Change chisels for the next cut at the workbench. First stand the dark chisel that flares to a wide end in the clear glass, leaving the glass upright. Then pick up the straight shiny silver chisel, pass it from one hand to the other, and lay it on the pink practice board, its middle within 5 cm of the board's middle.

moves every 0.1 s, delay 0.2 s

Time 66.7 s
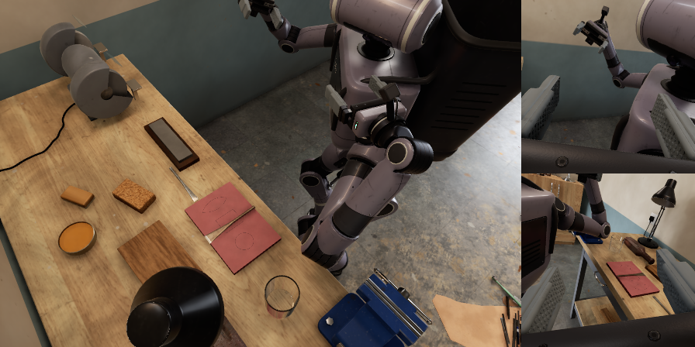C553 R503630488521507402412457478094e531687553 L550617397470507595595498530094e538678331

hold
L495501500
L488503501
L476507501498498496500
L463511501495495493460
L455514500493491488460
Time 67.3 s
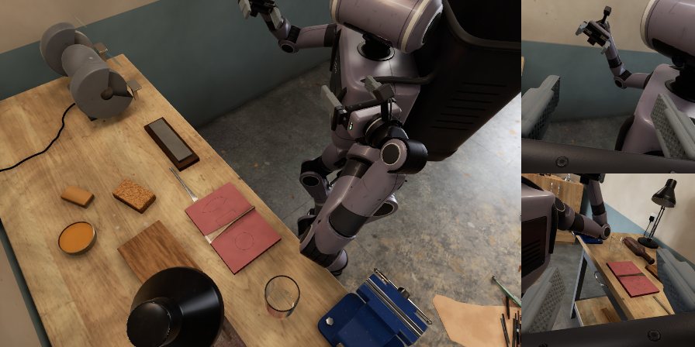C553 R503630488521507402412457478094e531687553 L545618397469508595595496531094e537680333

L451518499490488484460
L450520498489485482500
L449522496489483481476
L451524494489481481500
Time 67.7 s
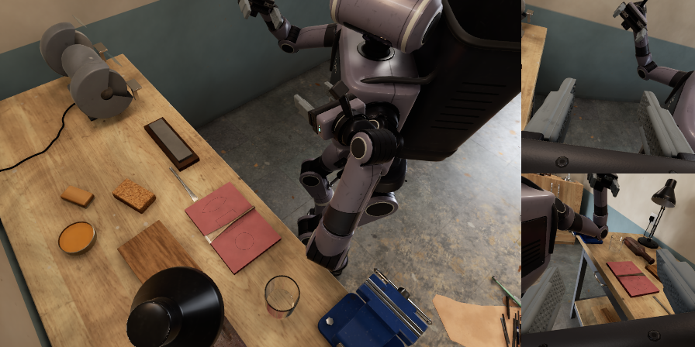C553 R503630488521507402412457478094e531687553 L525625397459528587587482547054e543679329

L452525493489480482500
L458525491490480484500
L465524490492481487500
L470523491493483489500e525462489
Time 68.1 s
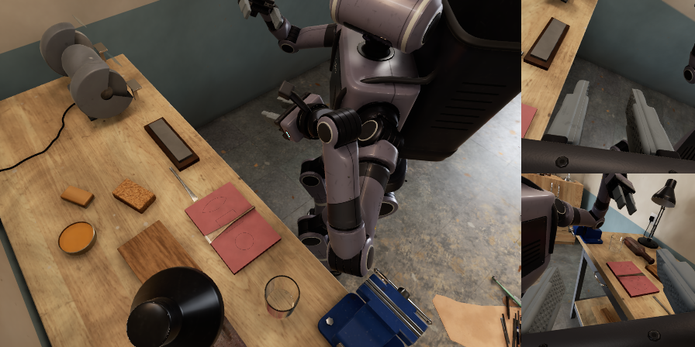C553 R503630488521507402412457478094e531687553 L505635395449552568564471571040e553666322

Re500499500 L474522490494485491500e517470494
L479521489495486493500e497490500
L482521490496486494500
L484522490495486493500
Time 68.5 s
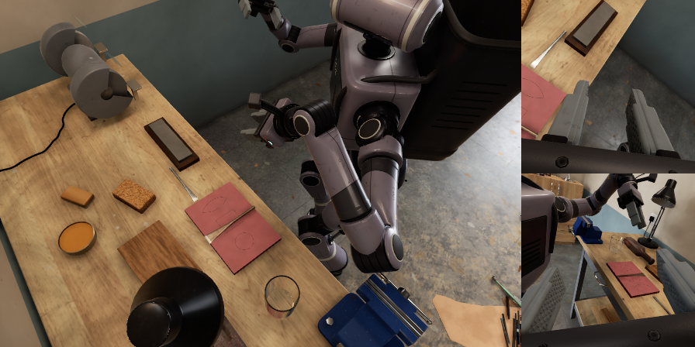C553 R503630488521507402412457478094e531687553 L494645391444565551543470585040e558656319

L484531486493482491500
L484540481492478490500
L488546478491475491500
L494547476491474492500
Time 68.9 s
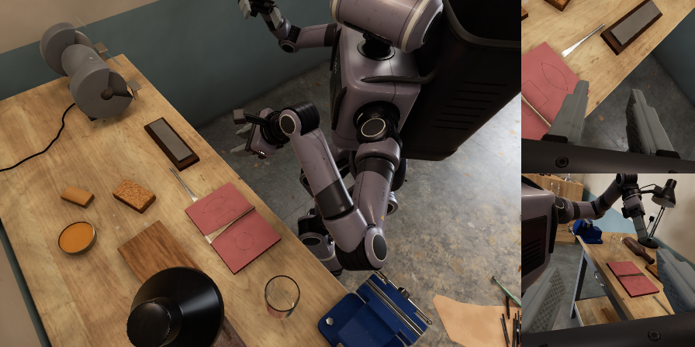C553 R503630488521507402412457478094e531687553 L487658385443576530516474595040e552659321

L500547476491474493500
L504547476490474495500
L506547478490474496500
L507546480491476497500
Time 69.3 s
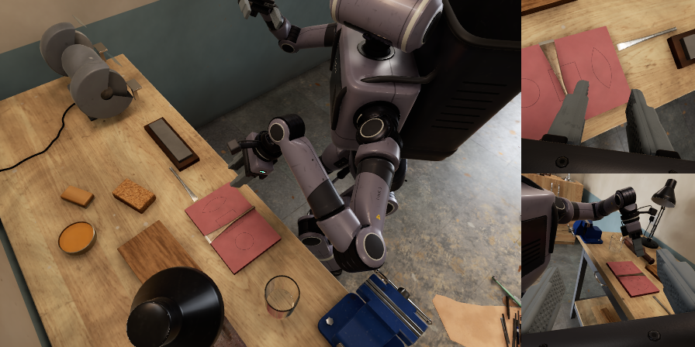C553 R503630488521507402412457478094e531687553 L486678375446584498477487596040e552661321

L506542485492480498500
L504536490494485499500
L501525494496491500500
L500515497
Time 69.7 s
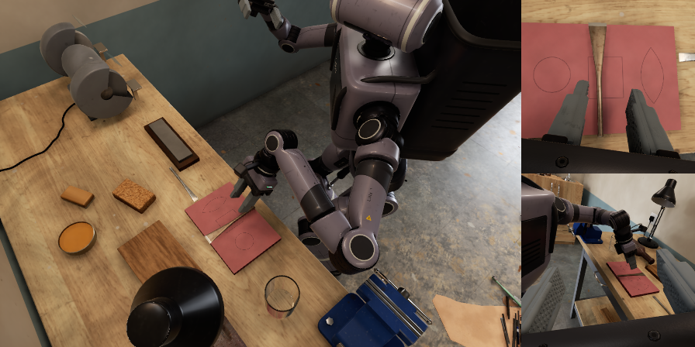C553 R503630488521507402412457478094e531687553 L488696368453584474449499586040e550667323

L500507499
hold
hold
hold
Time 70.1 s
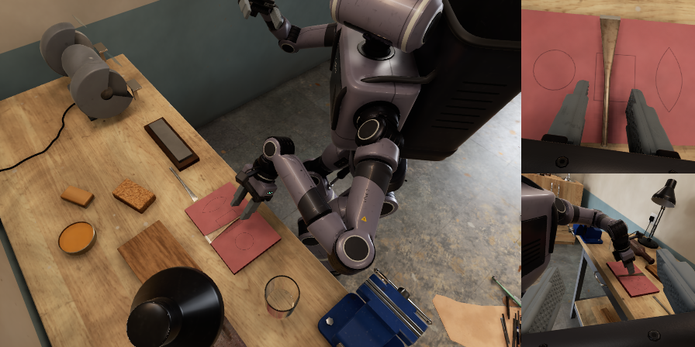C553 R503630488521507402412457478094e531687553 L488701367454584471446500584040e550669323

L501500501500500500488
L501503502501501499500
L501505503501502498500
L501506503501503498500
L501506503501503498500
L501505502
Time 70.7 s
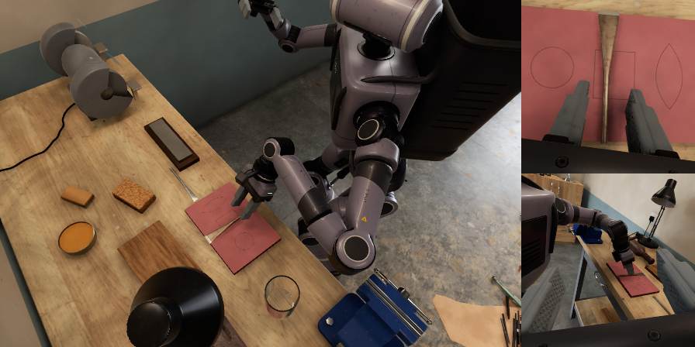C553 R503630488521507402412457478094e531687553 L488702368455585472448500585028e550669323

L501505500
L500506500
L500506500
L500506500
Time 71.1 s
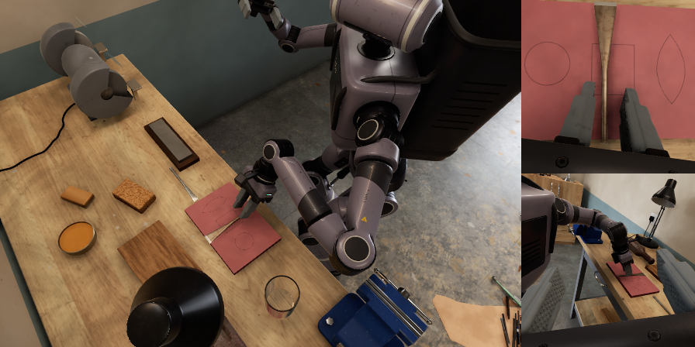C553 R503630488521507402412457478094e531687553 L489704369455586474450500586028e551669323

L500506500
L500506500
L500506500
L500506500
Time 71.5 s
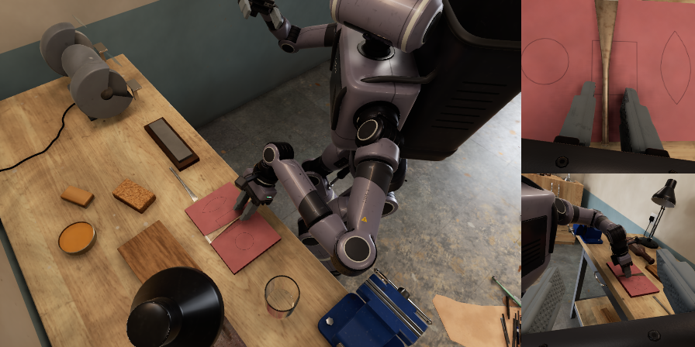C553 R503630488521507402412457478094e531687553 L488707369455586474450500586028e551670323

L500500500
hold
hold
hold
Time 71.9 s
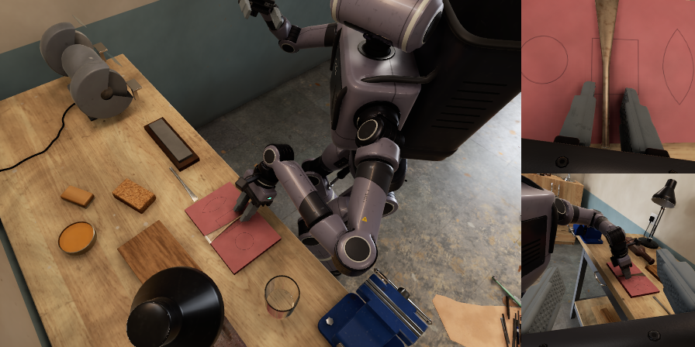C553 R503630488521507402412457478094e531687553 L489708369455586474450500586028e552670323

hold
hold
L500500500500500500472
hold
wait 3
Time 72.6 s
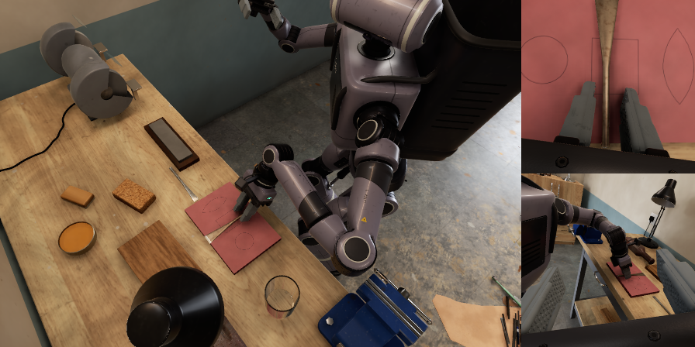C553 R503630488521507402412457478094e531687553 L489708369455586474450500586007e552670323

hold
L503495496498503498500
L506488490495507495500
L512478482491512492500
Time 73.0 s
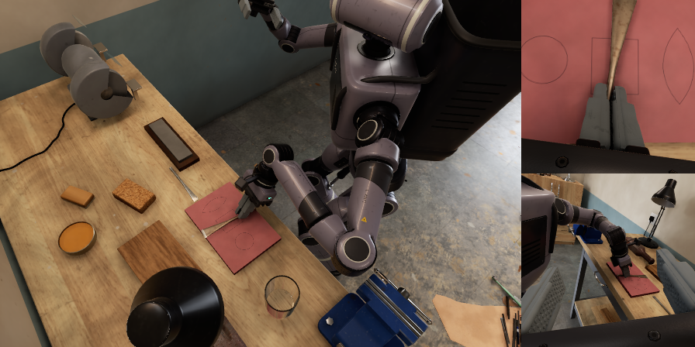C553 R503630488521507402412457478094e531687553 L489708369456586474450500587006e552669322

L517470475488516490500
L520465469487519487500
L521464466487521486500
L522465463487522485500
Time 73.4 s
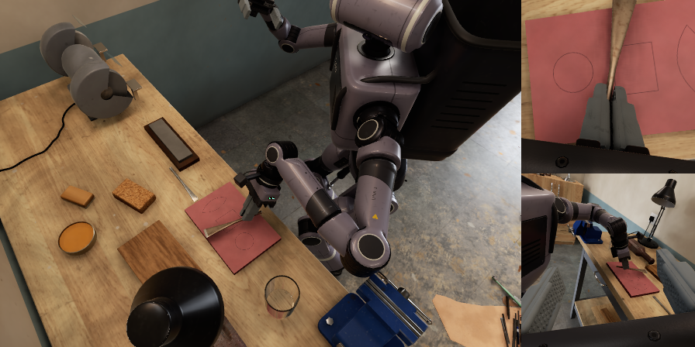C553 R503630488521507402412457478094e531687553 L494698360461587470469518593006e560657319

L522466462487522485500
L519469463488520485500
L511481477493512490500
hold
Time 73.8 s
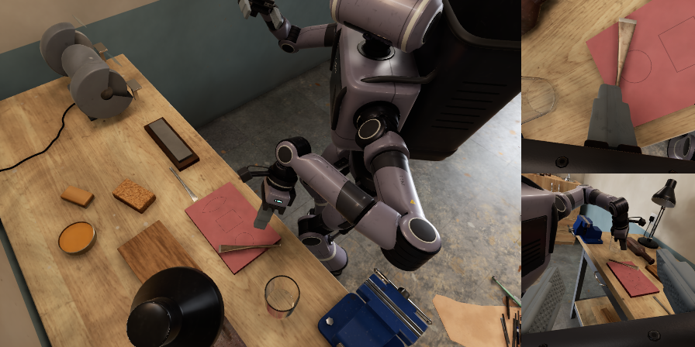C553 R503630488521507402412457478094e531687553 L503683345469588464505539592000e577640319

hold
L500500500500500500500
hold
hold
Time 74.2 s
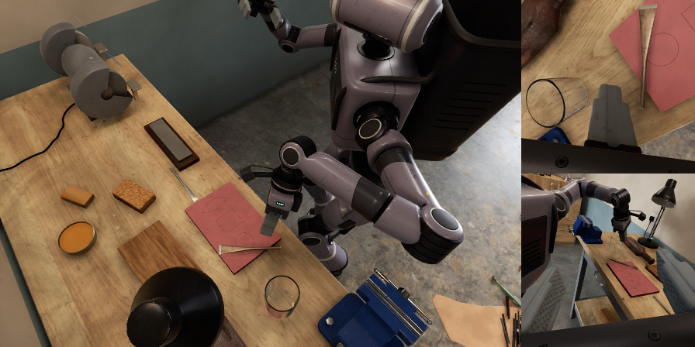C553 R503630488521507402412457478094e531687553 L505680341471588463514542590000e579638319

L497501498501499502540
L494502496503499504500
L491505495506499507500
L490508495508498510500
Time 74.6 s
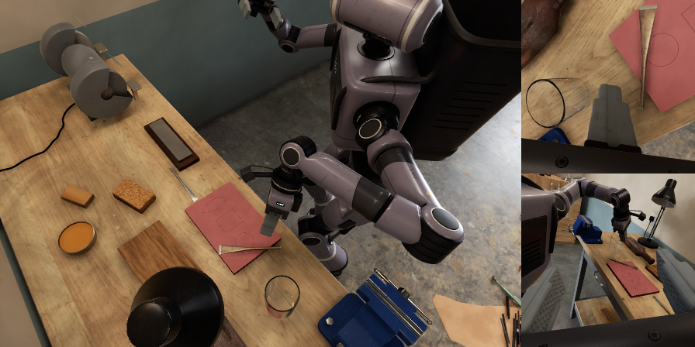C553 R503630488521507402412457478094e531687553 L504680340470588464513541590000e580638319

L494512497510497512500
L499516501511497512500
L504519505512497512500
L505522508512498512500
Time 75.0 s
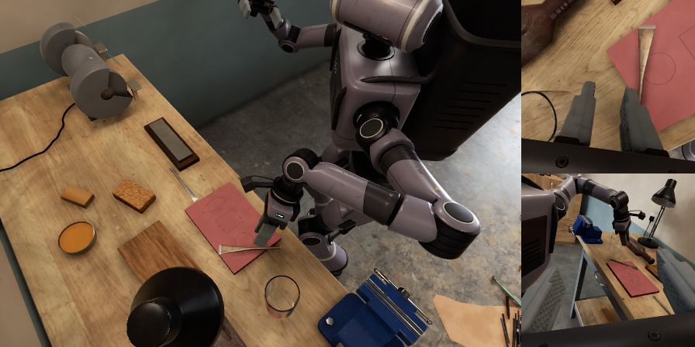C553 R503630488521507402412457478094e531687553 L501684339458587474504531595040e590634322

L504524507512498511500
L502525506512498510500
L500525504509499507500
L499524503506499505500
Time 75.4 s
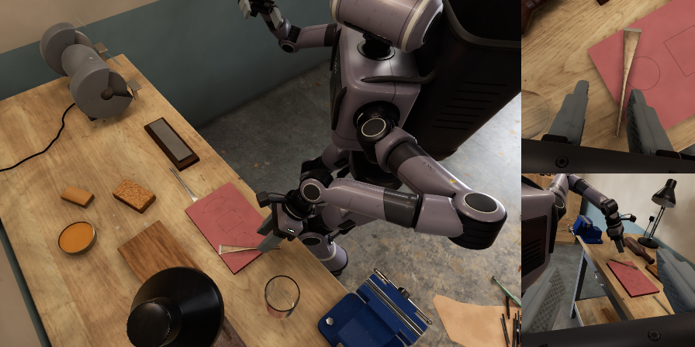C553 R503630488521507402412457478094e531687553 L503694342445583487497514599040e600633325

L498519502
L499512501501500501500
L500505500
hold
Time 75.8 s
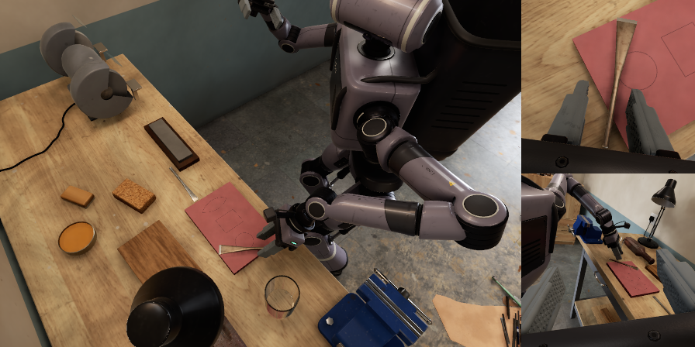C553 R503630488521507402412457478094e531687553 L502702343440580493495505600040e599635324

hold
L500501500500501500488
L499503502500502501500
L499505503500503502500
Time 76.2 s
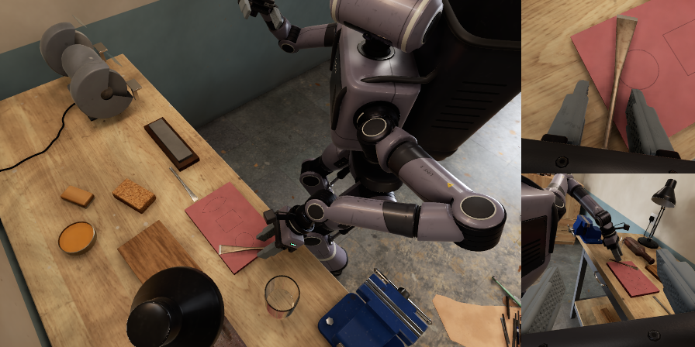C553 R503630488521507402412457478094e531687553 L502703343440580493495505600040e599635324

L499505503500503502500
L499505503500503501500
L499505502500502501500
L500506500
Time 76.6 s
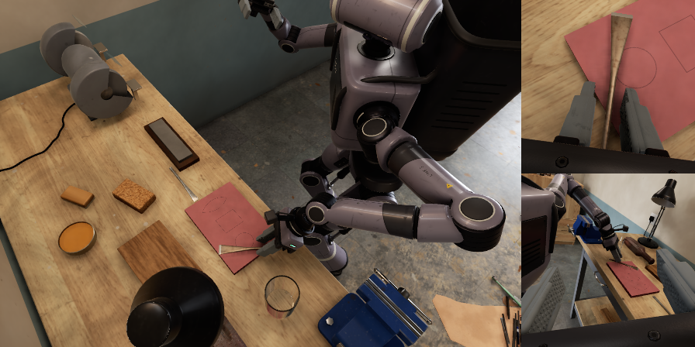C553 R503630488521507402412457478094e531687553 L502705344438578496499505600028e599636324

L500506500
L500506500
L500500500
hold
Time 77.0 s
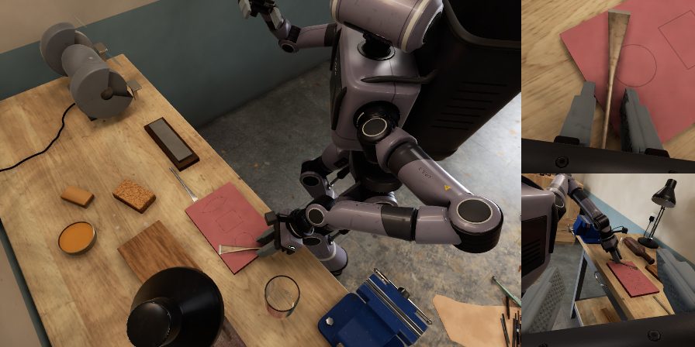C553 R503630488521507402412457478094e531687553 L502707345437577496500505600028e599636323

hold
hold
hold
hold
L500500500500500500472
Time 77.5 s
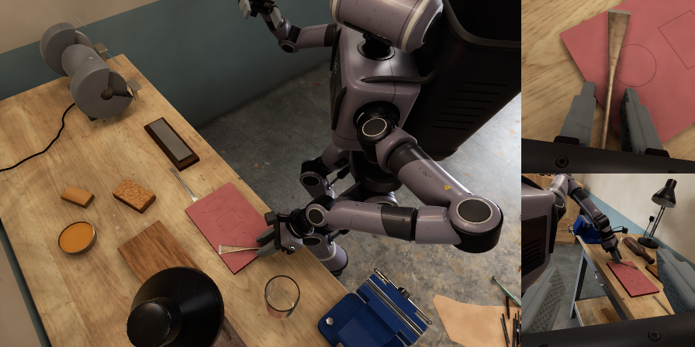C553 R503630488521507402412457478094e531687553 L502707345437578496500505600028e599636324

hold
hold
hold
hold
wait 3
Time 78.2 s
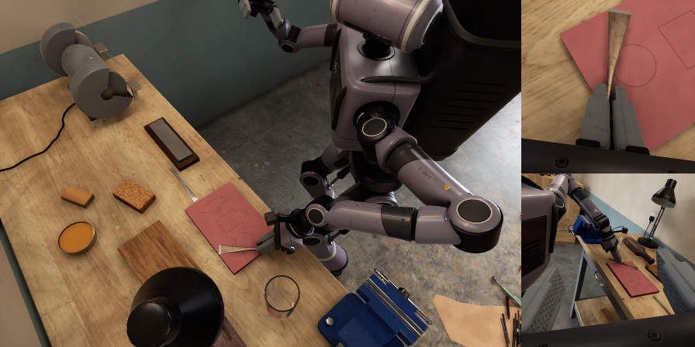C553 R503630488521507402412457478094e531687553 L502707345437578496500505600006e599636324

L501492497497502498500
L503483493494504495500
L506470487490507491500
L508459482486510488500
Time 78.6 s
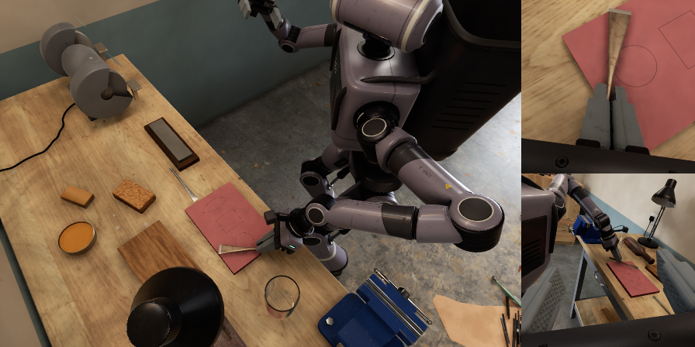C553 R503630488521507402412457478094e531687553 L502704343440580494503509600006e599634324

L511453477484513485500e506483509
L513452474485515483500e504489506
L514453471485516482500
L515455470486517481500
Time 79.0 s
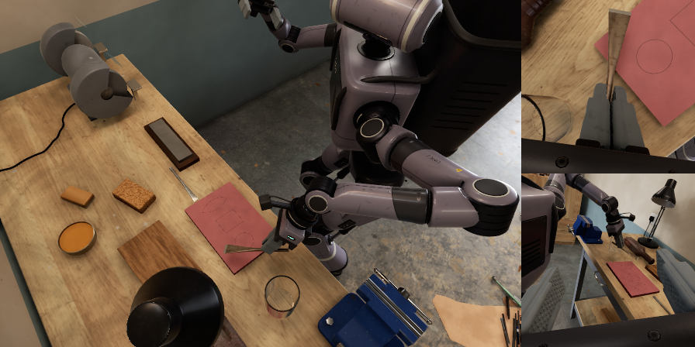C553 R503630488521507402412457478094e531687553 L507685334455588485524528593006e602626328

L515459469487517480500
L514462467488517480500
L513467466488517479500
L512472467490517478500
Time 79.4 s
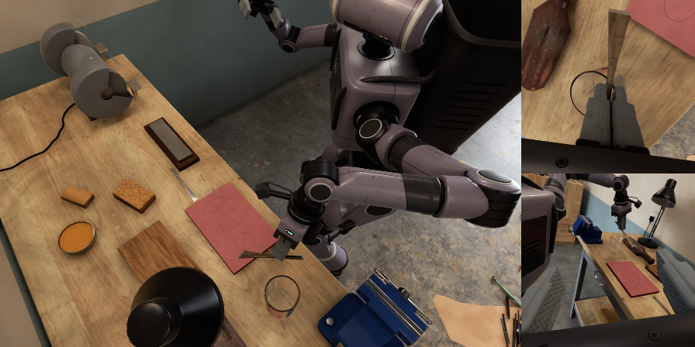C553 R503630488521507402412457478094e531687553 L513667321476594476555534576006e598622329

L510478467491517477500
L509484468493518477500
L507491470494517478500
L505497473495515480500e479489503
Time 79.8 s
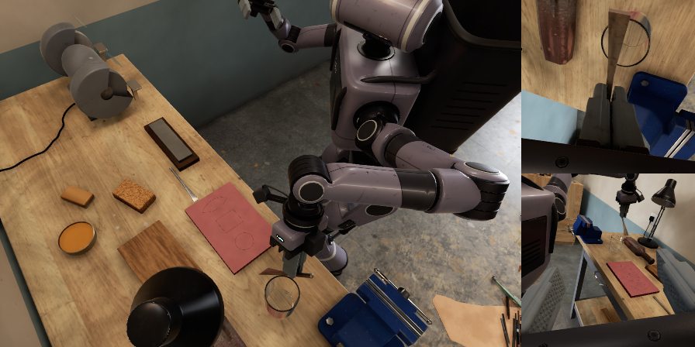C553 R503630488521507402412457478094e531687553 L517658307500594467581520555006e589617329

L503502480497512484500e483487506
L502502487498508489500e489490505
L501501494499504495500e495496502
hold
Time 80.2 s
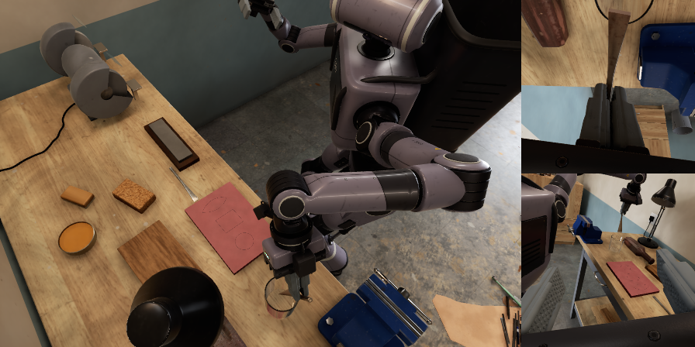C553 R503630488521507402412457478094e531687553 L519658298515591461592501538006e582612331

hold
hold
L499504501
L498509502
L497517504
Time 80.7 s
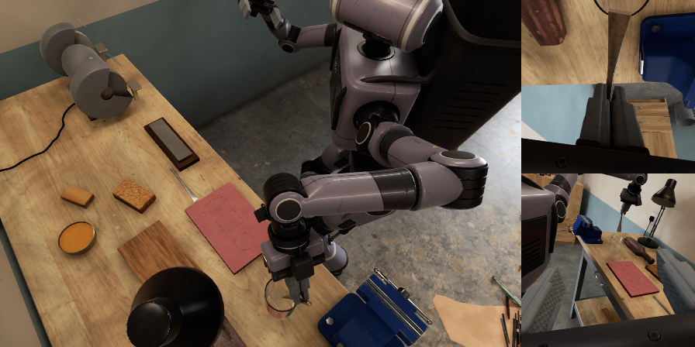C553 R503630488521507402412457478094e531687553 L519658297516590460593500537006e581612331

L496522506
L496527507
L495530507
L495529507
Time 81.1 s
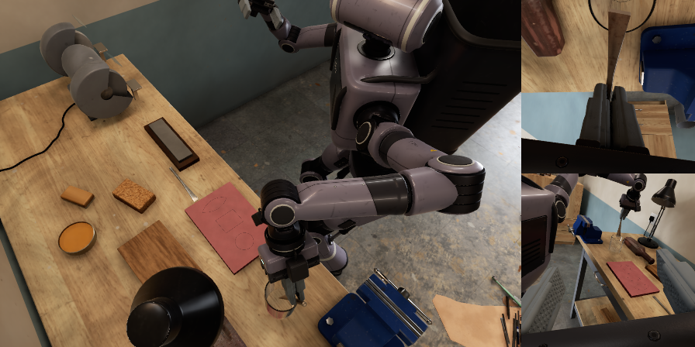C553 R503630488521507402412457478094e531687553 L517667300516590461593500538006e580615329

L496525506
L497518505
L498512503
L499506502
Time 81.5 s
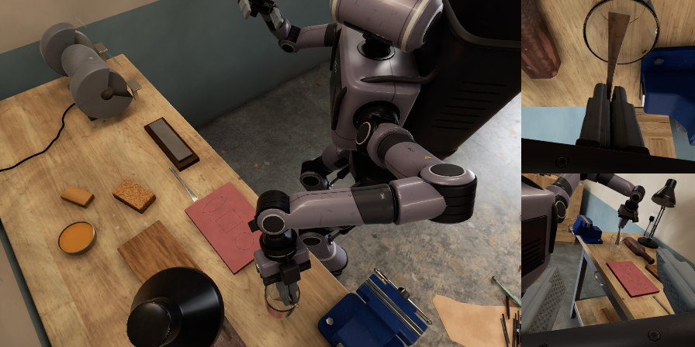C553 R503630488521507402412457478094e531687553 L516678302516591461593500538006e578617327

hold
L500499500
hold
hold
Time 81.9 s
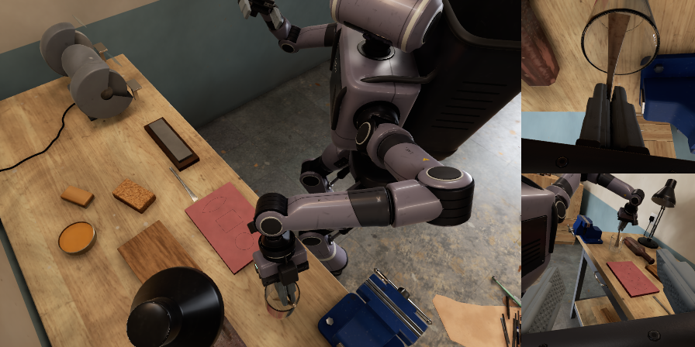C553 R503630488521507402412457478094e531687553 L515680303516591461593500538006e578618327

hold
L500501500
L500503500499500500500
L500505500
L500505500
L500505500
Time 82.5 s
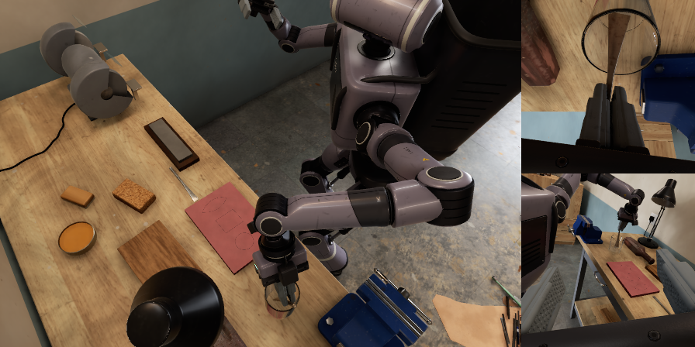C553 R503630488521507402412457478094e531687553 L515680303516590460593500538006e578618327

L500505500
L500505500
L500505500
L500505500
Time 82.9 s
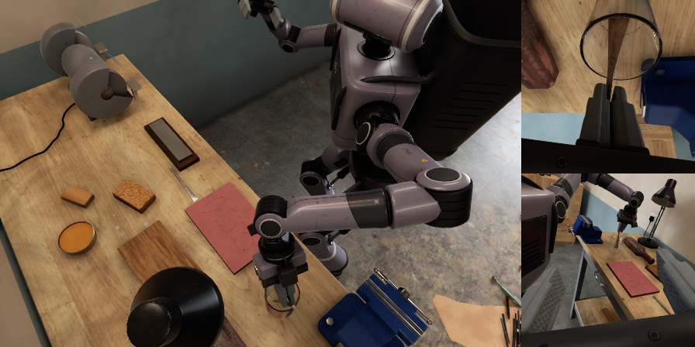C553 R503630488521507402412457478094e531687553 L515683303516590460593500538006e577619326

L500506500
L500506500
L500505500
L500499500
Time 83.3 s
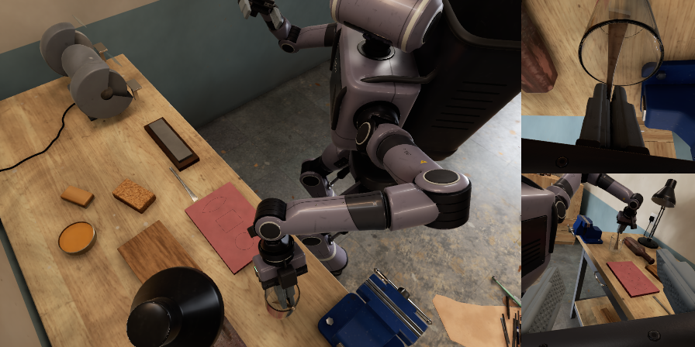C553 R503630488521507402412457478094e531687553 L515685302516590460593500538006e577619326

L500497500
hold
hold
hold
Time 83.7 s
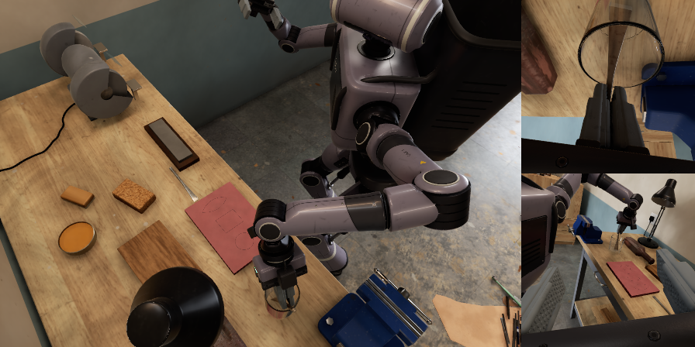C553 R503630488521507402412457478094e531687553 L515685303516590460593500538006e577619326

hold
L500500500500500500530
hold
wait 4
R499500499 L500496501
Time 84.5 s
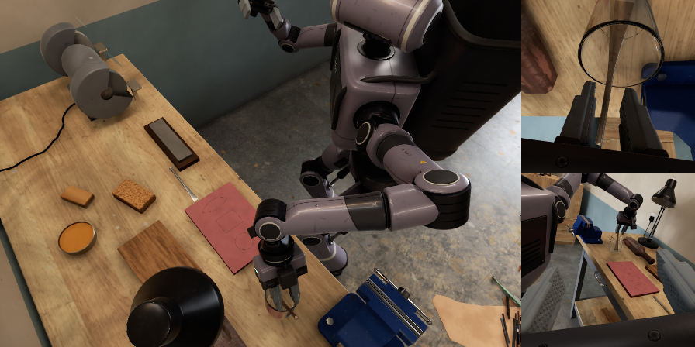C553 R503630488521507402412457478094e531687553 L515685303516590460593500538036e577619326

R496501496501500499500 L499490502
R491502492502501498500 L497483504501500501500
R487504488503502497500 L495477506502500503500
R484505484504502496500 L488478508504499507500
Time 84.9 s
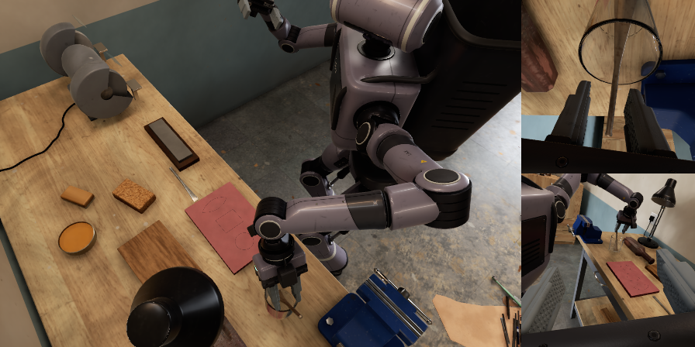C553 R502631487521507402412458478094e530686552 L515682303516590460593500538036e577618327

R482505482504502495500 L480486510508498513500
R481506481504502495500 L471496513512497518504
R481507481504503495500 L464502515514497522500
R482508481504503495460 L460503518515497524500
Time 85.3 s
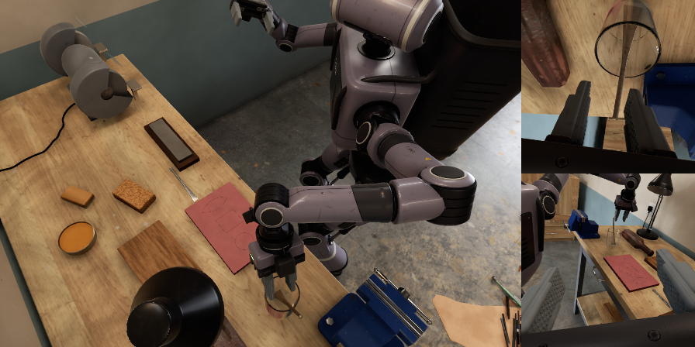C553 R495633480519512402409465478094e526683549 L509674307504595468591510540036e579620326

R482508480504503495460 L457501520516496524500
R483509480504502496460 L455499524518496523500
R483509480504502496500 L454497528519497521500
R484510480504503495500 L453496531519497519500
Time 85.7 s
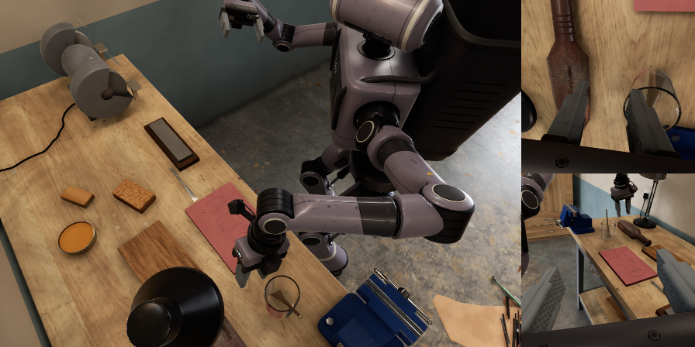C553 R487636471516516403406473480094e523680544 L491674315472595490582529549040e578630322

R485510480504503495468 L452496535519497517500
R485511480504503495500 L454499538519498514500
R485512480504503495500 L457502541518499510500
R486512480504503496500 L461506543516500506500e455567504
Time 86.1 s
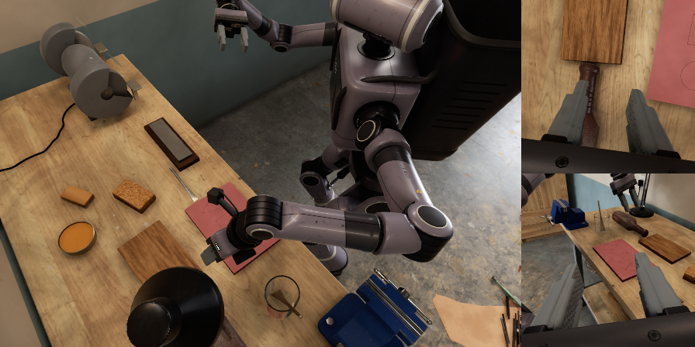C553 R481640463514521403404481482054e520677539 L472672329448584514571534562040e569643318

R486513480504504496500 L464510545515500503500
R487513480504504495500 L467510549512501501500
R488513481504503495500 L472513550510502498500
R489514480504503496500 L476514551508503497500
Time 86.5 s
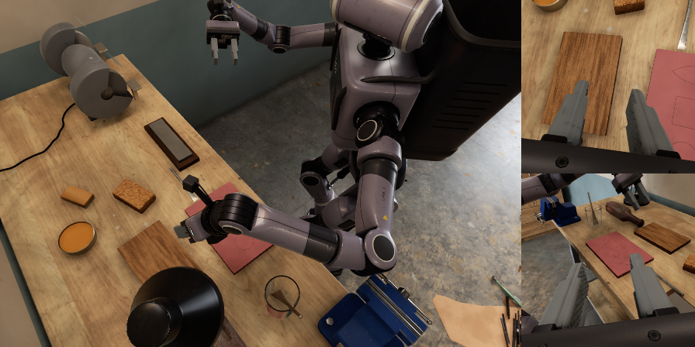C553 R474645454511526404402488486044e518676534 L456675347441574533568524569040e550667323

R489515479503504496500 L479515551507503496500
R490515479503504496500 L483514552505503495500
R491515480503503496500 L486511553504503494500
R492515481503502497500 L489510552503503494500
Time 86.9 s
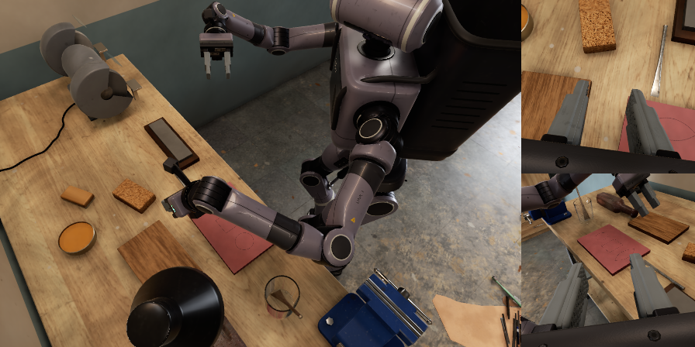C553 R470651445508530405401496490044e517675528 L446681368447573543572512568040e535675332

R494515482 L491513551502504494500
R496513485501501499500 L493521545501504495500
R498510489 L495532536500503497500
R499505494 L496539525500501498500
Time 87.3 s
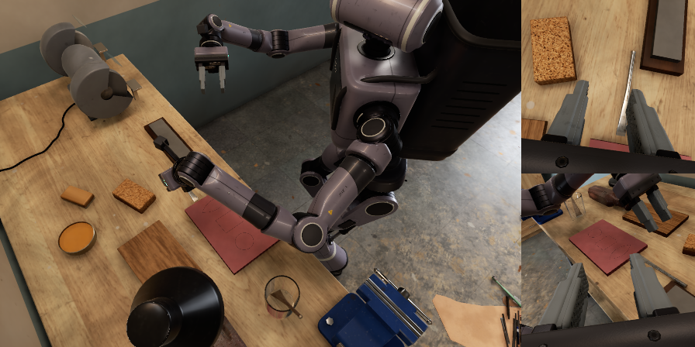C553 R467658437508533406400500492044e516675523 L441686390456576549576502564040e524678343

R500502497 L497540515
L498533507
L499521503500501500500
L499511500
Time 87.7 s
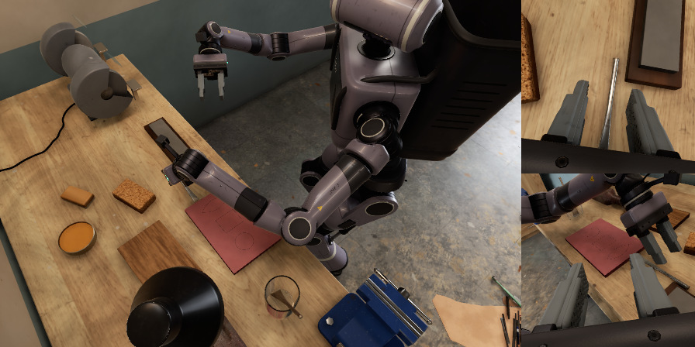C553 R466660435507533406400500493044e516675522 L439702400460577550577500563040e524684346

L500504500
hold
hold
hold
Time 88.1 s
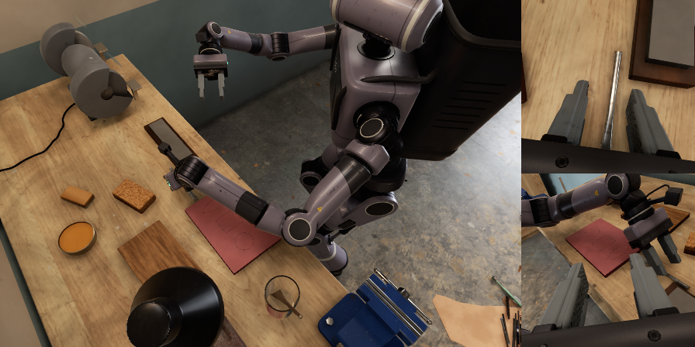C553 R466660435507533406400500493044e516675522 L439706400460577550578500563040e525685347

L501501499500500500488
L502502500
L503503500
L504504500
L505505500
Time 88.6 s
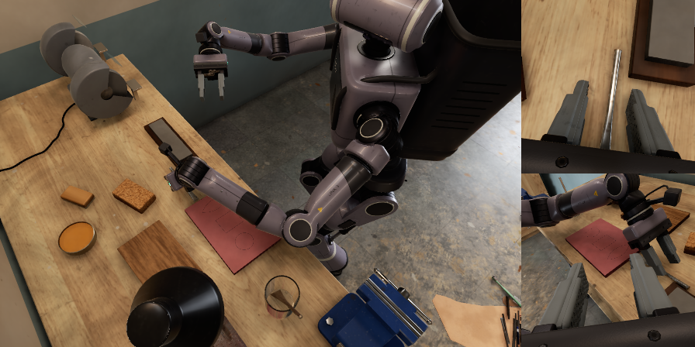C553 R466660435507533406400500493044e516675522 L439706400460577550578500563040e525686346

L504505500
L502504500
L501505500
L500506500
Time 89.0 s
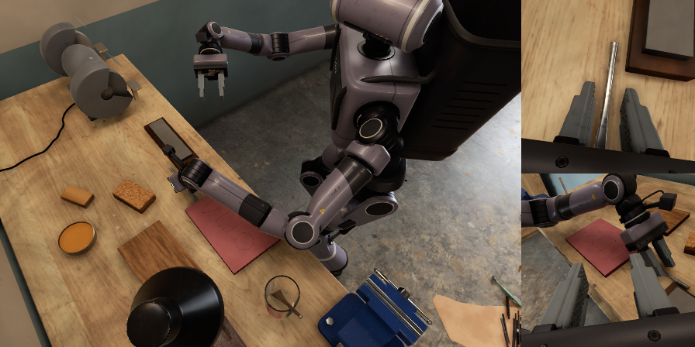C553 R466660435507533406400500493044e516675522 L441708400460577550578500563028e527687345

L500506499
L500500500
hold
hold
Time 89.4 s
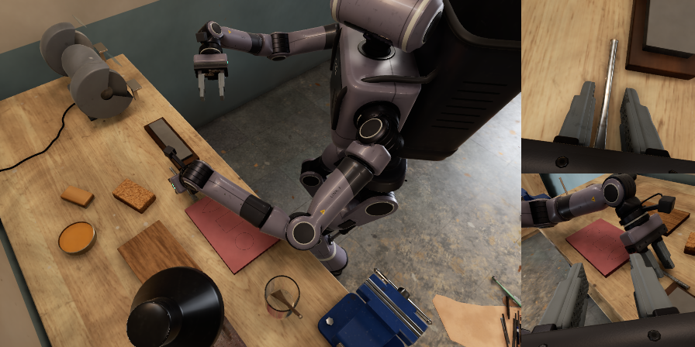C553 R466660435507533406400500493044e516675522 L441709400459576551578500563028e527687345

hold
hold
hold
L500500500500500500472
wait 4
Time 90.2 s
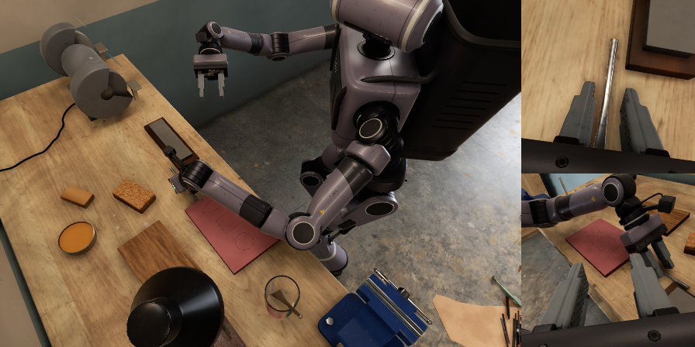C553 R466660435507533406400500493044e516675522 L441709400460577550578500563028e527687345

hold
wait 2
R500501498 L501494500500501500500
R500503495 L502487500500502500500
R501505490 L505477501500506500500
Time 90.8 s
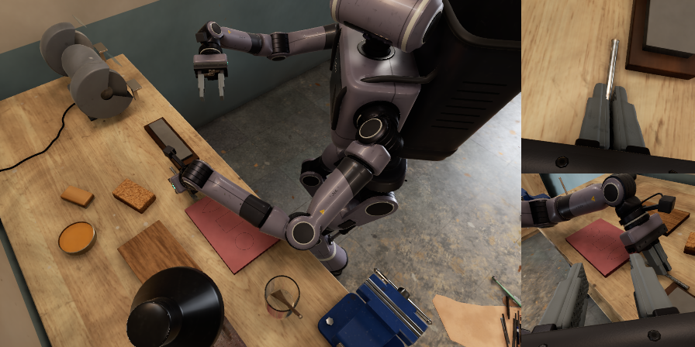C553 R466660435507533406400500493044e516675522 L442709400460577550578500562007e527687345

R501506487 L509471503499510499500
R501508485 L514468505499513499500
R501509484 L518469506499515499500
R501511484 L521470506500517499500
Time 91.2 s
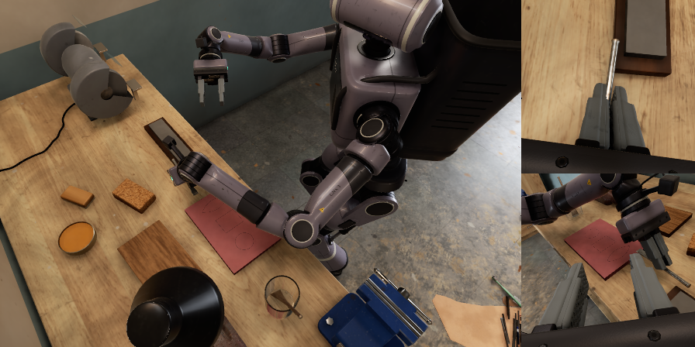C553 R467662430507533406400500492044e516676519 L445697401467578554586500552007e524682345

R502511484 L524471507501518499500
R501512485 L526473508501517500500
R501512486 L528474508501517500500
R501512487 L528477508501516500500
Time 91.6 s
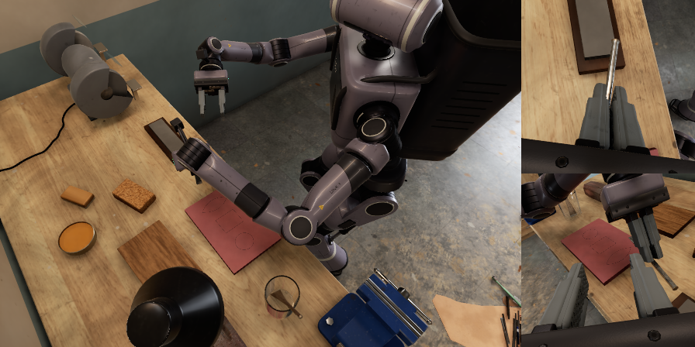C553 R467667423507533406400500492044e517677515 L455685404482578560596500529007e523677344

R501511489 L526482508502513500500
R501509491 L521487506501509500500
R500506495 L515492504501506500500
R500503498 L507496502
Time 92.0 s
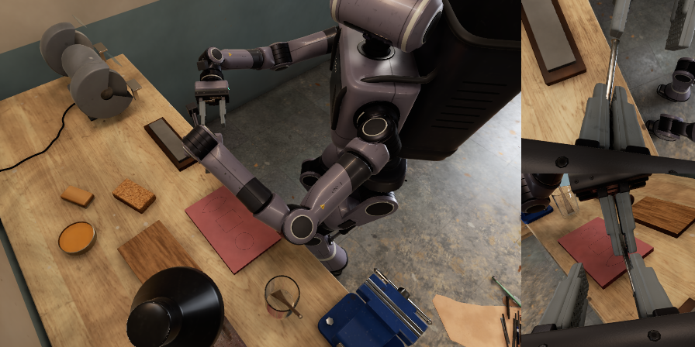C553 R468672418507533406400500492044e517679511 L466677407493577564599501510007e523675343

hold
L500500500
hold
hold
R499502501
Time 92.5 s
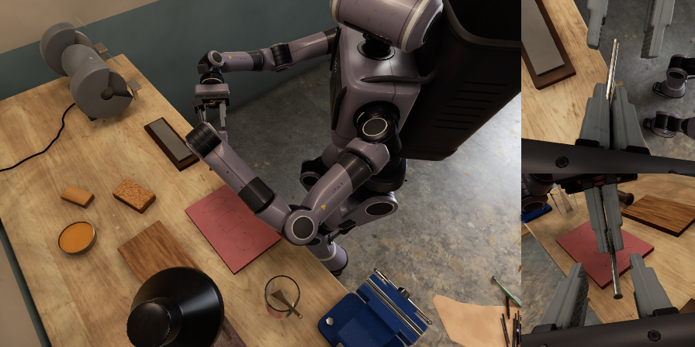C553 R468673417507533406400500493044e517679511 L468676408495576564600500508007e523675343

R497506501499499500488
R496508502
R497507501
R498504501500499500500
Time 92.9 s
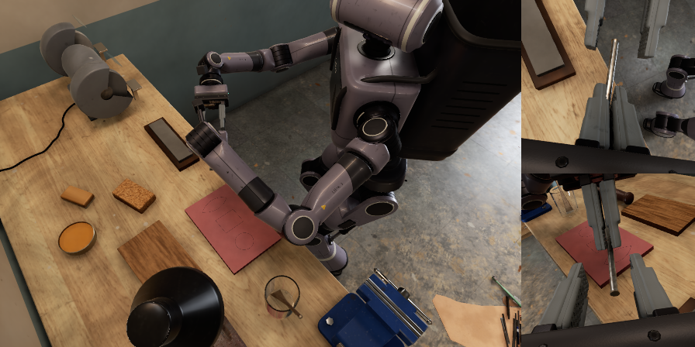C553 R466675418508532406400500492044e518679511 L468676408495576564600500508007e523675343

hold
hold
R501500500500500500468
hold
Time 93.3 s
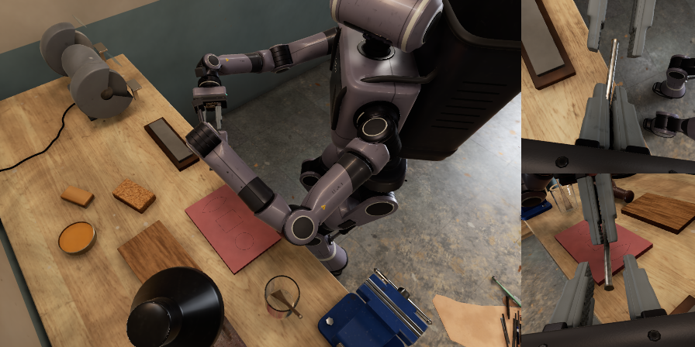C553 R466676418509532406400500491032e518679510 L468677408495576564600500508007e523675343

R500500500
hold
hold
hold
L500500500500500500533
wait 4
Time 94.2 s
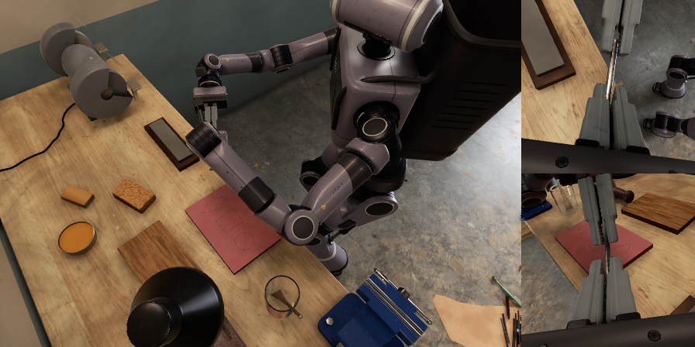C553 R466676418508532406400500491006e518679510 L468677408495576564600500508009e523675343

hold
L500497498500500500460
L499492495
L497484489
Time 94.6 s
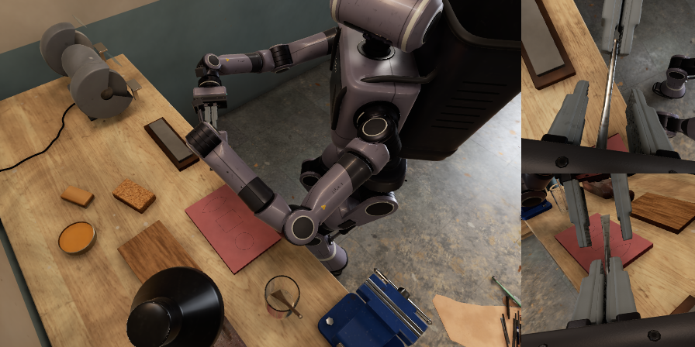C553 R466676418509532406400500491006e518679510 L468676408495576564600500508040e523675343

R501500499 L494476483
R504501493500501500500 L487472479e493474499
R508502485500503500500 L479474477e491469501
R508502485e501503500 L480481481e492474503
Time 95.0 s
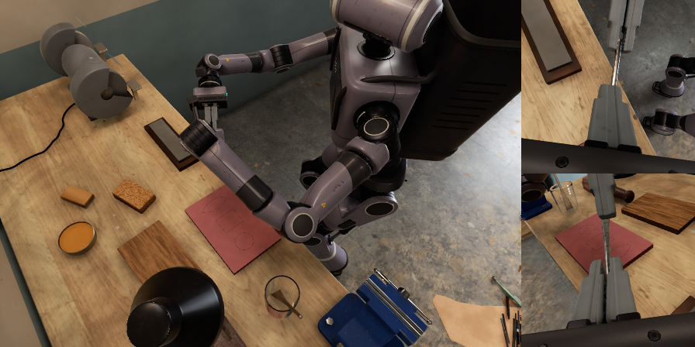C553 R467676417508532406400500491006e518680510 L465667401495576564600500508000e521669343

R504501492e496491508 L489491491
Re493482515
Re493479516
R500500500e494478514 L500500500
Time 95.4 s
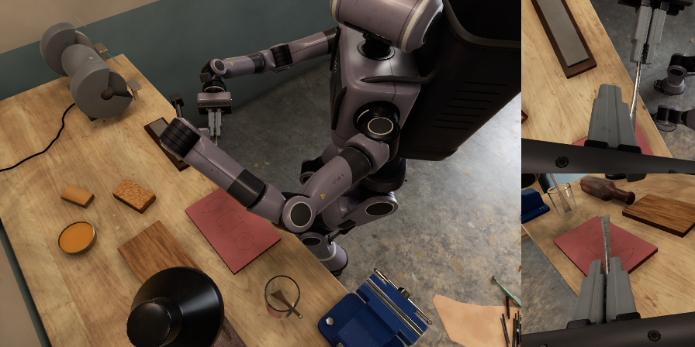C553 R469676413506532406400500494006e517677512 L460662396495576564600500508000e519662344

Re495477512
Re496477510
Re497478508
Re498478506
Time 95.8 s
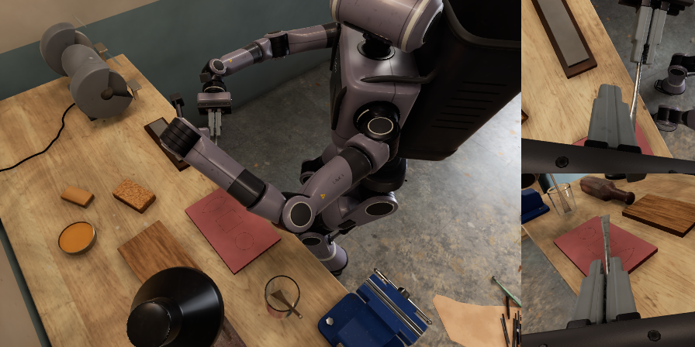C553 R469676413506532406400500494006e514667517 L460662396494577564600501508000e519662344

Re498476504
Re499475503
Re499477501 L500500500500500499500
R500499500e500479499 Le500498500
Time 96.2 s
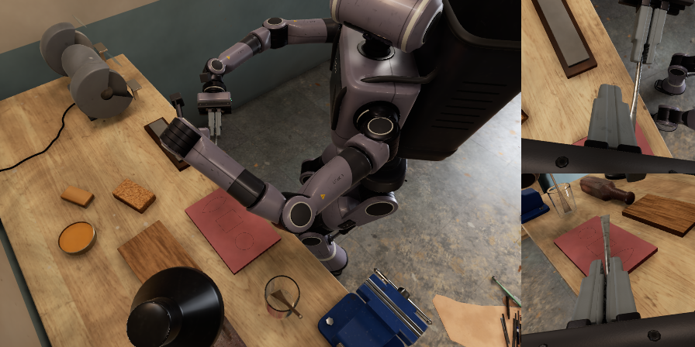C553 R469677413506532406400500494006e513658519 L460662396494577564600501508000e519662344

Re501479497
Re501481496
R500499500e502479495
Re502479493
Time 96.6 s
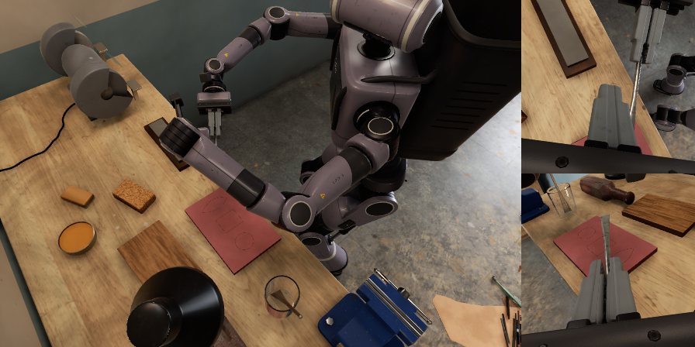C553 R469677413506533406400500494006e513649518 L460662396495577564600500508000e519662344

Re503482493
Re504481491
Re504482490
Re505482488
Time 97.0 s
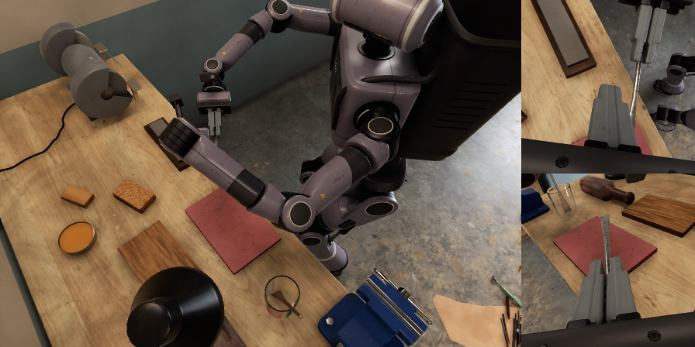C553 R469677413506533406400500494006e514641514 L460662396495577564600500508000e519662344

R502500496500502500500e505483489 L497500499500500500540
R509504481500506500500e502493493 L484497493500500500540
R517509466500509500500e500503495 L473496489500500500540
R521515459500512500500 L474498491500500500540e489482513
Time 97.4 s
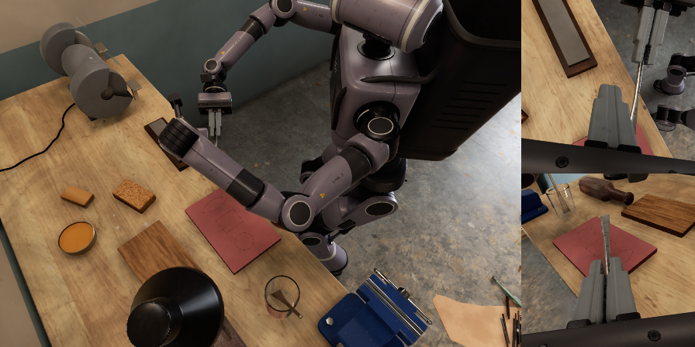C553 R470677410502533406400500497006e516635510 L457662395495577564600500508000e517661345

R521517459500514500500 L483500494500500500540
R521521460500514500500 L492499496500500501540
R520524462500514500500 L497500499500500501538
R518528465499513500500
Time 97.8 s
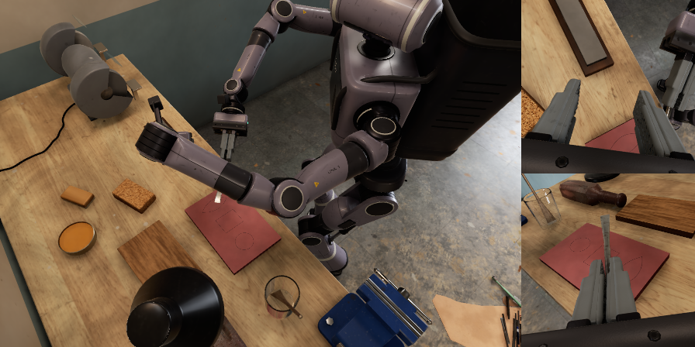C553 R479685393485533407401500516006e515641505 L449661392495576564600500508080e514655349

R516530469499511501500
R512529477499508501500
R509525484499505500500
R505518491e507527494
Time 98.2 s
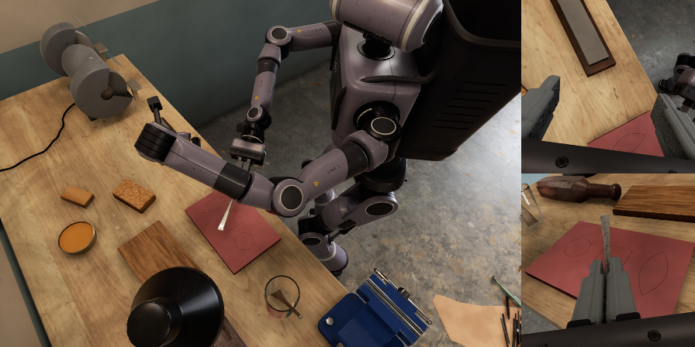C553 R486697380470533410405500531006e516662498 L449661392495576564600500508094e514655349

R502510496e504516497
R500505499e502507501
R500501500e500502500
hold
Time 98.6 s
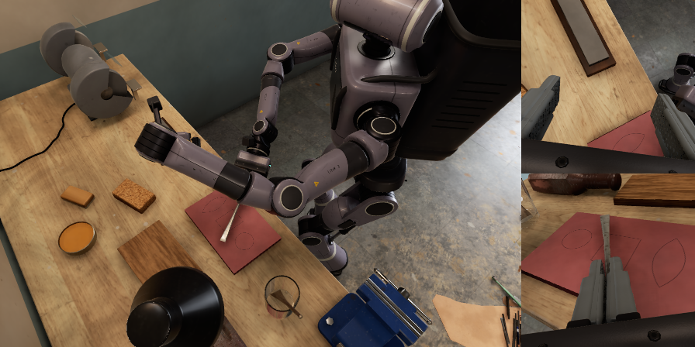C553 R487702378468532411406500533006e518670496 L449661392495576564600501508094e514655349

hold
hold
hold
R500501500e501504501
Re501505500
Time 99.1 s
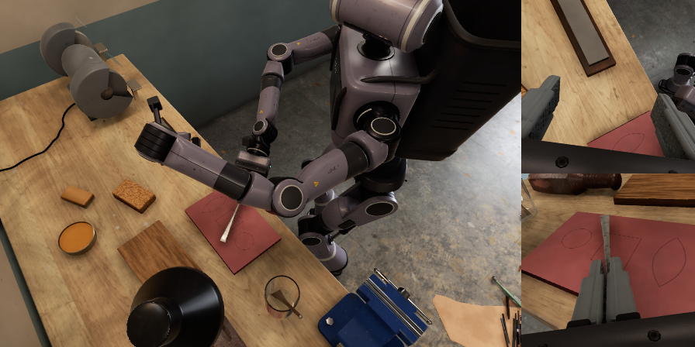C553 R487702378469532411406500533006e518670496 L449661392495576564600500508094e514655349

R500502500
R500502500
R500503500
hold
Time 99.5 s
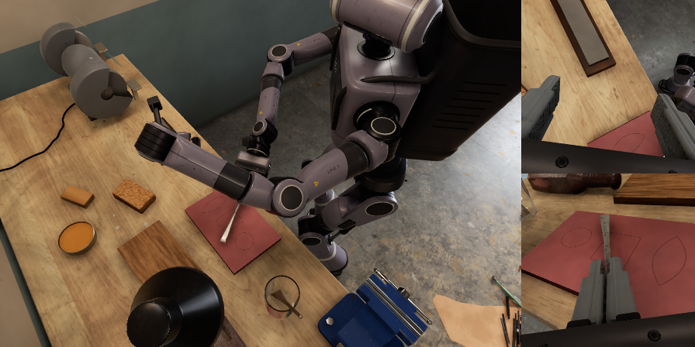C553 R487703378469532411406500533006e518672496 L449661392495576564600501508094e514655349

hold
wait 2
R500501501
R500503502
R499504503
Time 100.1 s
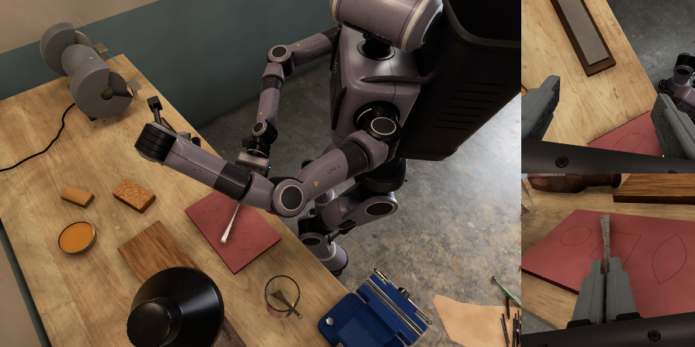C553 R487704378469532411406500533006e518672496 L449661392495576564600500508094e514655349

R499504503
R499504503
R499504503
R498504502
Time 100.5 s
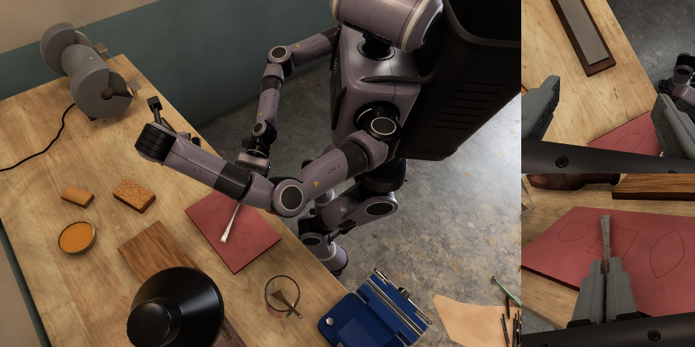C553 R487706379469532411406500533006e518674497 L449661392495576564600500508094e514655349

R499504502500500500514
R500500500
hold
hold
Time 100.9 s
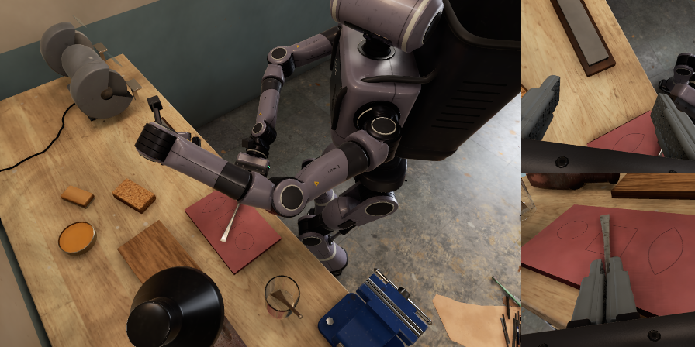C553 R487706379469532411406500533011e518674498 L449661392495576564600501508094e514655349

hold
hold
hold
R501493503
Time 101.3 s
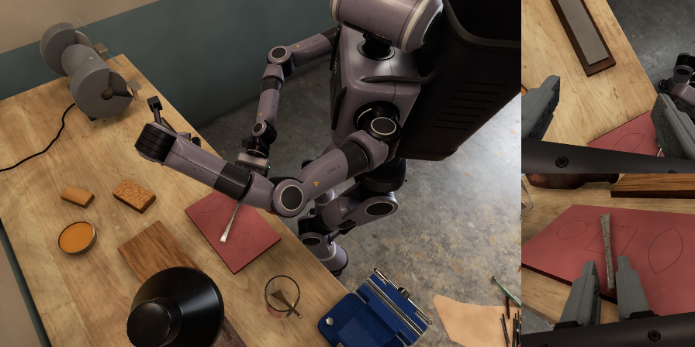C553 R487706379469532411406500533020e518674497 L449661392495576564600500508094e514655349

R502485507
R504474513
R507466519500500500540
R508462523500500500540
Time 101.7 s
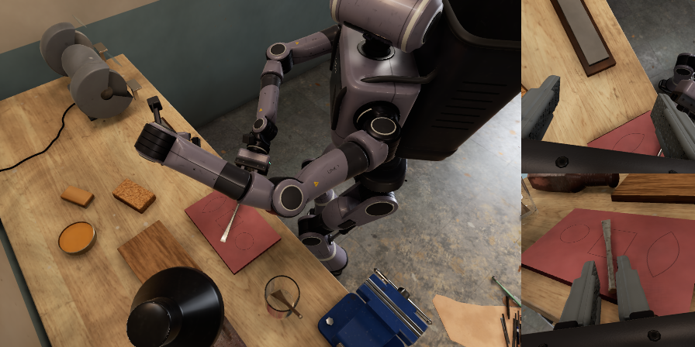C553 R488700382469532411406500533020e516670501 L449661392495576564600500508094e514655349

R508464524500500500540
R507473520500500500540
R505483513500500500540
R502492506500499500540
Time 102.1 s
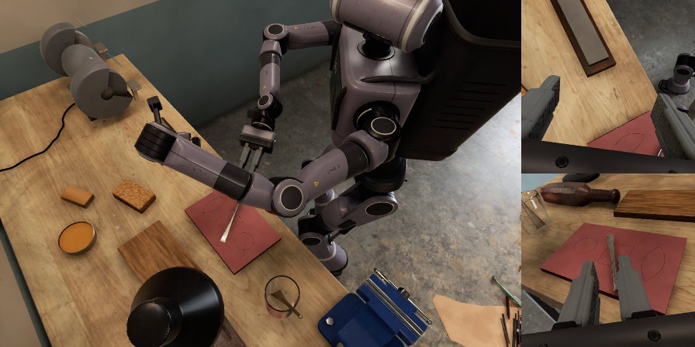C553 R491686392468532411406500534053e513659512 L449661392495576564600501508094e514655349

R500497502
hold
hold
hold
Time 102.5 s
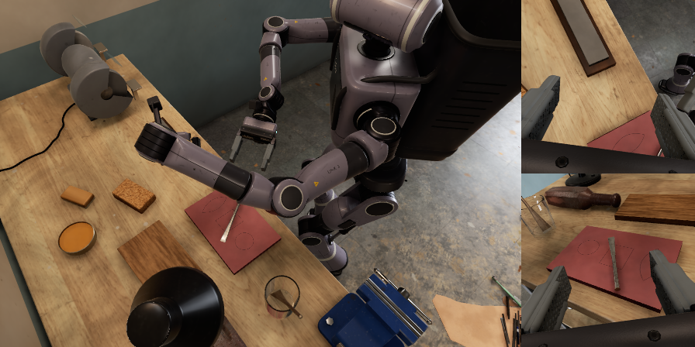C553 R492683393469532411406500533093e513657514 L449661392495576564600500508094e514655349

hold
hold
hold
hold
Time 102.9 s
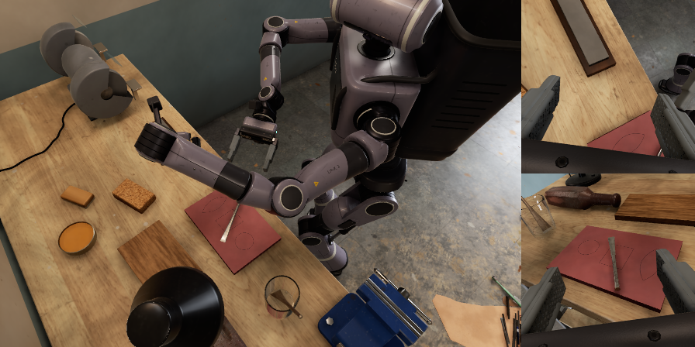C553 R492683393469532411406500533093e513657514 L449661392495576564600500508094e514655349

hold
hold
hold
hold
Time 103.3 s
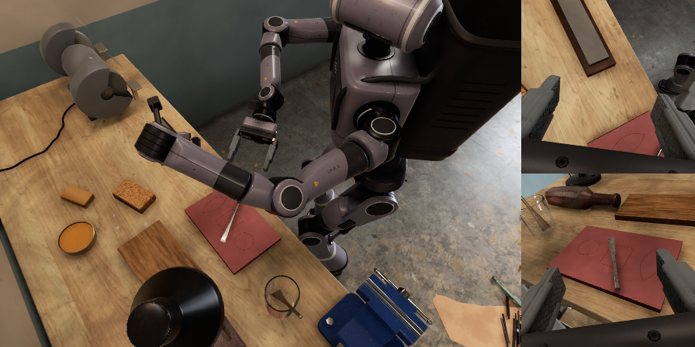C553 R492683393469532411406500533093e513657514 L449661392495576564600501508094e514655349

done
